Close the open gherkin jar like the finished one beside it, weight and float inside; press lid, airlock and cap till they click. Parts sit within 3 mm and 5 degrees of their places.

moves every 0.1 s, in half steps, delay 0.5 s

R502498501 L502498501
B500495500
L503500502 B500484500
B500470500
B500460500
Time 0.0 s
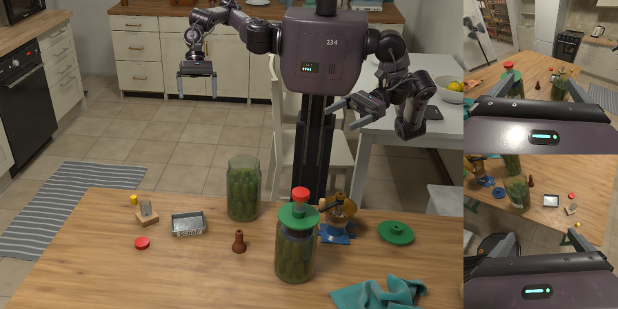C532 R472659605508578438405488472110e498613716 L578646537411524461461503592110e663686602

B499456500
B499459500
B500469500
R513494501 B500485500
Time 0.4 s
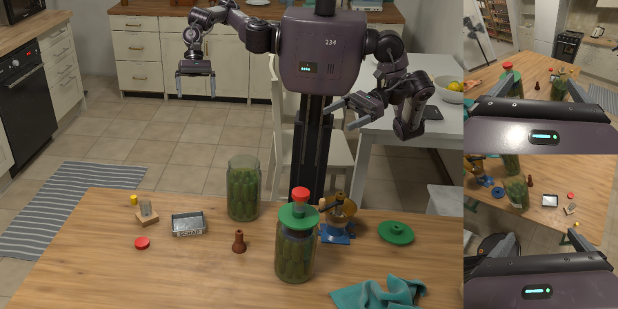C532 R469659605508578438405487472110e495613716 L576646537411524461461503592110e660686603

hold
hold
hold
L493498505
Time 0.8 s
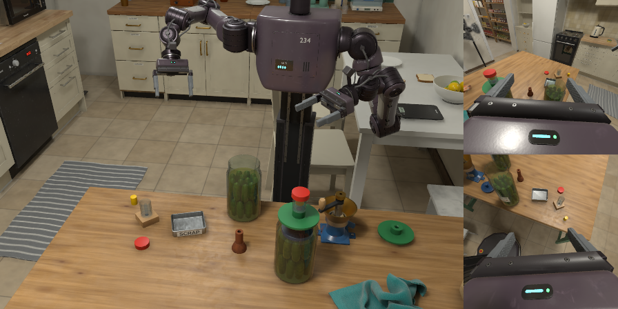C532 R448660611509578438405488472110e478613721 L555646543411525461461504592110e643686608

hold
hold
hold
hold
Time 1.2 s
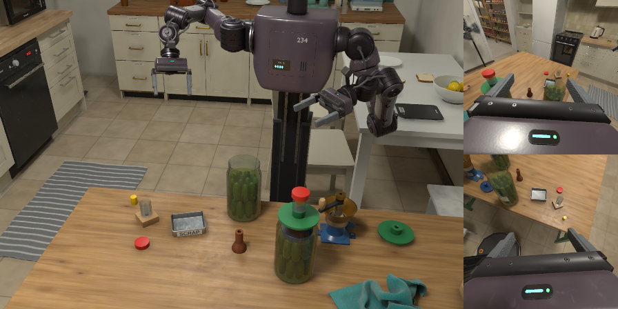C532 R450659610508578438405487472110e474613722 L556646542411524461461503592110e639686609

hold
L501498503500500500460
L481496512506496494460e517486475
L460494521509492489460e532470447
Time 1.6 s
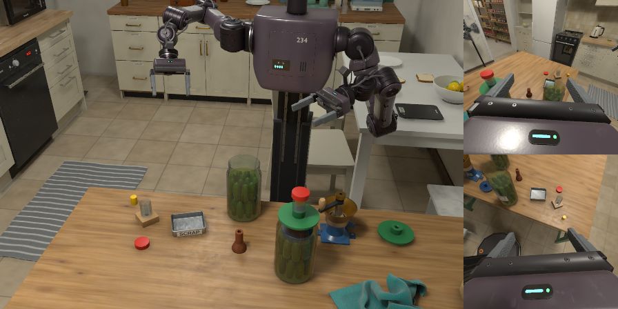C532 R447660611508578438405488472110e474613722 L554646543411525461461504592110e639686608

L447502525513488485500e534454423
L442516525516486484460e524440405
L453542517517484482500e518446420
L472568505518484480500e514454443
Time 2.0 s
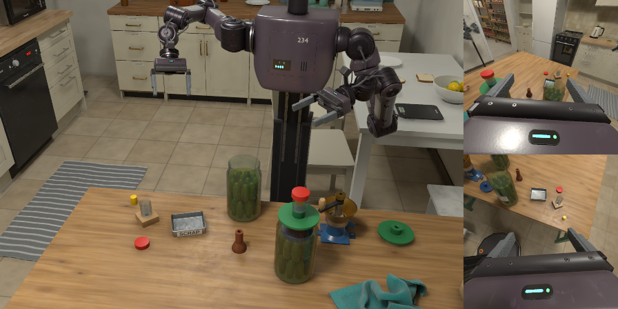C532 R448659611508578438405488472110e474613722 L554646543411525461460503592110e639686608

L491586492519484479500e517460461
L504598484520482477500e508474474
L516604479521482475500e504478477
L522602478521482475500e504474472
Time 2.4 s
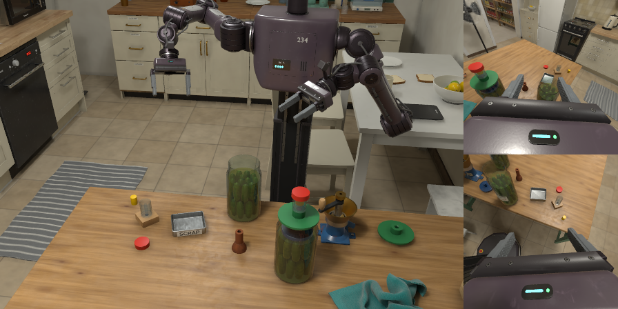C532 R448659611508578438405488472110e474613722 L542648548419540456452499588070e645677592

L525600475523480476500e501474470
L527600476522480478500e494470469
L529600477521482475500e492470466
L531598478521482475500e483472465
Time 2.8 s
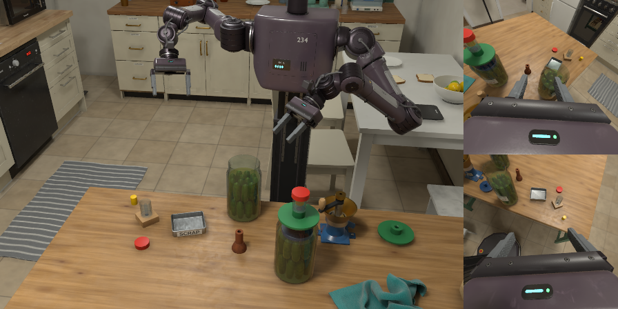C532 R448659611508578438405488472110e474613722 L540668545434559454440495580054e648668583

L531596478523480476500e477482468
L530592480520482477500e471484470
L523572488515486481500e472488477
L515548494511490488500e478492483
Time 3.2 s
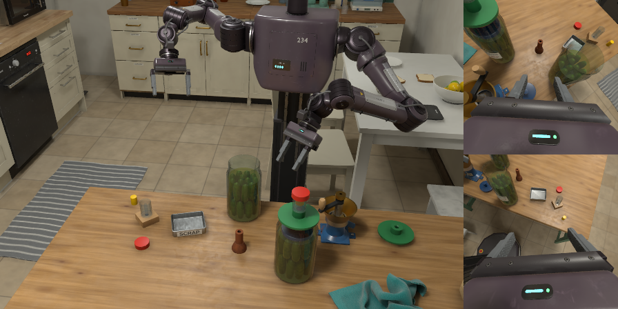C532 R448659611508578438405488472110e474613722 L544689540451575456429494570054e648662577

L507526499506494494500e486490488
L504510500e496490491
L503500502500500500500
hold
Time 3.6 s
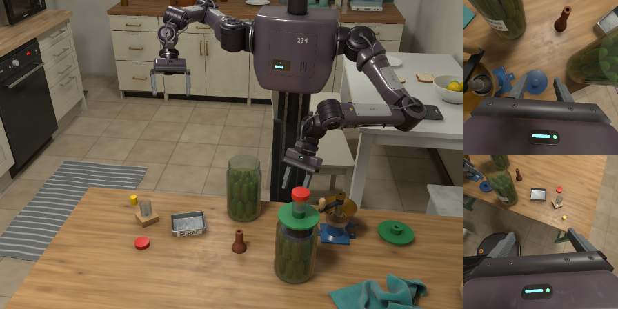C532 R448659611508578438405488472110e474613722 L551713535474590465418499558054e644658570

hold
hold
hold
hold
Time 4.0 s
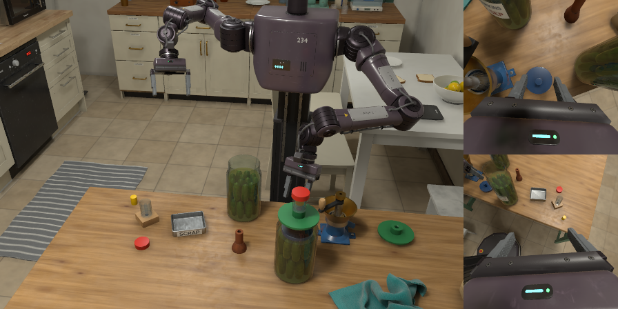C532 R448659611508578438405488472110e475613722 L552718534479592468416500554054e641655567

hold
L502498504
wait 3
L506522501
L510546503
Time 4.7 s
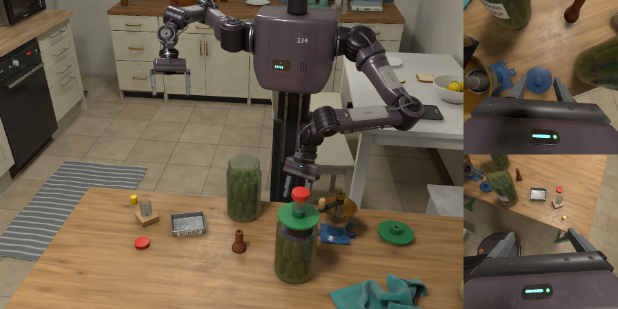C532 R448659611508578438405488472110e474613722 L552718534479592468416500555054e641655567

L511562504
L505566503500500500460
L503556502500500500460
L502540501500500500460
L501520503
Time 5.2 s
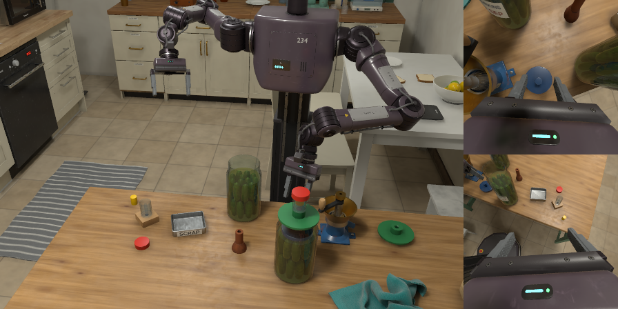C532 R448659611508578438405488472110e474613722 L553720534479592468416500555054e641656568

L501504503
hold
L502498501499500502460
L502498501499500502467
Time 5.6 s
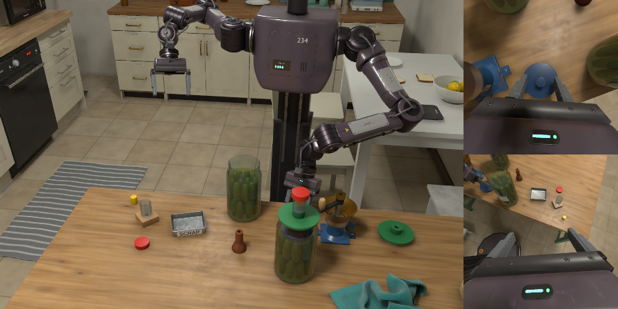C532 R448659611508578438405488472110e474613722 L554733535480593468416500554054e643659571

hold
hold
hold
hold
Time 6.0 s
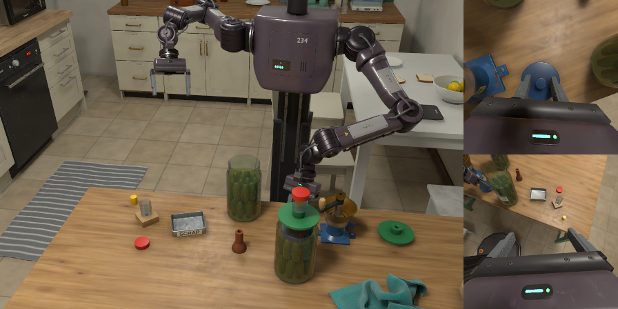C532 R448659611508578438405488472110e474613722 L554736535480593468416500554033e643660571

L502476501500504500500
L501450503500508500500
L497422501500516500500
L494404503500522500500
L488394505500526500500
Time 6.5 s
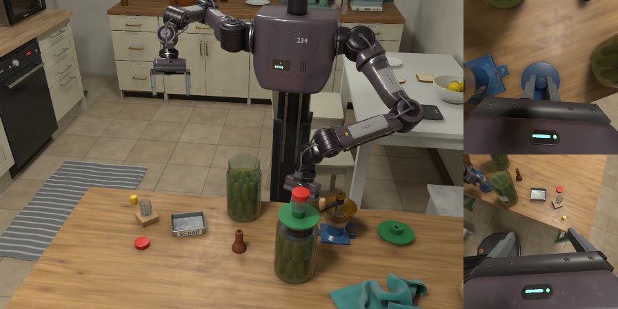C532 R448659611508578438405488472110e474613722 L554736535479592468416500555021e643660571

L484394507500528500500e494438462
L482394508500528500500e493414455
L480394507500528500500e490402457
L473398510500528500500e484402463
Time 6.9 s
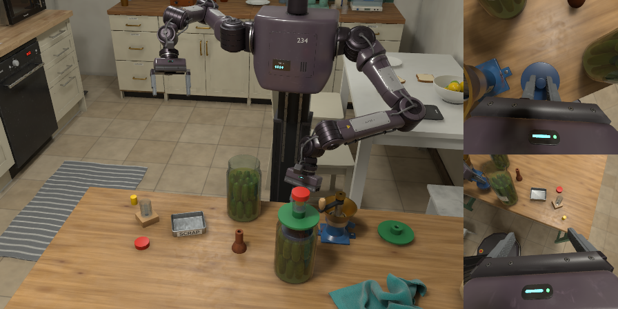C532 R448659611508578438405488472110e474613722 L553726535477593470420500560021e644657570

L465400513500528500500e474400469
L457410515500528500500e468402475
Re495504497 L448426514500526500500e460410482
L443456516500522500500e451430486
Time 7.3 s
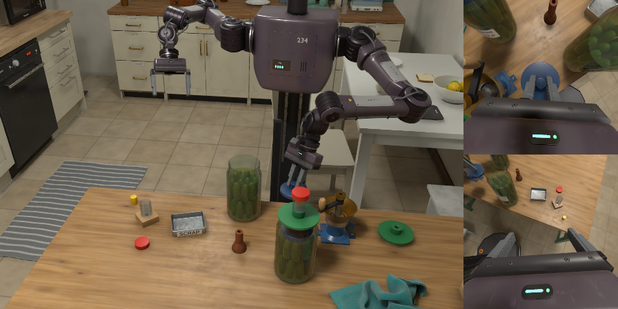C532 R448659611508578438405488472110e475613722 L550704536471592475434500575021e643644562

L440484517500520500500e450462488
L450506515499516502500e459490491
L462512511499512502500
L480508507
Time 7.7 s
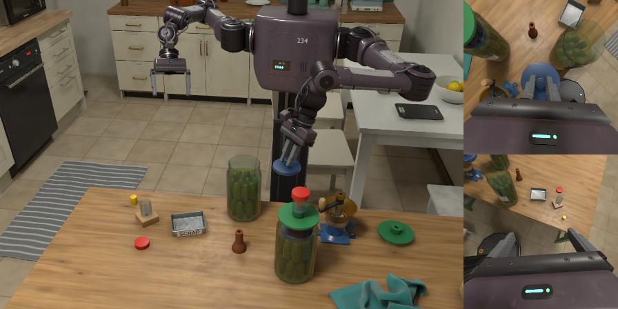C532 R448659611508578438405488472110e475613722 L542683538467593482451500587021e638622555

L495502504500502500500
L501498503
hold
hold
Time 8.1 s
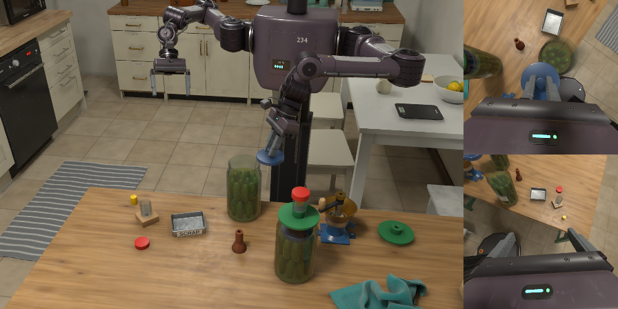C532 R448660611508578438405488472110e474613722 L529678541465593487465500594021e627613552

hold
L479498509499500502500
L454500516
L436502519
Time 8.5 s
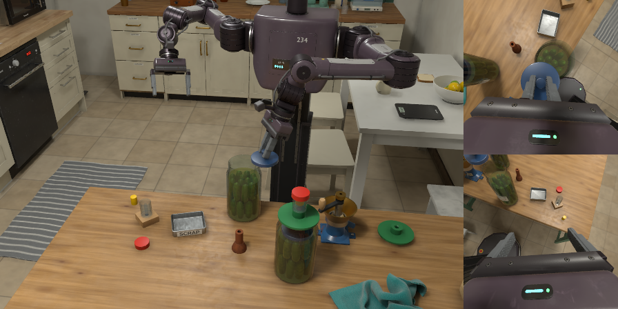C532 R448659611508578438405488472110e475613722 L526680542465593488468500595021e624613552

L434504520
L454508516
L482516508
L499522502
L504528500
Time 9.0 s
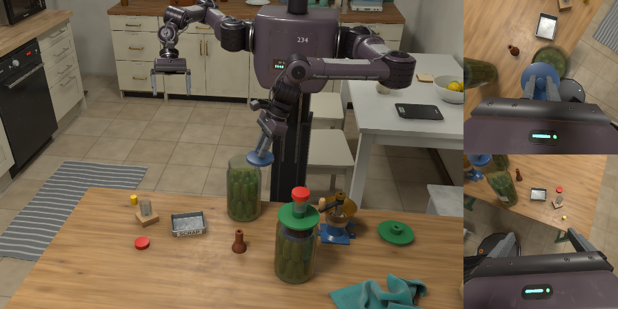C532 R448659611508578438405488472110e475613722 L521680543464592488468500595021e619613551

L503536502
L501542503
L501544503
L502540501
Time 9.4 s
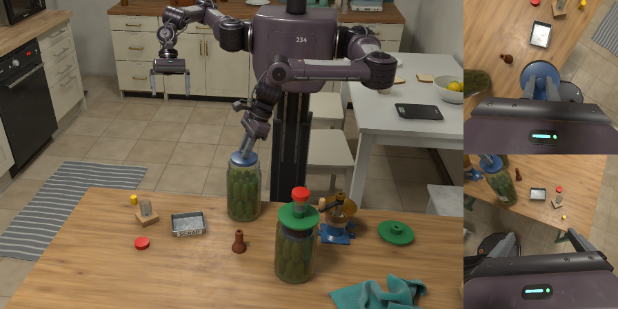C532 R447660611508578438405488472110e475613722 L510682546464593488468501595021e609614551

L503522502
L503504502
hold
hold
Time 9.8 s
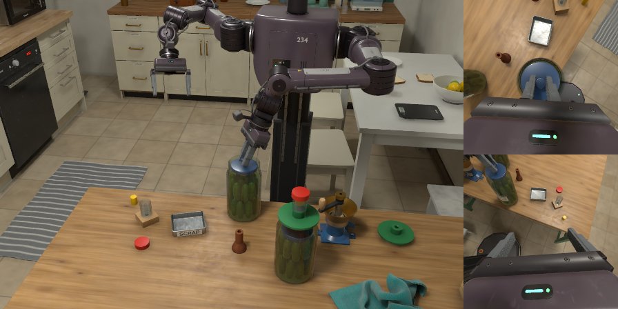C532 R448659611508578438405488472110e475613722 L510691546464593488468500595021e608619551

L503500502
L505506503499500502513
hold
hold
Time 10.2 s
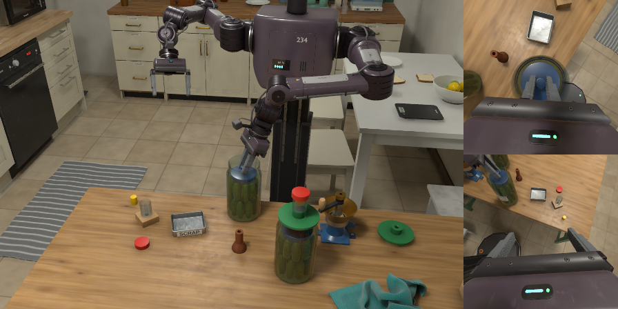C532 R448659611508578438405488472110e475613722 L510697546464592488468500595021e608622551

hold
hold
hold
hold
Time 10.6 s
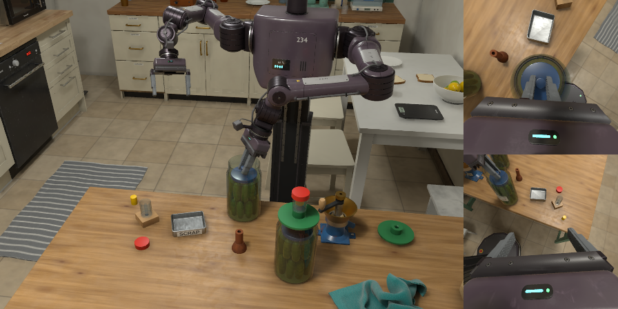C532 R448659611508578438405488472110e475613722 L510698546463592487468501595021e609622551

hold
L502476501
L503454502
L504442500
L510440499500498500534
L533446494500488500500
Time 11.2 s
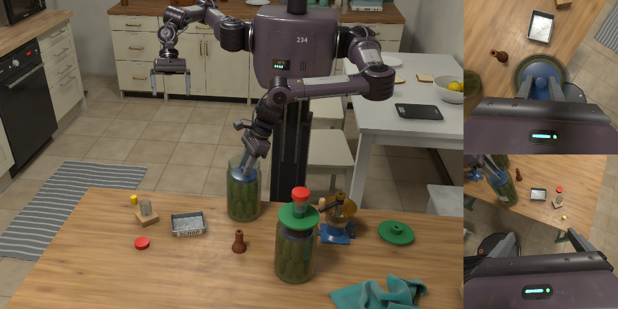C532 R448659611508578438405488472110e474613722 L510698546463592487468501595034e609622551

L562458487502476501500
L586466478502470501500e564476504
L600474474500466500500e575462510
L603482476500464500500e576464516
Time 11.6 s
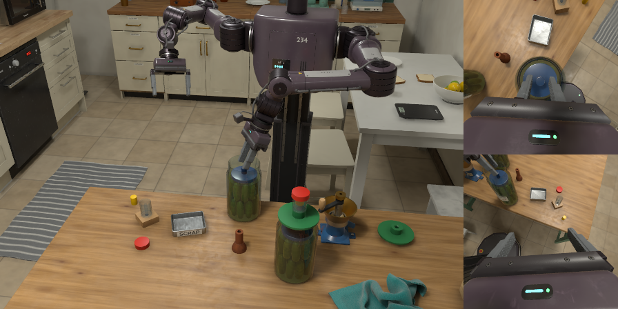C532 R448659611508578438405488472110e475613722 L510690546463592487468501595034e609618551

L603488476501464498500e578462521
L604494474501464498500e576476525
L604498474500464500500e578496528
L606506475500464500500
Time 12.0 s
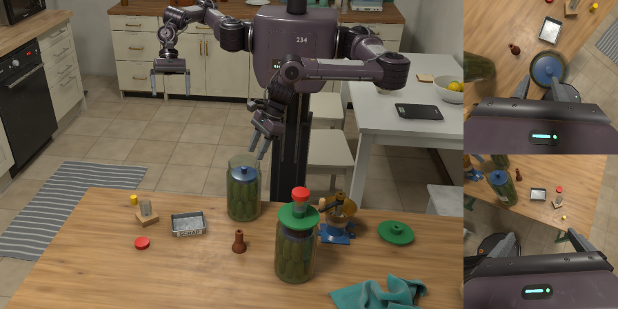C532 R448660611508578438405488472110e474613722 L522680543465592482454500589051e620613551

L608512476500464500500
L606518475501464498500e566502537
L605522477501464498500e560496541
L601524477500466500500e560508543
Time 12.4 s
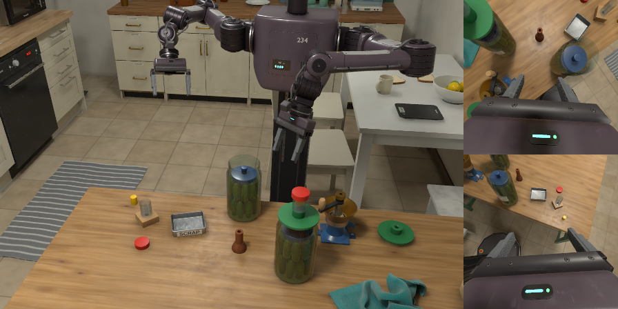C532 R448659611508578438405488472110e474613722 L542677538471592475434500575068e638606556

L601530477500464500500e556520543
L601536477500464500500e549520544
Re498498499 L599542480500464500500
L595546478498464499500
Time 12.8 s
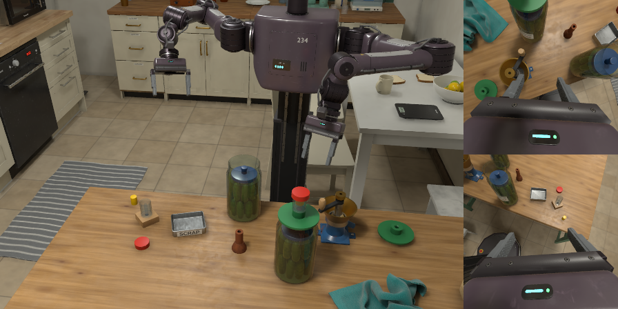C532 R448659611508578438405488472110e474613722 L568680531480592467414499551068e654608564

L592550479499464497500
L589556481500464500500
L585562484500464500500
L581566484500464500500
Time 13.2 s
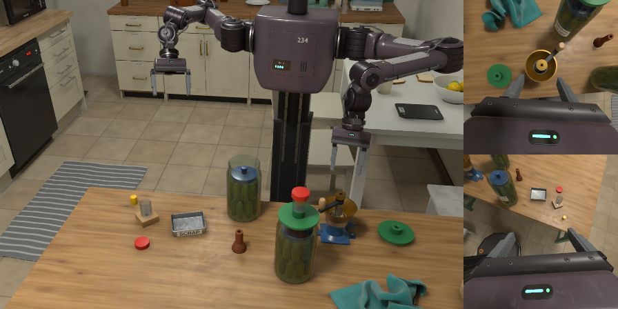C532 R448659611508578438405488472110e474614722 L588686527488592464404499529068e667611574

L575570485500464500500
L567578487500466500500
L556580490500468500500
L538564494498474499500
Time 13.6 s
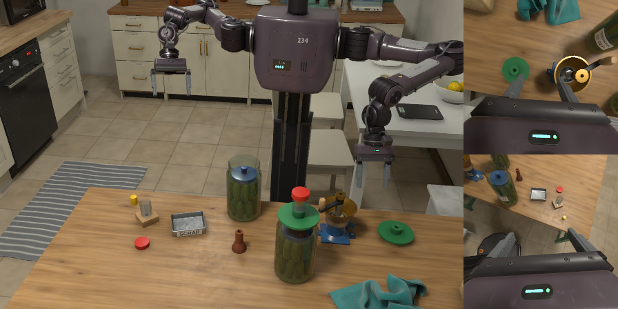C532 R448659611508578438405488472110e474613722 L611698521500592462400499498068e674615582

L523544497498482499500
L509522500500490500500
L503508502
hold
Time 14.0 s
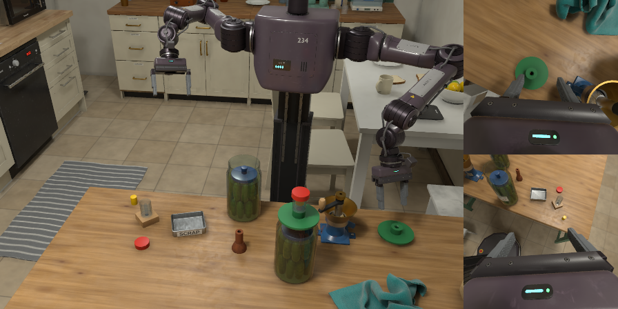C532 R448659611508578438405488472110e474613722 L626712518509593463403499474068e675620584

hold
hold
hold
hold
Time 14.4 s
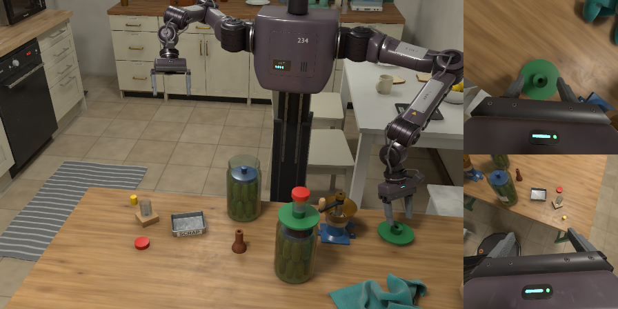C532 R448659611508578438405488472110e474613722 L634725516516592465410500457068e673623581

L498498503
hold
L499498502
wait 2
L500520500498498499500
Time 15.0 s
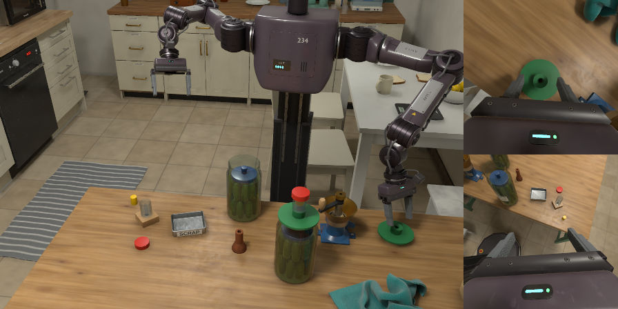C532 R448659611508578438405488472110e474613722 L634726516516593466410500457068e673623581

L500540500498498499460
L502544501500500500460
L503536499500500500460
L502520501
hold
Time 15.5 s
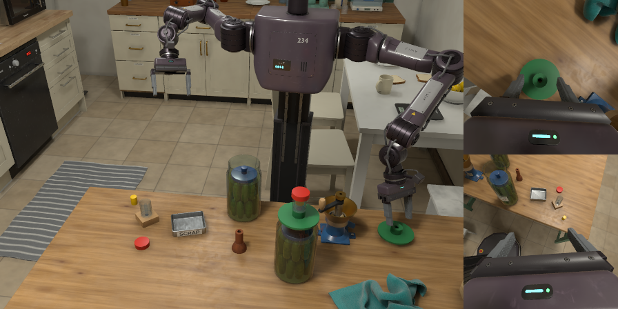C532 R448659611508578438405488472110e474613722 L633726516516592465410499457068e673623581

L501498503500500500460
L501498503500500500462
hold
hold
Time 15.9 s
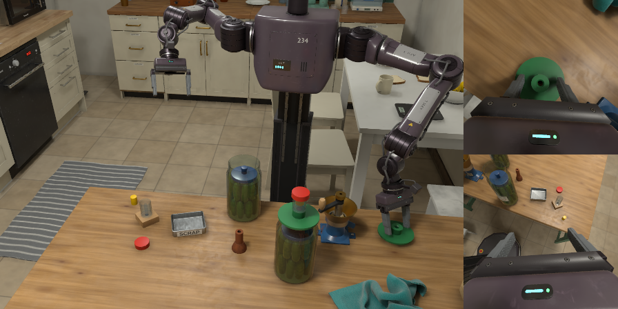C532 R448659611508578438405488472110e474613722 L634735516517592466410500456059e670626578

hold
hold
hold
L499474502500504500500
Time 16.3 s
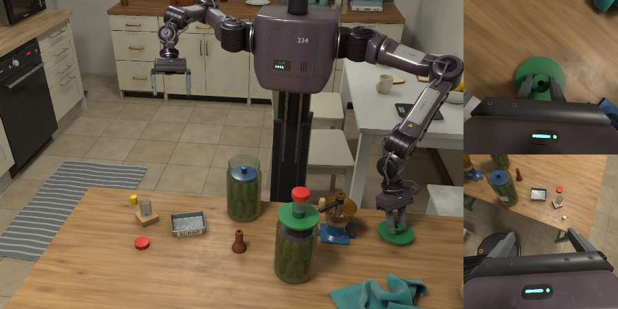C532 R448659611508578438405488472110e474613722 L634736516517592466410500456034e670626578

L496448502500508500500
L494422503500518500500
L488404505500528500500
L475398507500530500500
L465402510500532500500
L452406512500532500500e506476510
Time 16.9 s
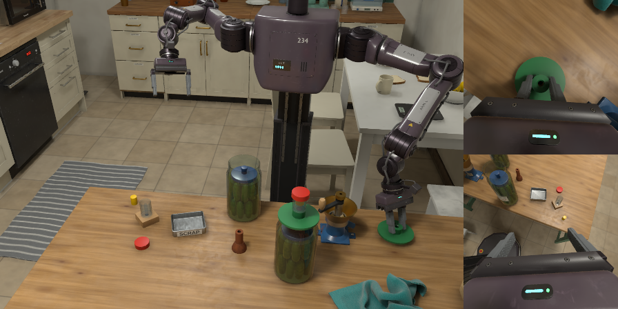C532 R448659611508578438405488472110e474613722 L633734516516592465410500457034e671626579

L442412513500532500500
L431420516500532500500
L422430520501532498500
L416438522500532500500
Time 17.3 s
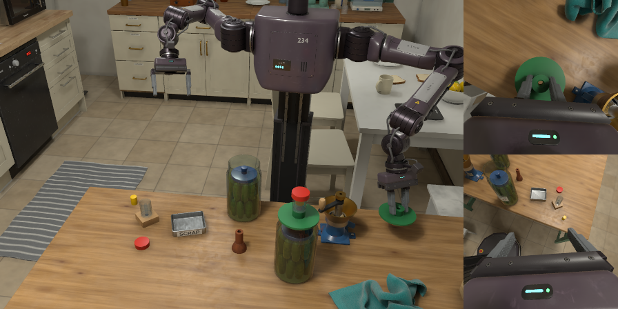C532 R448659611508578438405488472110e475613722 L630714517510592463403500474034e677620586

L411446523500532500500
L406454525500532500500e462476453
L403460525500532500500e456470452
L400466526500532500500
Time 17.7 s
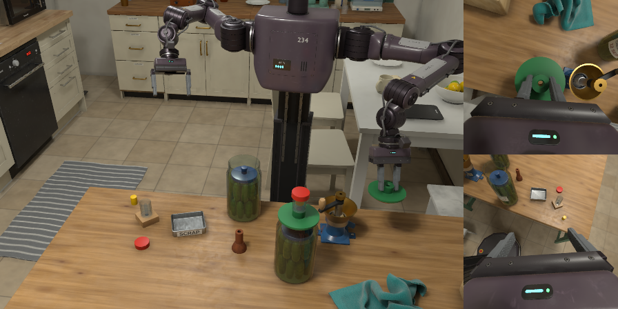C532 R448659611508578438405488472110e474613722 L620697519501592461400500496034e677616587

L400472526500532500500
L397476527499532502500e437470453
L399482528499532502500e434462458
L399486528500532500500e431470459
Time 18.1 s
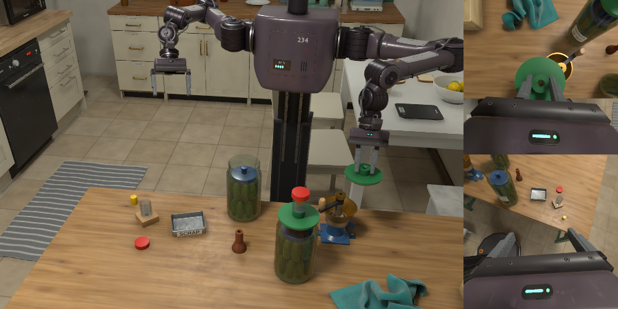C532 R448659611508578438405488472110e474612722 L598683524491592462403500524034e671612579

L398492530502532501500e426484460
L398498530502532501500e424490464
L399502528499532502500e421494469
L401508529499532502500e419500473
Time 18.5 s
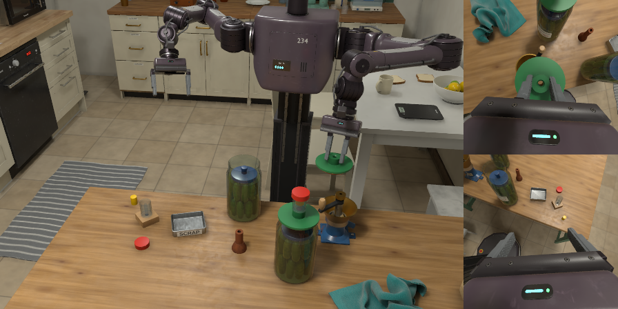C532 R448659611508578438405488472110e474613722 L575677529483592466412501547034e659605568

L406514527500530500500e422504476
L428516521499524502500
L454514516499516502500e460518489
L479506509499508502500e481516494
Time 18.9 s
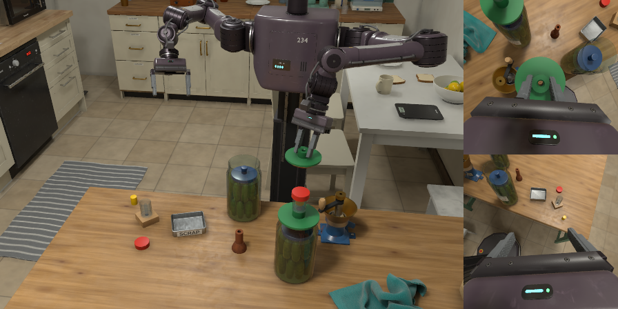C532 R448659611508578438405488472110e475613722 L555675535476593471424500565034e642600559

L495500504
L502500501
hold
hold
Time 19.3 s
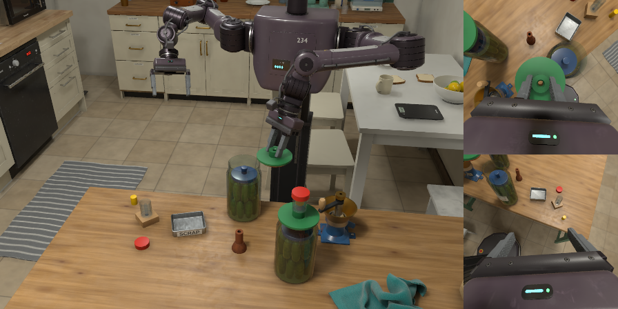C532 R448660611508578438405488472110e475613722 L532678541470593478442501582034e626601554

hold
hold
hold
L505498503
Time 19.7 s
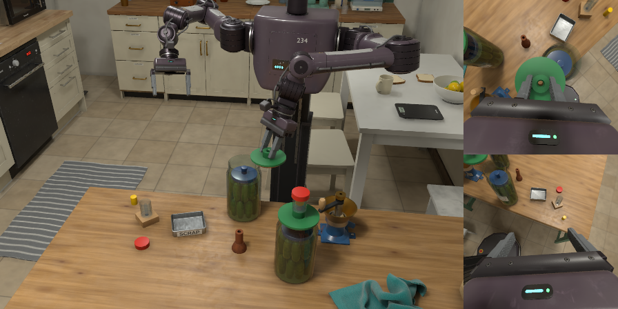C532 R448659611508578438405488472110e475613722 L529679541468592478445501584034e623603553

L508498502
hold
hold
hold
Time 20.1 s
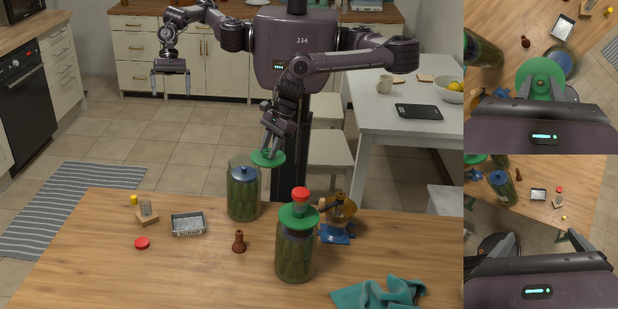C532 R448659611508578438405488472110e475613722 L528679541468592478445501584034e623603553

L480498507500502500500
L455500514
L432502519
L422502520502500501500
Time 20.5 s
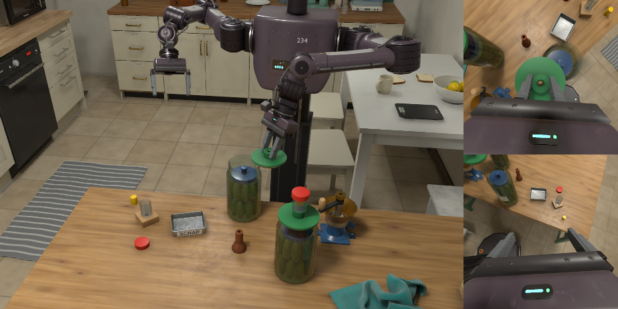C532 R448659611508578438405488472110e475613722 L529679541468592478445501584034e624603553

L438504516
L466510511
L488516505
L501520503
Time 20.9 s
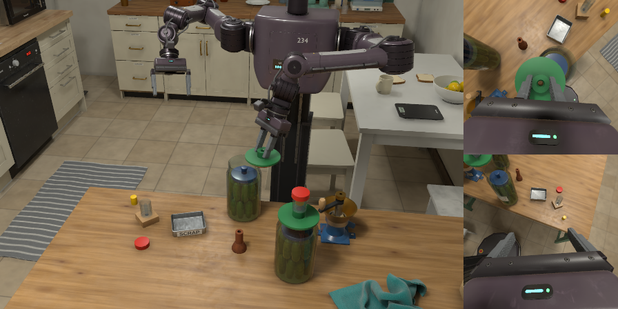C532 R448659611508578438405488472110e475613722 L524680543468592479446501584034e619603553

L503520502
L502522501
L501524503
L503526502
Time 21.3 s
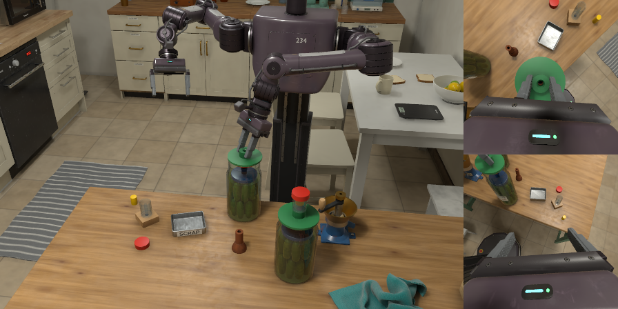C532 R447660611508578438405488472110e475613722 L510682546468593480446500584034e605604552

L505536503
L505544503
L505544503
L505544503
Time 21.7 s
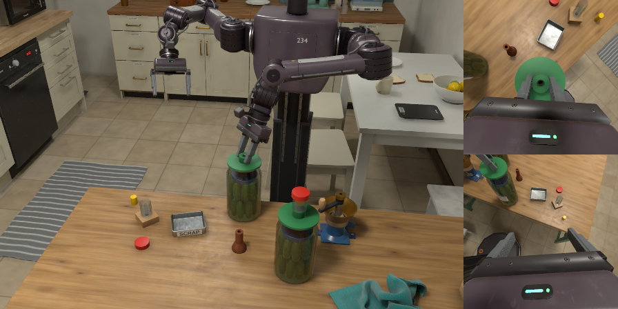C532 R448659611508578438405488472110e475613722 L510687546468592479446500584034e604607552

hold
hold
L505530503
L503518502
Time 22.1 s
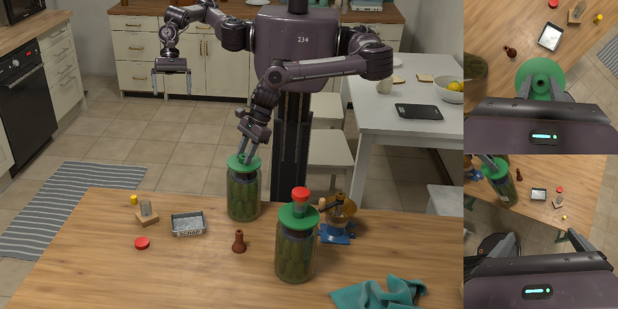C532 R448659611508578438405488472110e474613722 L510687546465591478446500584034e605608552

L503506502
L502496504
L502494504
hold
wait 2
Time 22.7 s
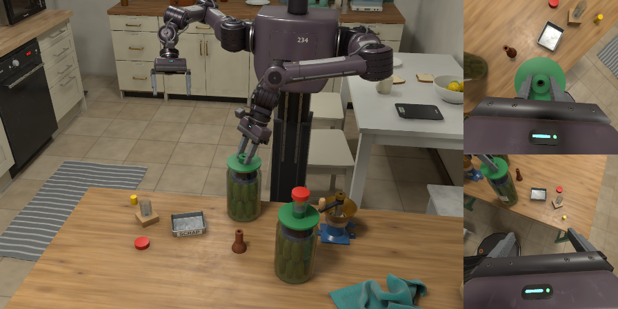C532 R448659611508578438405488472110e474613722 L510687546466591478446500584034e605608552

L502496501
L502498501501500498522
hold
hold
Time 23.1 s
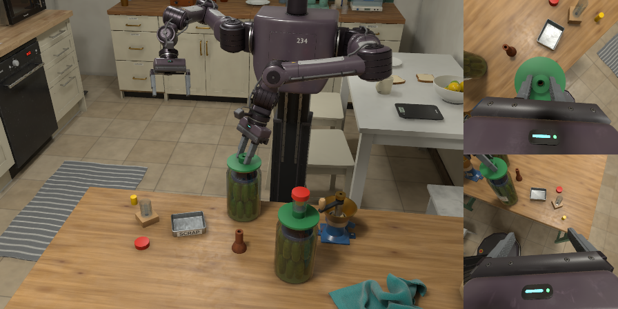C532 R448659611508578438405488472110e474613722 L510687546467592479446500584034e605608552

hold
hold
hold
hold
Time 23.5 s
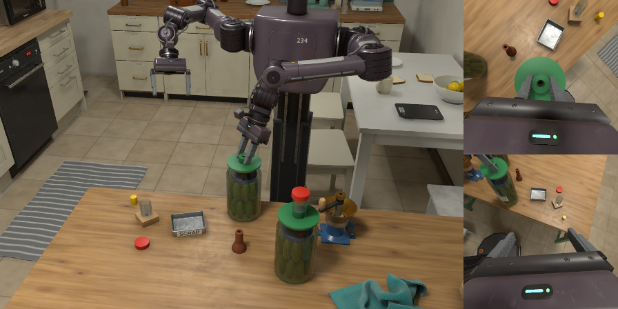C532 R448659611508578438405488472110e475613722 L510687546467592479446500584034e604608552

hold
R498502478501504498460e458520481 L503480502
R490508453504510498460e422522463 L506460501500498500514
R483524428505514498460e405498441 L518452492499498502500
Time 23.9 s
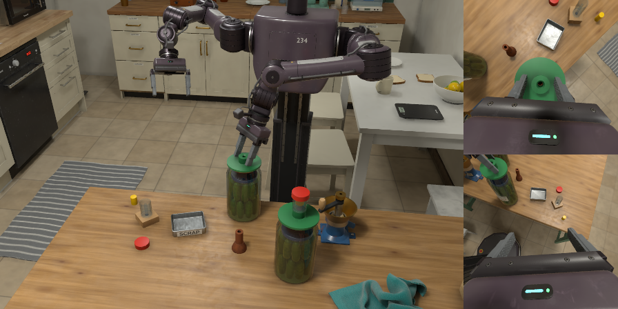C532 R448659611508578438405488472110e475613722 L509687546468592480446500584056e604608552

R481542416506516497500e399488427 L538450482499496502500
R483552412506520497463e403490415 L561452470499494502500
R485560413508520498500e408496407 L576460463498492503500
R485564418508520498500e419502399 L584472461498492503500e583488508
R484566419506520497500 L587486460496492502500
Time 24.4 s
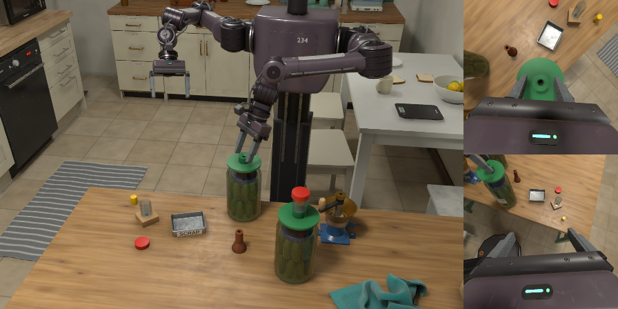C532 R447660606507579439404489475110e467616718 L510683546468592479446500584056e605605552

R481566420506520497500 L584498461496492502500
R481568420506520497500 L584506461498494503500
R482568418506520497500 L585514459498494503500
R483566417506520497500 L582518461498492503500
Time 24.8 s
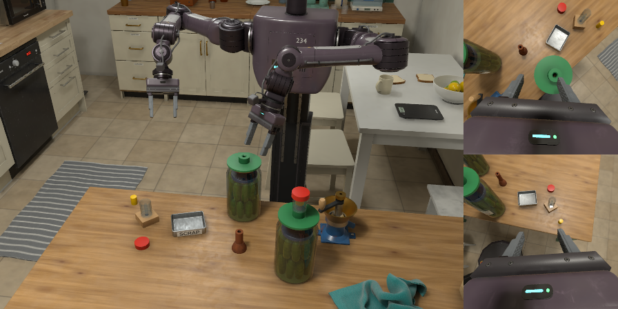C532 R442672586502582443401493488067e445614700 L521673539467592477442500582070e618601553

R482566418508520498500 L565514470499494502500
R480564417508520498500 L545506482497496501500
R481566420506520497500 L521502491
R481566425506520497500e512528394 L507500499
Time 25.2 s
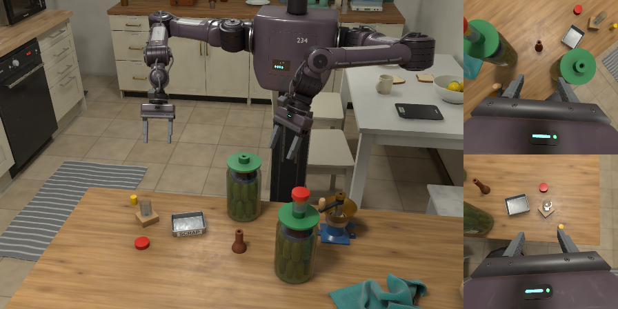C532 R438687568496586449400497502067e433616677 L540672530466590473438500578070e637602556

R485556445505516498500
R492538466503512499500
R498520487
R499506497
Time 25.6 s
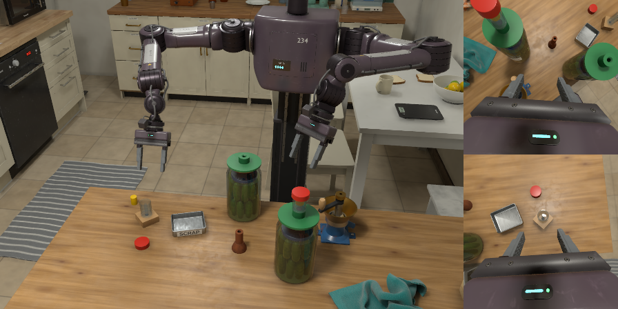C532 R434702549491589455401499517067e429623653 L554675523466589470434500575070e649606561

hold
hold
hold
hold
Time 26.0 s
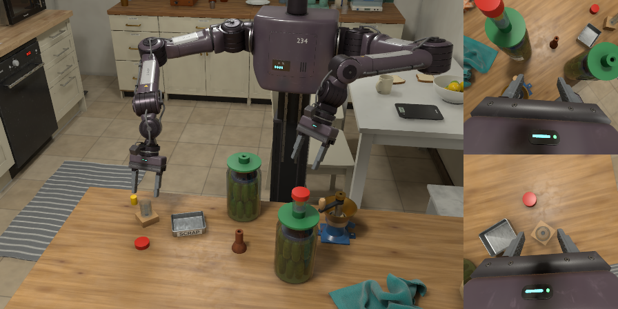C532 R430714537488591460404500527067e431628635 L555675522466589470434500575070e650606562

hold
R502496504
R504494505
hold
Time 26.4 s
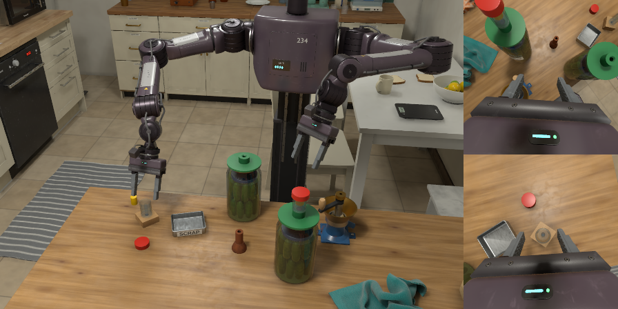C532 R430716535488591460404500529067e432628634 L555675523466589470434500575070e650606562

hold
hold
R499516502
R495534504500502500500
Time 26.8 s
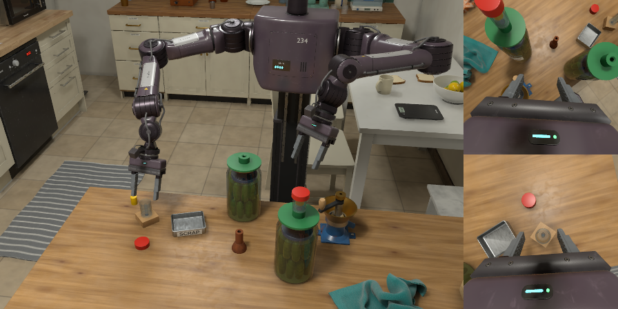C532 R430716535488591460404500529067e432628634 L555675523466589470434500575070e650606562

R495548504
R499552502500500500460
R502544501500500500460
R503530502500500500460
R502514504
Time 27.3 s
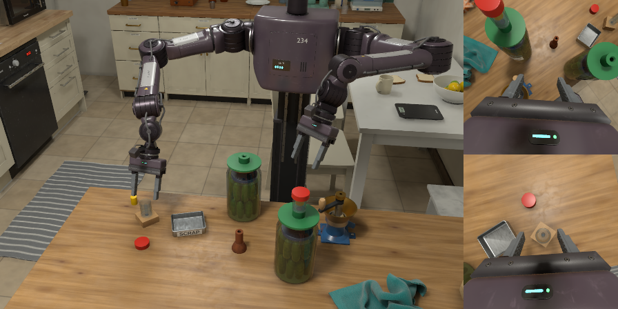C532 R430716535488591460404500529067e432629634 L555675523466589470434500575070e650606562

hold
R501496503499500502460
R502496501500500500460
R502498501500500500490
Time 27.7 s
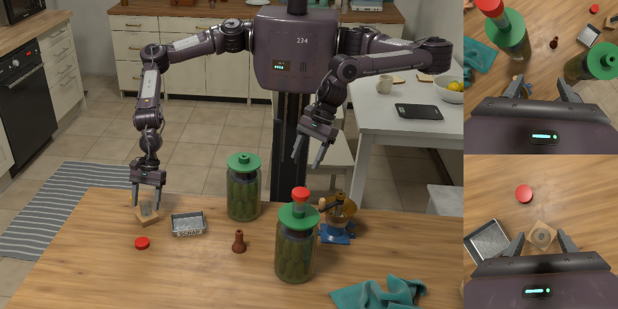C532 R429728536488591461405500530067e433633632 L555675523466589470434500575070e650606562

R503496499500500500490
R503498502500500500490
hold
hold
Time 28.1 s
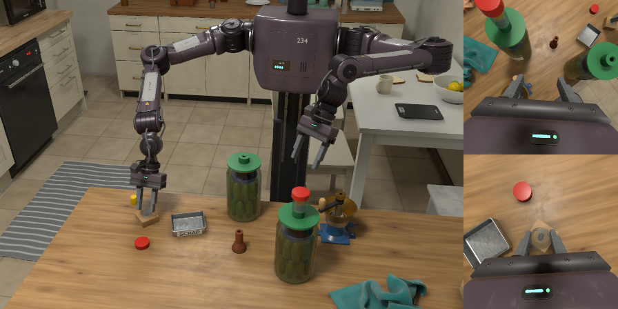C532 R429730536488591460404500530037e433634632 L555675523466589470434500575070e650606562

hold
hold
hold
hold
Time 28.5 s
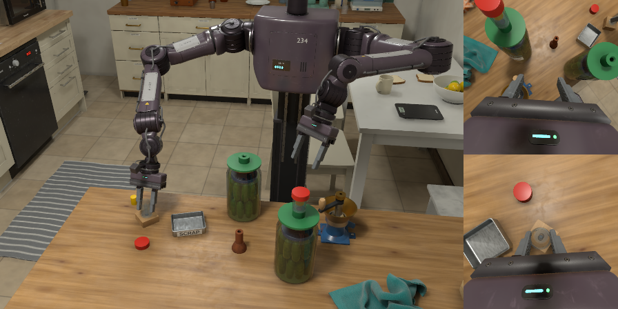C532 R429730536488591461404500530036e433634631 L555675523466589470434500575070e650606562

hold
R502476501
R503452502
R511432504500494500500
R524422507500488500500
R544416507500484500500
R561418507500480500500
R571422508500480500500
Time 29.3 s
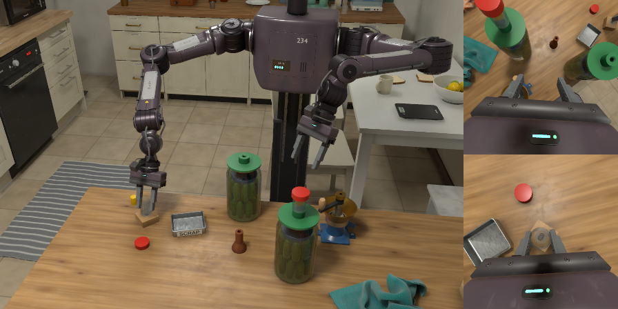C532 R429727536488591460404500530036e433633632 L555675523466589470434500575070e650606562

R577426509502480501500
R579430510502478501500
R582432510500478500500e500478488
R584434511500480500500 Le494492499
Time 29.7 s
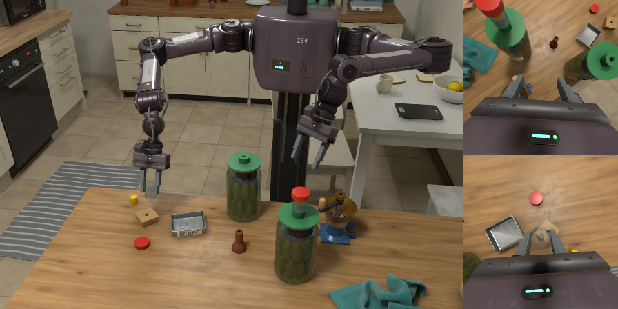C532 R434712537491591459402500522036e431628636 L555675523466589470434500575070e650606562

R585438512501480498500
R587440513501478498500
R590442512500478500500
R592444513500480500500
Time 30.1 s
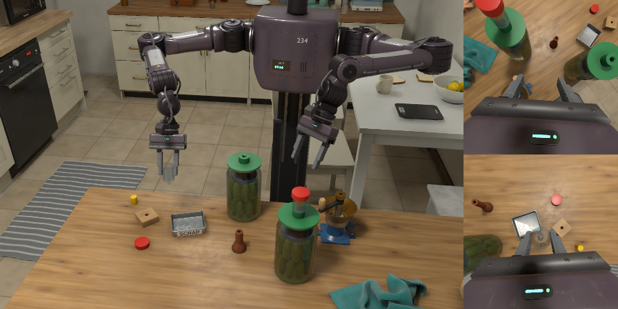C532 R450696538497591459400500506036e430624638 L555675523466589470434500575070e650606562

R594450512500480500500e515468458
R596456513500478500500e517450457
R598462514500478500500e523444456
R598474514500480500500e529460450
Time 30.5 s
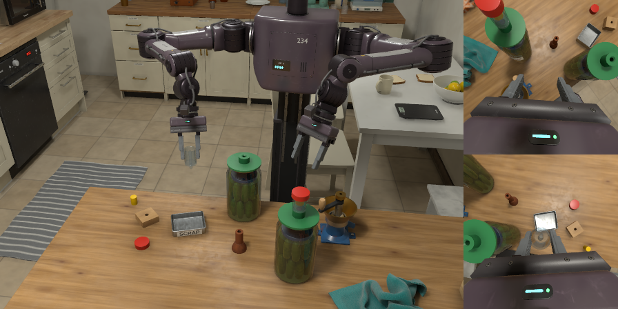C532 R471680541505591459401500488036e431619634 L555675523466589470434500575070e650605562

R593486514500482500500e530478448
R574500512501486498500
R549508507501490498500
R525508505500494500500
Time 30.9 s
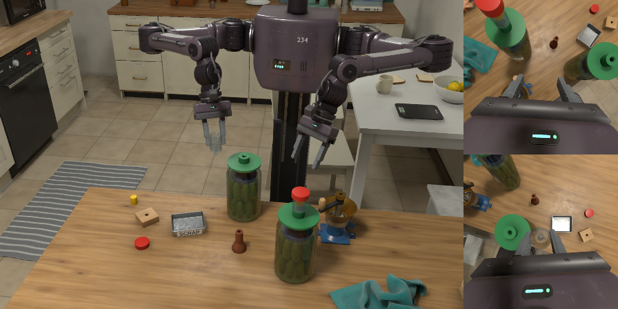C532 R492670543511591460404500472036e434612626 L555675523466589470434500575070e650605562

R509504505500496500500
R502500504
hold
R501498503
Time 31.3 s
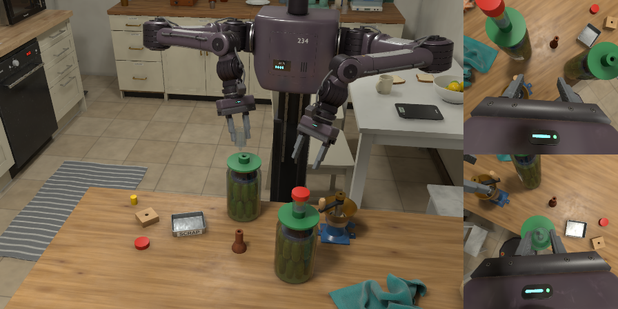C532 R510668546516591462408500461036e439606616 L555675523466589470434500575070e650605562

hold
hold
hold
hold
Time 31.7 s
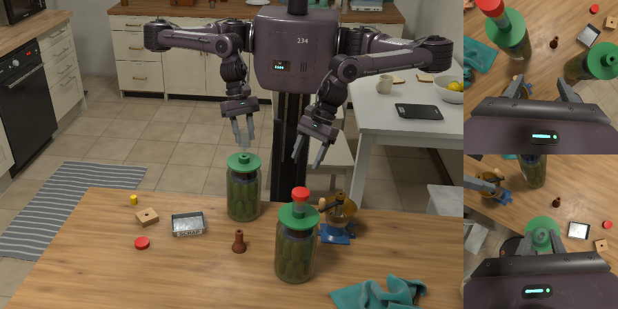C532 R512669546517591463409500458036e440606614 L555675523466589470434500575070e650605562

R498500503
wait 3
R499508502
R497516501
R497518501
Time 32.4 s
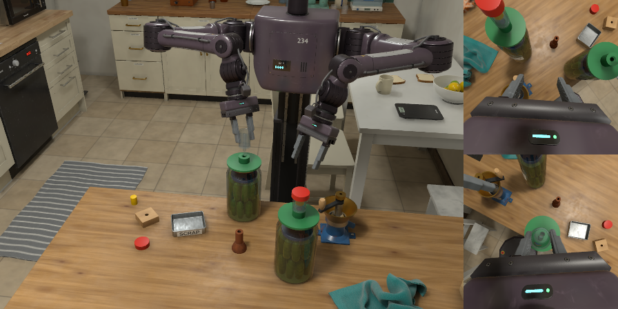C532 R512669546517591463409500458036e440606614 L555675523466589470434500575070e650605562

R499516502
R501516503
R502516501
R501518503
R500520504500502500500
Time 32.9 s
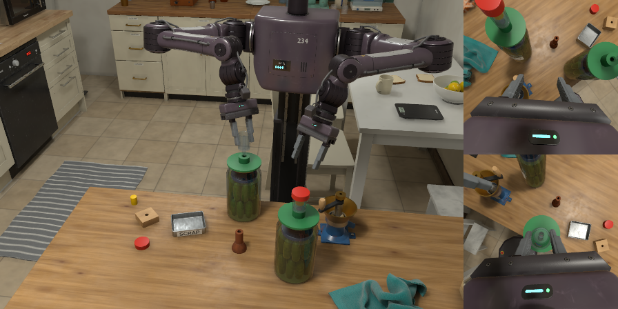C532 R511672546517591463409500458036e440607614 L555675523466589470434500575070e650605562

R500512504
hold
hold
R498512503
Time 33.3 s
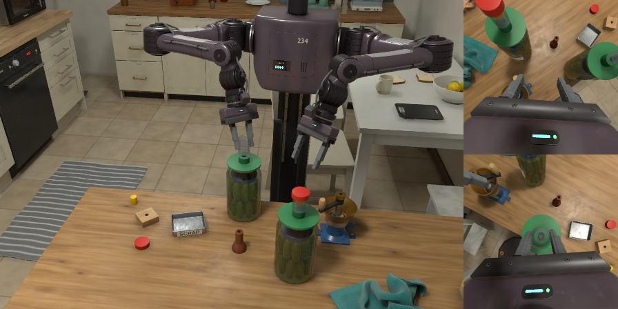C532 R511676546517591462409500458036e440609614 L555675523466589470434500575070e650605562

R498524503
R498536503
R498544503
R498546503
hold
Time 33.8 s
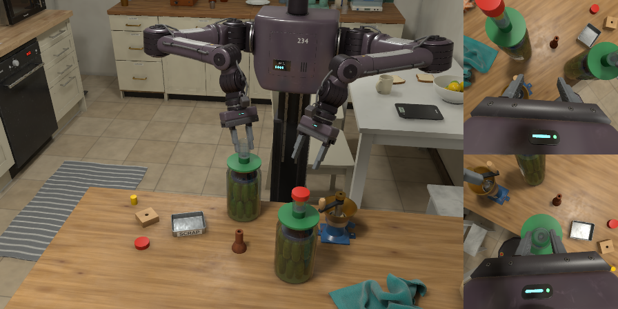C532 R512678546517591462409500459036e440611614 L555675523466589470434500575070e650605562

hold
hold
R498532503
R498520503
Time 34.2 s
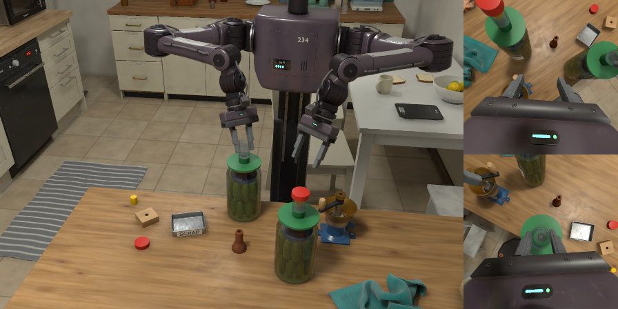C532 R512678545517590460409500459036e439611614 L555675524466589470434500575070e650605562

R500508504
R501498503
R501494503
hold
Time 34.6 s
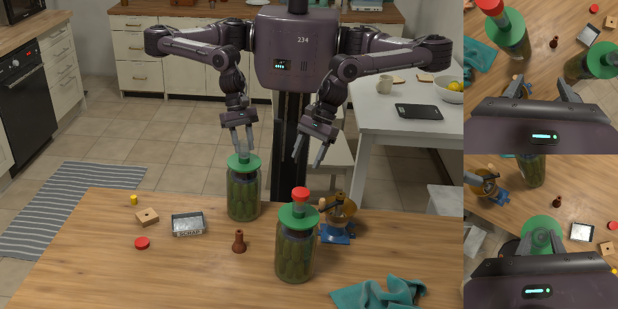C532 R512678545518590460409500459036e439612615 L555675523466589470434500575070e650605562

L502498505500500500500
hold
hold
R501496503
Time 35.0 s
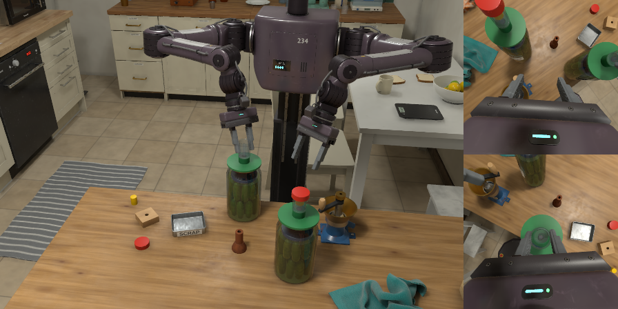C532 R512678545518590461409500459036e439612614 L555675522466589470434500575070e650605562

R501498503502500501522
hold
hold
hold
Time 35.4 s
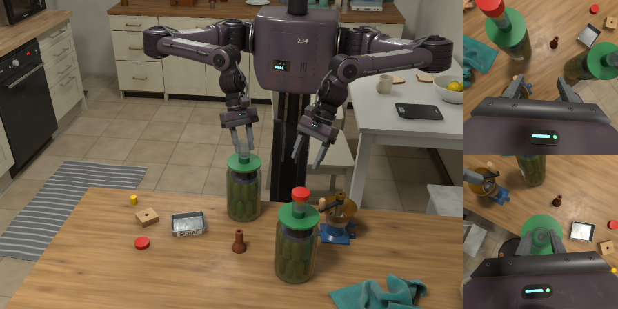C532 R512678545518591461409500459036e439611614 L555675523466589470434500575070e650605562

R501500503
hold
hold
hold
R501476503
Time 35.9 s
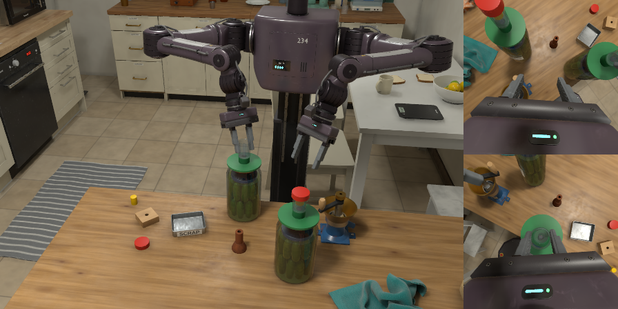C532 R512678545518590461409500459043e439611614 L555675523466589470434500575070e650605562

R500454504e504472500
R493446508500504500500
R484450512500508500494e499466513
R468462521500514500500e493464528
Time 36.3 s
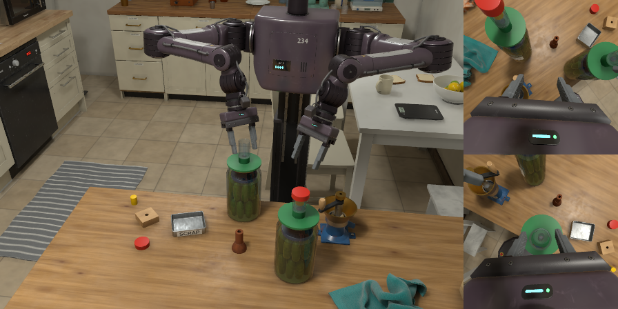C532 R512678545517591462409500459058e440611614 L555675523466589470434500575070e650605562

R449478529500522500500e485474542
R426500536500530500500
R411518539500534500500
R403532537500536500500
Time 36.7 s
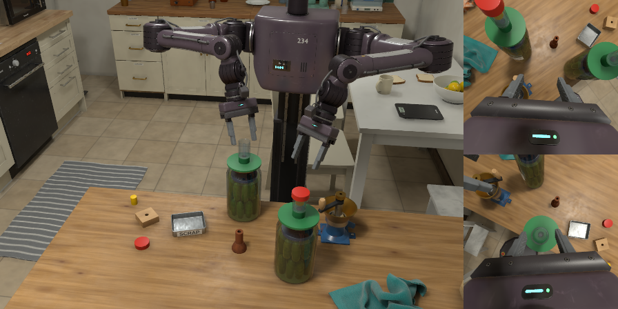C532 R511669546516591462408500461058e440607615 L555675523466589470434500575070e650605562

R403540533502536501500
R406544527502536501500
R408548524500536500500
R409550519500536500500
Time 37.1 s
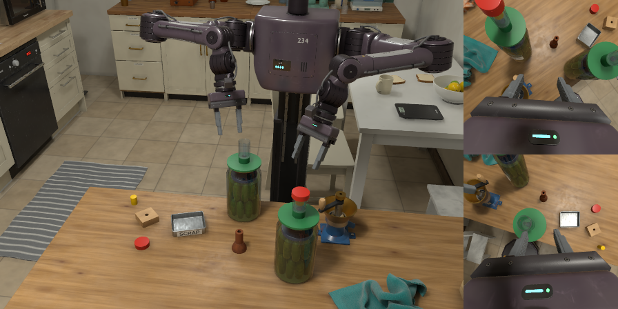C532 R498666552509591459402500479052e436602625 L555675523466589470434500575070e650605562

R411552516500536500500
R411556514500538500500
R412558510499538502500
R414560506499536502500
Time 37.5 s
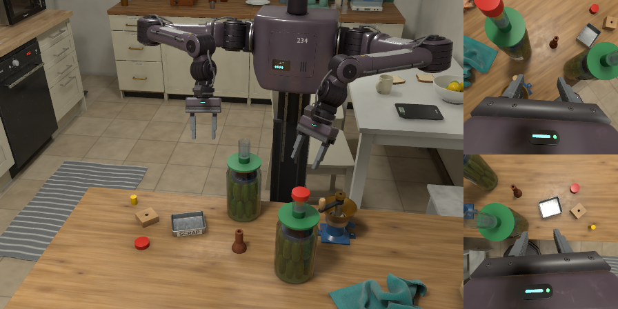C532 R476675559498591459400500507052e430610640 L555675523466589470434500575070e650605562

R416562503500536500500
R417562501500536500500
R420564499500536500500
R421566497500536500500
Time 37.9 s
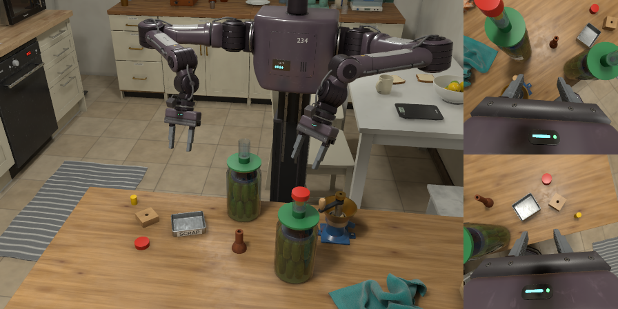C532 R456688562487591461406501535052e429615651 L555675523466589470434500575070e650605562

R425568494500536500500e501506457
R428570494499536502500
R432566489499534502500
R453556494500526500500
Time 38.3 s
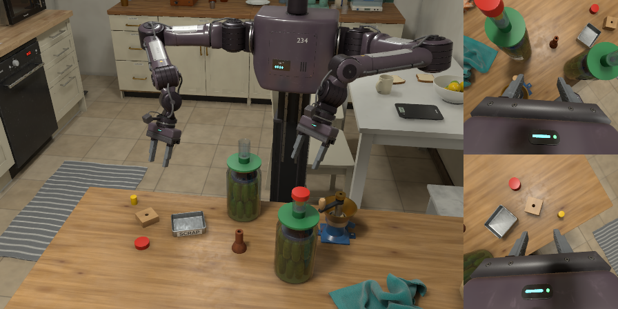C532 R436702562477591467419501559052e428618653 L555675523466589470434500575070e650605562

R472538496500518500500
R488518500499510502500
R496504502
hold
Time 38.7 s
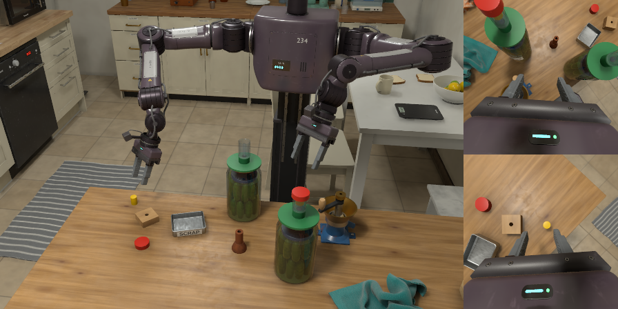C532 R421716560469591474436501577052e429620645 L555675523466589470434500575070e650605562

R503498502500500500500
hold
hold
hold
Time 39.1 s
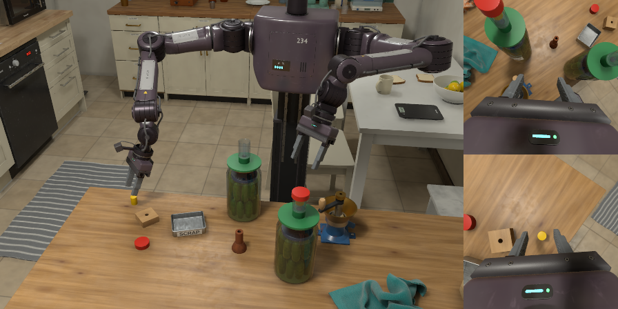C532 R413726559466592479449500586052e430623639 L555675523466589470434500575070e650605562

hold
R503496502
hold
R504496500
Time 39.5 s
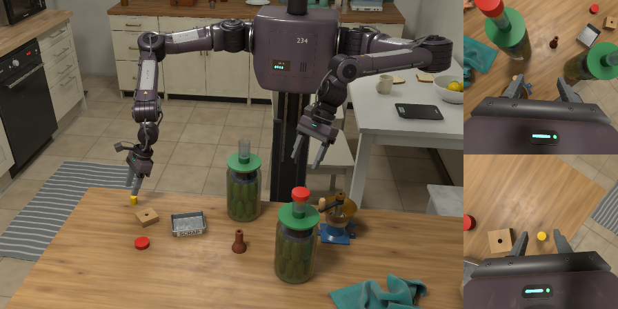C532 R413726559466591479449500586052e430624639 L555675523466589470434500575070e650605562

hold
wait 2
R501516503
R500534504500500500467
R501536503
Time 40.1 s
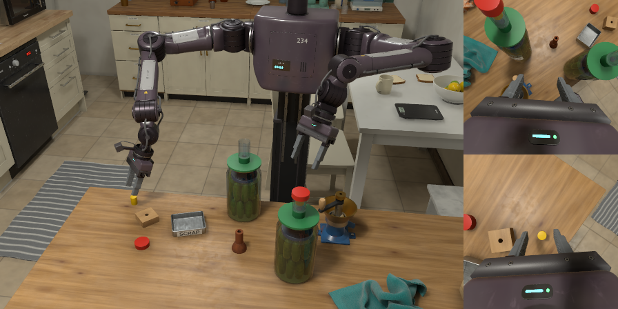C532 R413726559466591479449501586052e430624638 L555675523466589470434500575070e650605562

R502528501
R503514502
R502502504
hold
hold
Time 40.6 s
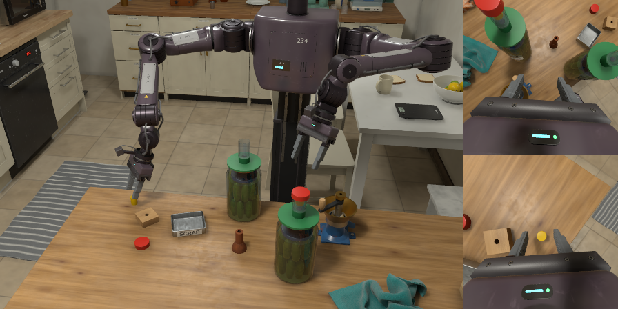C532 R413731559466592479449500586052e430625637 L555675523466589470434500575070e650605562

hold
R502498501500500500497
hold
hold
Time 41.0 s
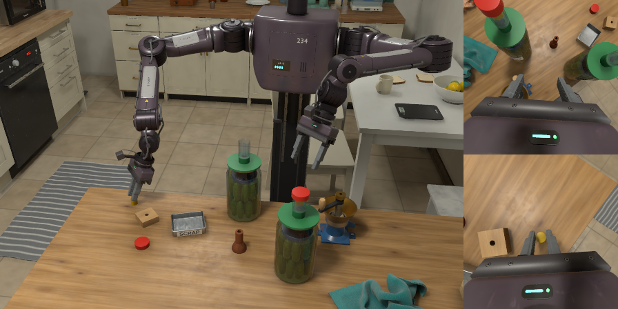C532 R413734559466592479449500586022e431626636 L555675523466589470434500575070e650605562

R509478500500496500500
R520454497502490501500
R541434493500480500500
R562422492500470500500
R572418490500466500500
R575422490500464500500
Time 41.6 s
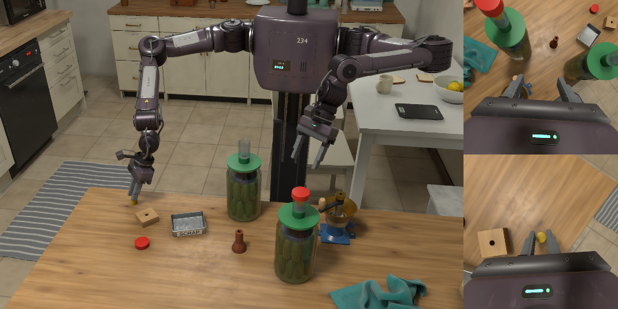C532 R413734559466592479448500586022e431626636 L555675523466589470434500575070e650605562

R576424488500464500500
R579424487500464500500e498478499
R580424488500464500500
R579424490502464501500
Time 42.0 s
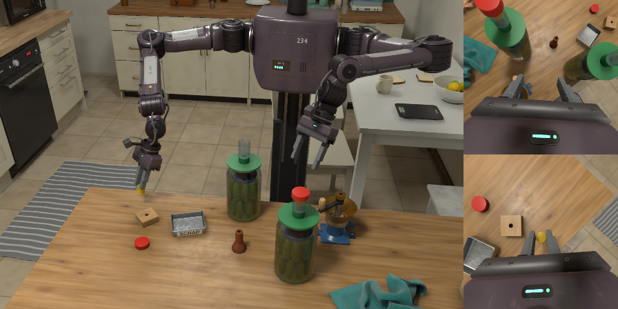C532 R423719558470592473434500575022e429622641 L555675523466589470434500575070e650605562

R581426491500466500500
R584426490500466500500
R584428490500464500500
R585430488500464500500
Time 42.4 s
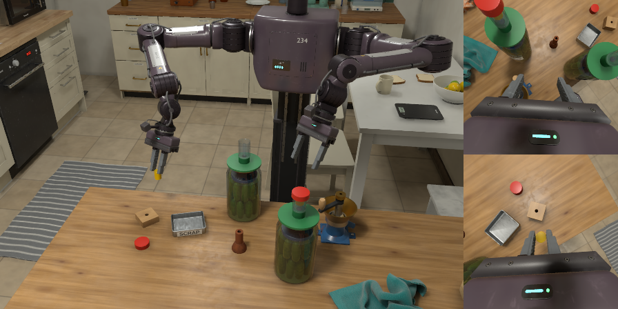C532 R440702555478591466416500554022e429618645 L555675523466589470434500575070e650605562

R585432488501466498500e511468460
R587432489503464499500
R588434490502464501500e518458453
R593440490500466500500e519454454
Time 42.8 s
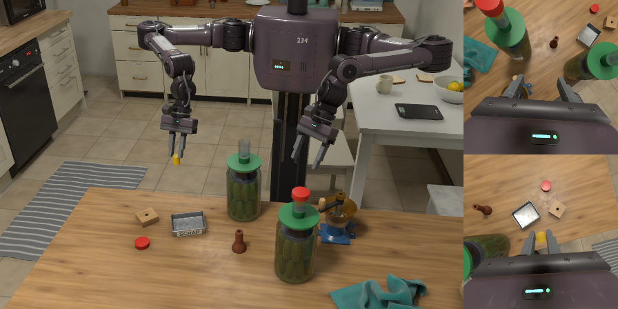C532 R458686552488591461404500529022e429614643 L555675523466589470434500575070e650605562

R595446490500466500500e526444455
R597452491500464500500e532448452
R595464490500466500500e531464449
R593478490501468498500e531476449
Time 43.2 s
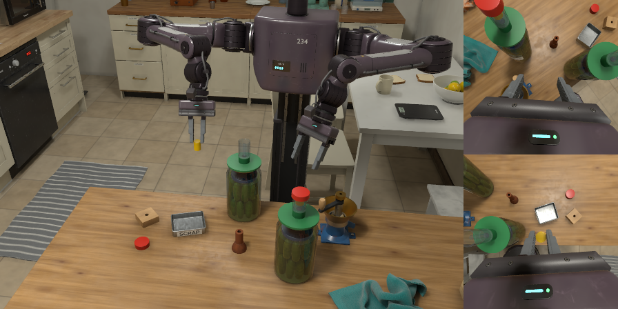C532 R476671550499592460400500502022e431608636 L555675523466589470434500575070e650606562

R576494492499474497500
R551502495498484499500
R528504500500492500500
R510502503500496500500
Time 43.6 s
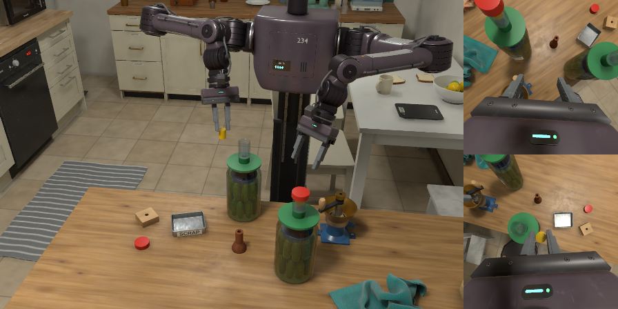C532 R494661547508592461402499479022e437597626 L555675523466589470434500575070e650605562

hold
hold
hold
hold
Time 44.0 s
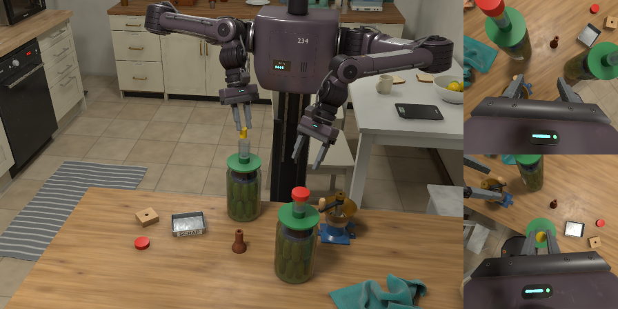C532 R512659545515592463408499460022e443593617 L555675523466589470434500575070e650605562

hold
hold
hold
R498500503
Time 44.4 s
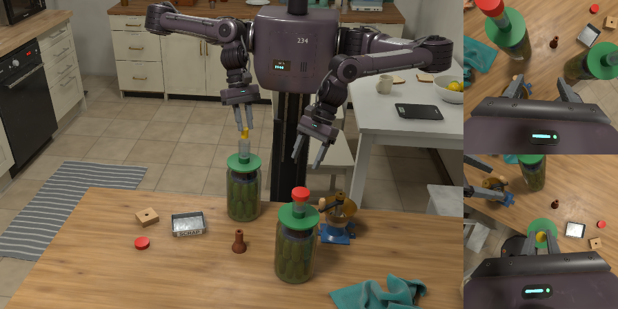C532 R512659545516592464409499459022e443593616 L555675523466589470434500575070e650605562

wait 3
R501510503
R499520502499500497500
R499524502
R498524503
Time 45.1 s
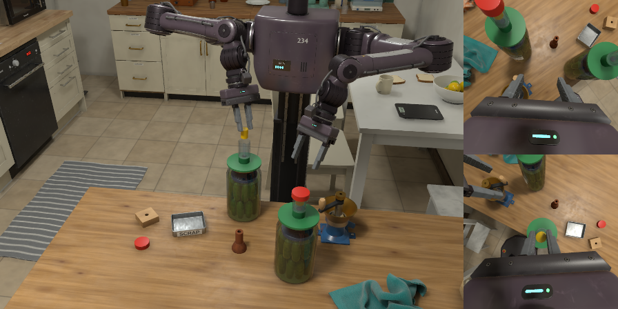C532 R512659545516592464409499459022e443593616 L555675523466589470434500575070e650605562

R500524504
R502520504
R502512504
R501504503
hold
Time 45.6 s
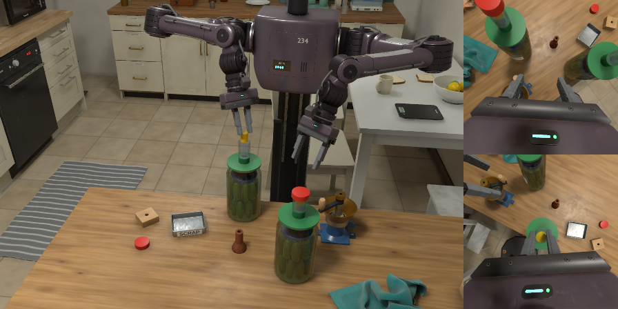C532 R512663545517592463409501459022e442595616 L555675523466589470434500575070e650605562

hold
R502500501
R502504501500500500510
hold
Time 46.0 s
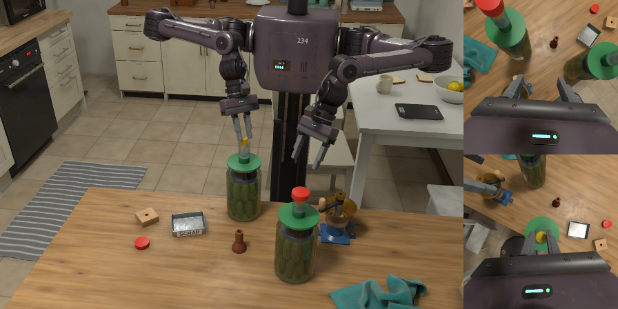C532 R512668546517591463409501459022e442597616 L555675523466589470434500575070e650605562

hold
hold
hold
hold
hold
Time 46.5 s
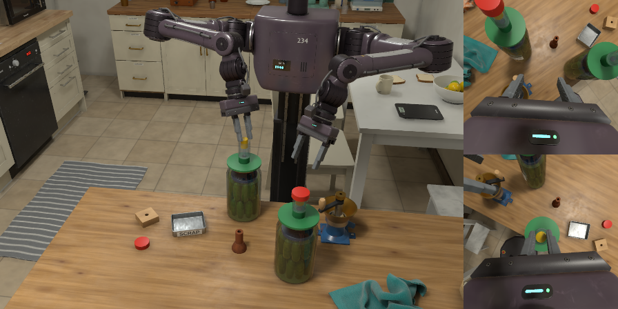C532 R512668545517592463409501459022e442598615 L555675523466589470434500575070e650605562

hold
R494480499
R483462493500504500540
R467460486499508502540
R452470480497510501540
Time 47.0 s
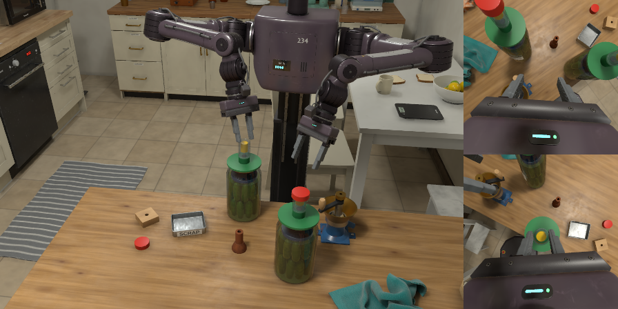C532 R512668545517592463409501459032e442598615 L555675523466589470434500575070e650605562

R433488469498512499540
R419508461500514500527e489508515 L499498502
R411526459500516500500e489516512
R413536460497516501500e491518508
R416548462497516501500e492524502
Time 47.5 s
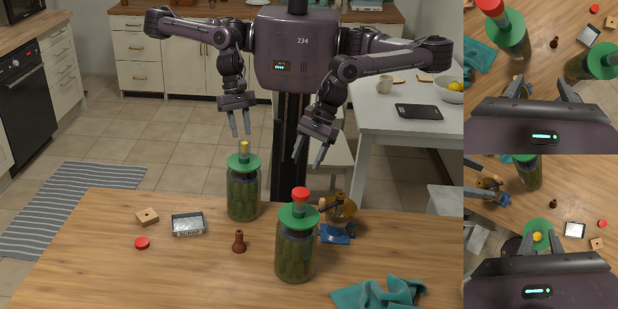C532 R509663544516592463408500461032e441596617 L555675523466589470434500575070e650605562

R420552462497516501500e495524497
R421558465497516501500
R424562464497516501500
R427566466497516501500
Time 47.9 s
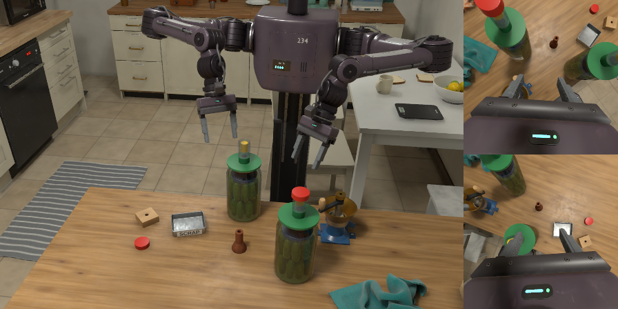C532 R491664535512591461404500471076e438598621 L555675523466589470434500575070e650605562

R431570468497516501500
R434572470498516499500
R436574471498516499500
R441576471497516501500
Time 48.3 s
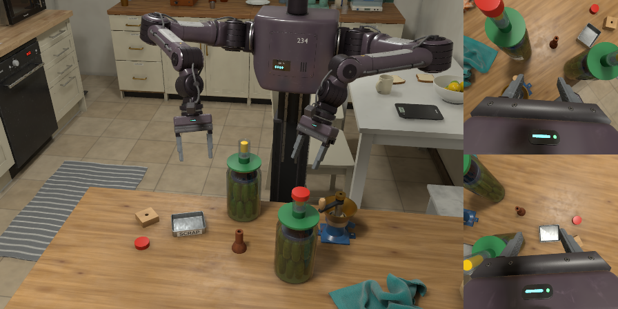C532 R473675526507591458401500483076e437603622 L555675523466589470434500575070e650605562

R442578472497514501500
R444580473497514501500
R446582474497516501500
R450584474497516501500
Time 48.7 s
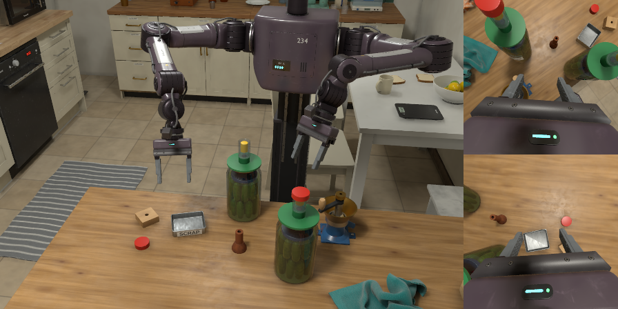C532 R456691518502590457400500495076e437610618 L555675523466589470434500575070e650605562

R456582477497516501500
R468564484497512501500
R483542490498508499500
R493522496
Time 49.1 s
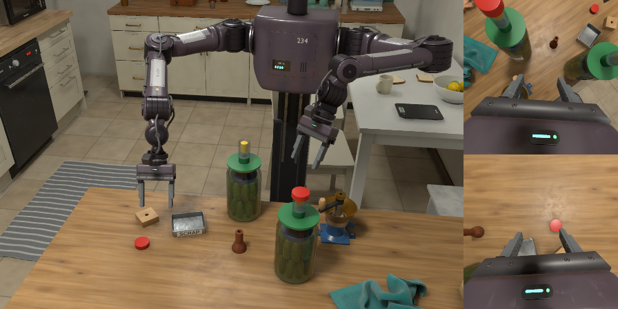C532 R442709511497590456400500507076e441619612 L555675523466589470434500575070e650605562

R500506500
hold
R503498502
hold
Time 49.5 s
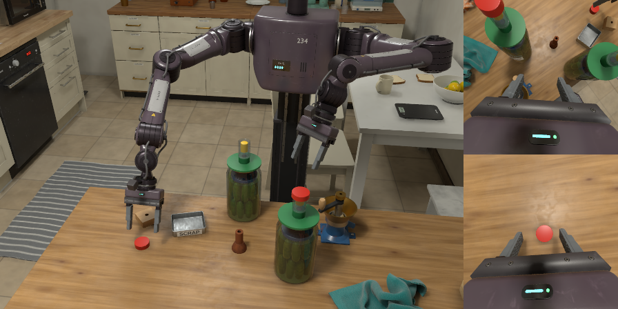C532 R432727506492589456402500518076e448630604 L555675523466589470434500575070e650605562

hold
hold
hold
R502496504
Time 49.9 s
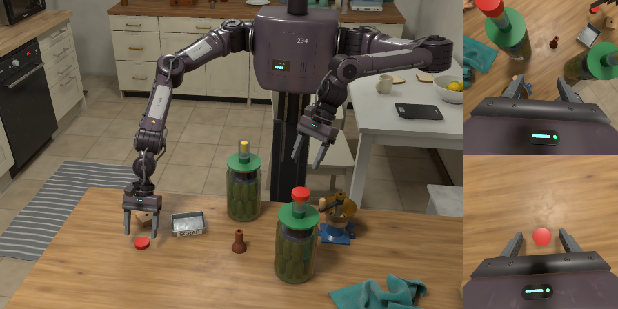C532 R430730505492589456402500519076e450632602 L555675523466589470434500575070e650605562

R504494505
hold
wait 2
R500518504499502502500
R499538506497502501460
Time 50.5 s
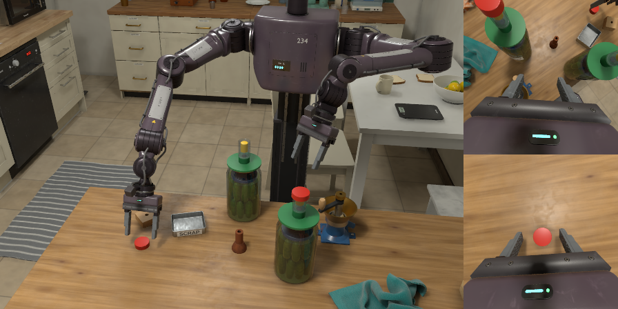C532 R431730505492589456402500519076e450633602 L555675523466589470434500575070e650605562

R500542504498500499460
R501532503500500500460
R502516504
R502502505499500502460
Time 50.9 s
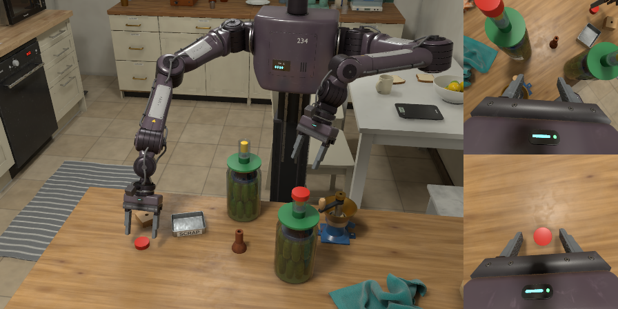C532 R431730505491589456402500520076e450632602 L555675523466589470434500575070e650605562

R502496505499500502460
R502496504500500500490
R502498504500500500490
R502498504500500500490
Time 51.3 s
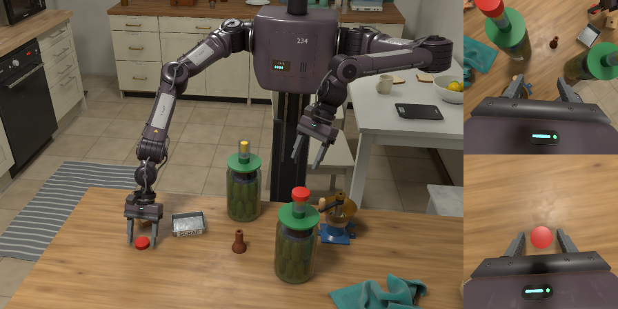C532 R430739505491589455402500520059e453638601 L555675523466589470434500575070e650605562

hold
hold
hold
hold
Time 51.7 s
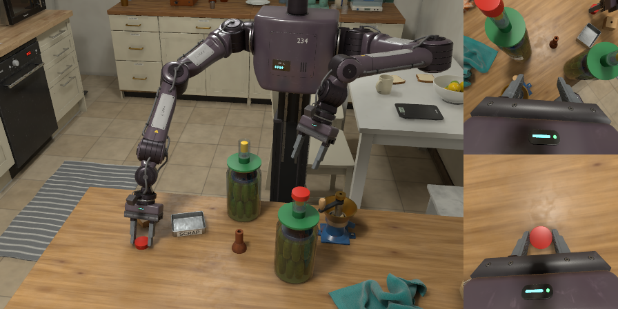C532 R430739506491589455402500520046e453638601 L555675523466589470434500575070e650605562

R504474505
R510448506500498500500
R520426514500496500500e468446516
R534412521500492500500
R545406526500490500500
R553408528501490498500
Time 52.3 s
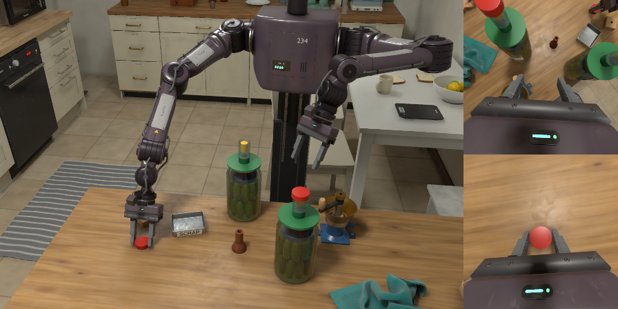C532 R430739506491589455402500520046e453638601 L555675523466589470434500575070e650605562

R556412527501492498500
R558416528502492501500
R563418531502490501500
R566418530500490500500
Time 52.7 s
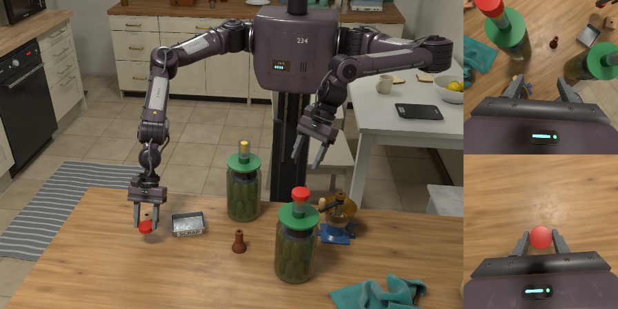C532 R436722508492589454401500516046e445627607 L555675523466589470434500575070e650605562

R566420533501492498500
R568422534501492498500
R570426535500490500500
R574430535500490500500e503470502
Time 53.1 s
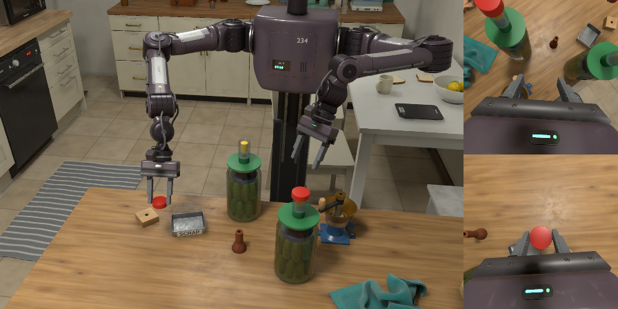C532 R448703514495589454400500509046e439617615 L555675523466589470434500575070e650605562

R576434536500492500500e506470497
R580436538502492501500e508472493
R583440540503490499500e510472490
R585446541501490498500
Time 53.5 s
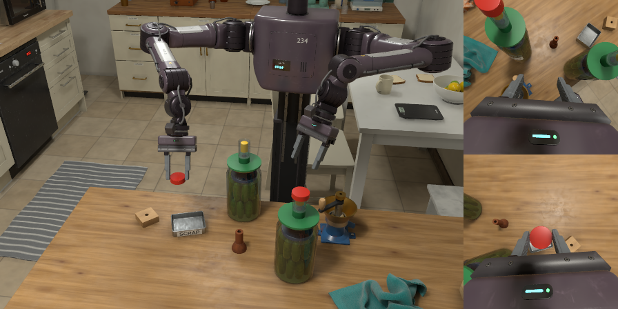C532 R462686522499589454400500503046e436610621 L555675523466589470434500575070e650605562

R588454543500490500500
R590464544500492500500
R590478544500492500500
R584492543502492501500
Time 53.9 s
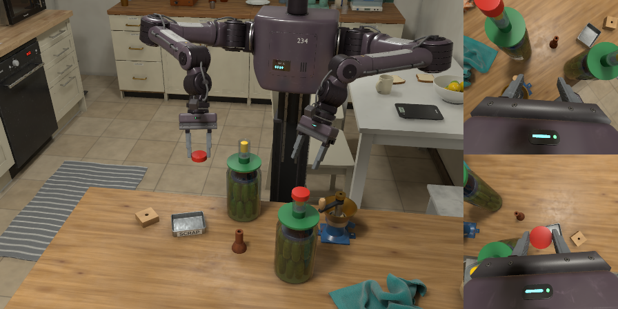C532 R479672530502589454400500496046e436604623 L555675523466589470434500575070e650605562

R566504533503494499500
R544510523501496498500
R524508514
R509502508500498500500
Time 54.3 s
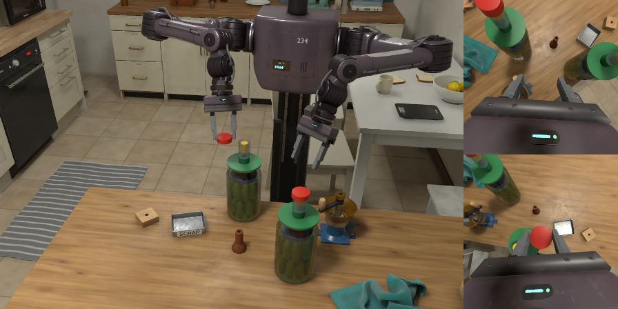C532 R498662539505589454401500489046e439598620 L555675523466589470434500575070e650605562

hold
hold
hold
hold
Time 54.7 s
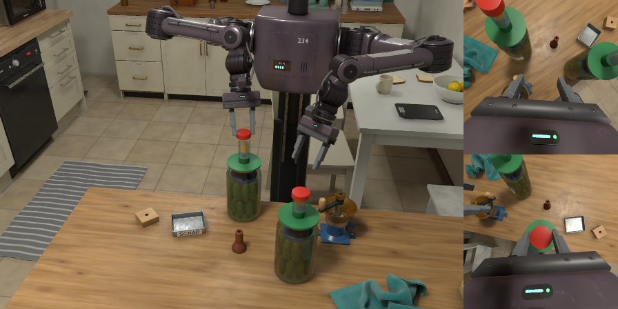C532 R511664545507589455401500485046e443596614 L555675523466589470434500575070e650605562

hold
R497500501
hold
R499500502
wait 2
R501510503498500499500e500500500
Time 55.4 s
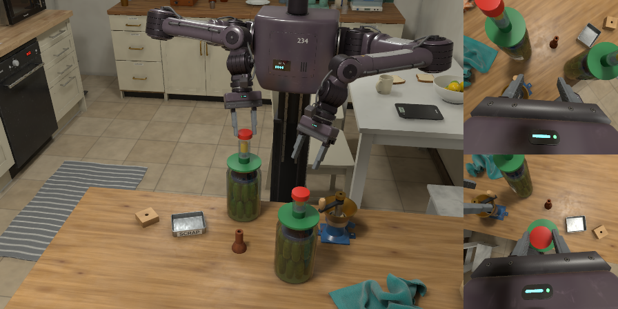C532 R512664545507589455401500484046e444596613 L555675523466589470434500575070e650605562

R500522504
R500522504
R501522503500498500500
R502522501
R501524503
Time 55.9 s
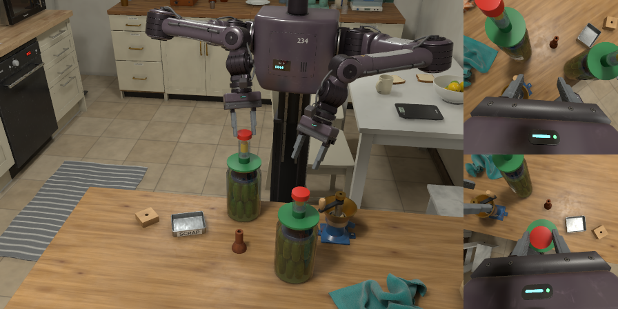C532 R511664545507589455401500484046e444596613 L555675523466589470434500575070e650605562

R501524503
R500530504
R500530504
hold
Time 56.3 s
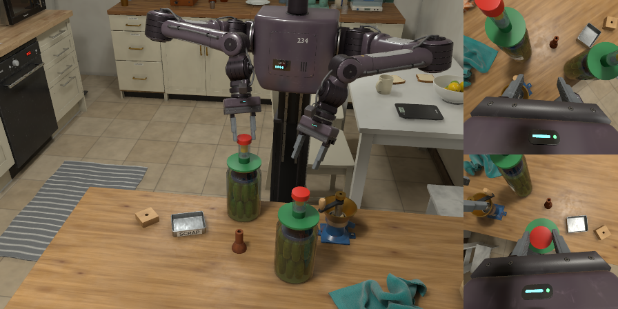C532 R511669545508589455401500484046e443598613 L555675523466589470434500575070e650605562

hold
R500530504
R500528504
R500520504
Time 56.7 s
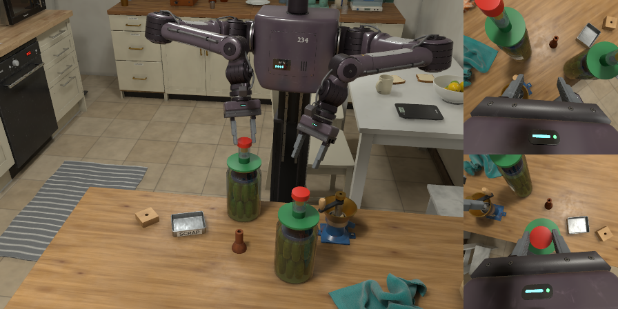C532 R511671545508588453401500484046e443600613 L555675523466589470434500575070e650605562

R501512503
R501504503
R501496503
hold
hold
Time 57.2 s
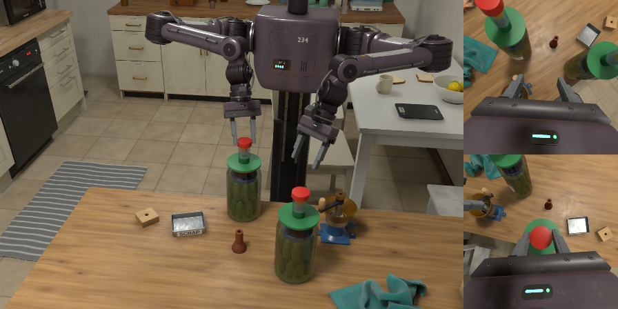C532 R511671545508588452401500484046e442600613 L555675523466589470434500575070e650605562

hold
hold
hold
R501498503500500500534
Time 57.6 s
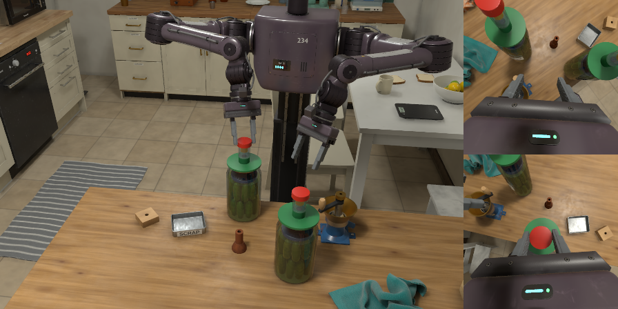C532 R511671545508588454401500484046e443600613 L555675523466589470434500575070e650605562

hold
hold
hold
hold
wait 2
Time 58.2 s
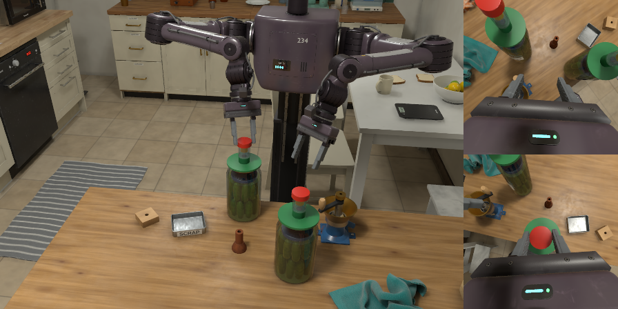C532 R511671545508589455401500484046e443599613 L555675523466589470434500575070e650605562

hold
hold
hold
R501496503500500500530
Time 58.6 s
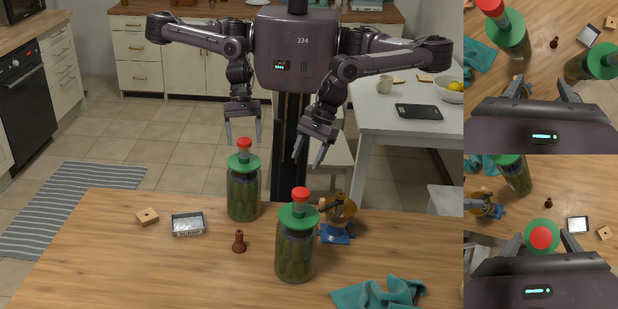C532 R511671545508589455401500484080e443599613 L555675523466589470434500575070e650605562

R501478503
R500458504
R498444515
R496440532e498460529
R491444557e494446552
R490456575e487456564
R491470568e485480551
R491482548
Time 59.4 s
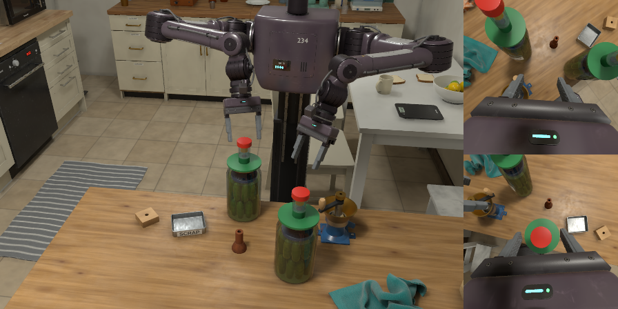C532 R511667545508589455401500483080e443598613 L555675523466589470434500575070e650605562

R495492525
hold
hold
hold
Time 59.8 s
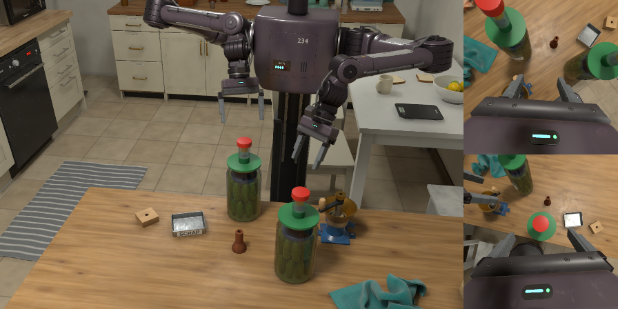C532 R510655556508589454401500483110e441588624 L555675523466589470434500575070e650605562

hold
hold
hold
R502498504
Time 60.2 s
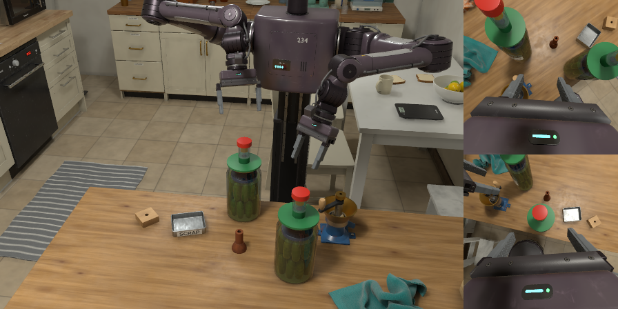C532 R508653563508589455401500484110e439588629 L555675523466589470434500575070e650605562

hold
R501498503
hold
hold
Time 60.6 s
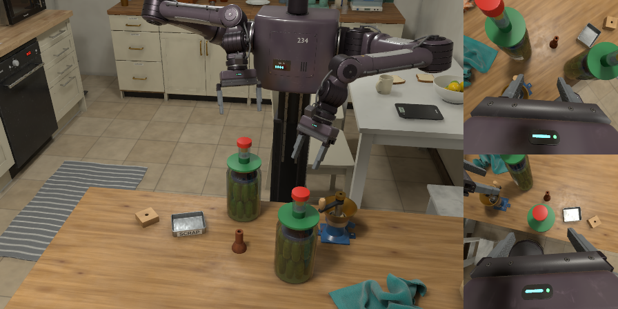C532 R509653563508589455401500484110e439588629 L555675523466589470434500575070e650605562

hold
hold
hold
hold
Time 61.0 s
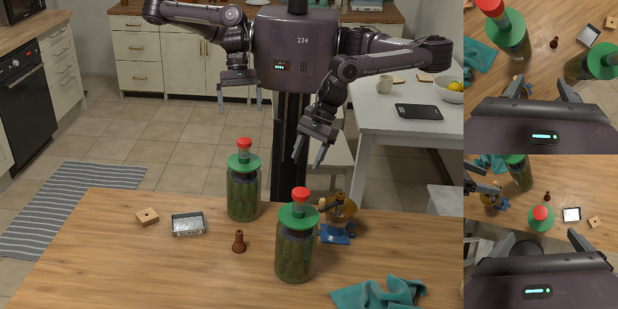C532 R509653563508589455401500484110e439588629 L555675523466589470434500575070e650605562

hold
hold
hold
hold
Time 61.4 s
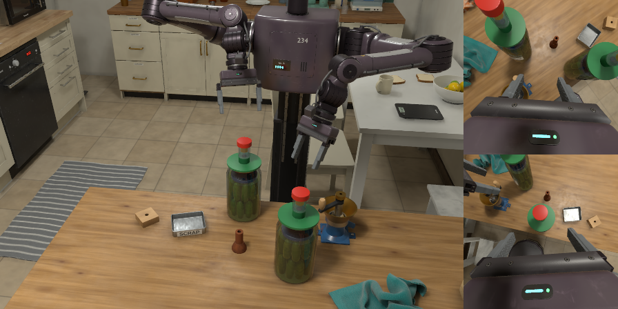C532 R509653563508589455401500484110e439588629 L555675523466589470434500575070e650605562

hold
hold
hold
hold
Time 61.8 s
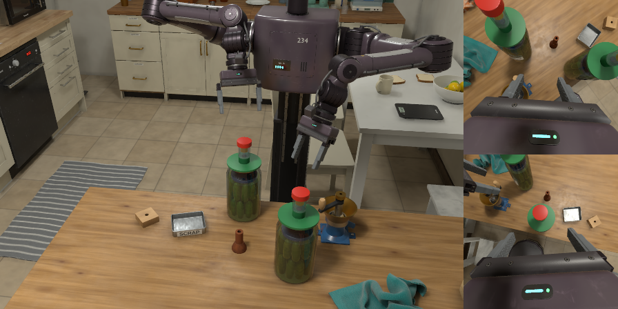C532 R509653563508589455401500484110e439588629 L555675523466589470434500575070e650605562

done
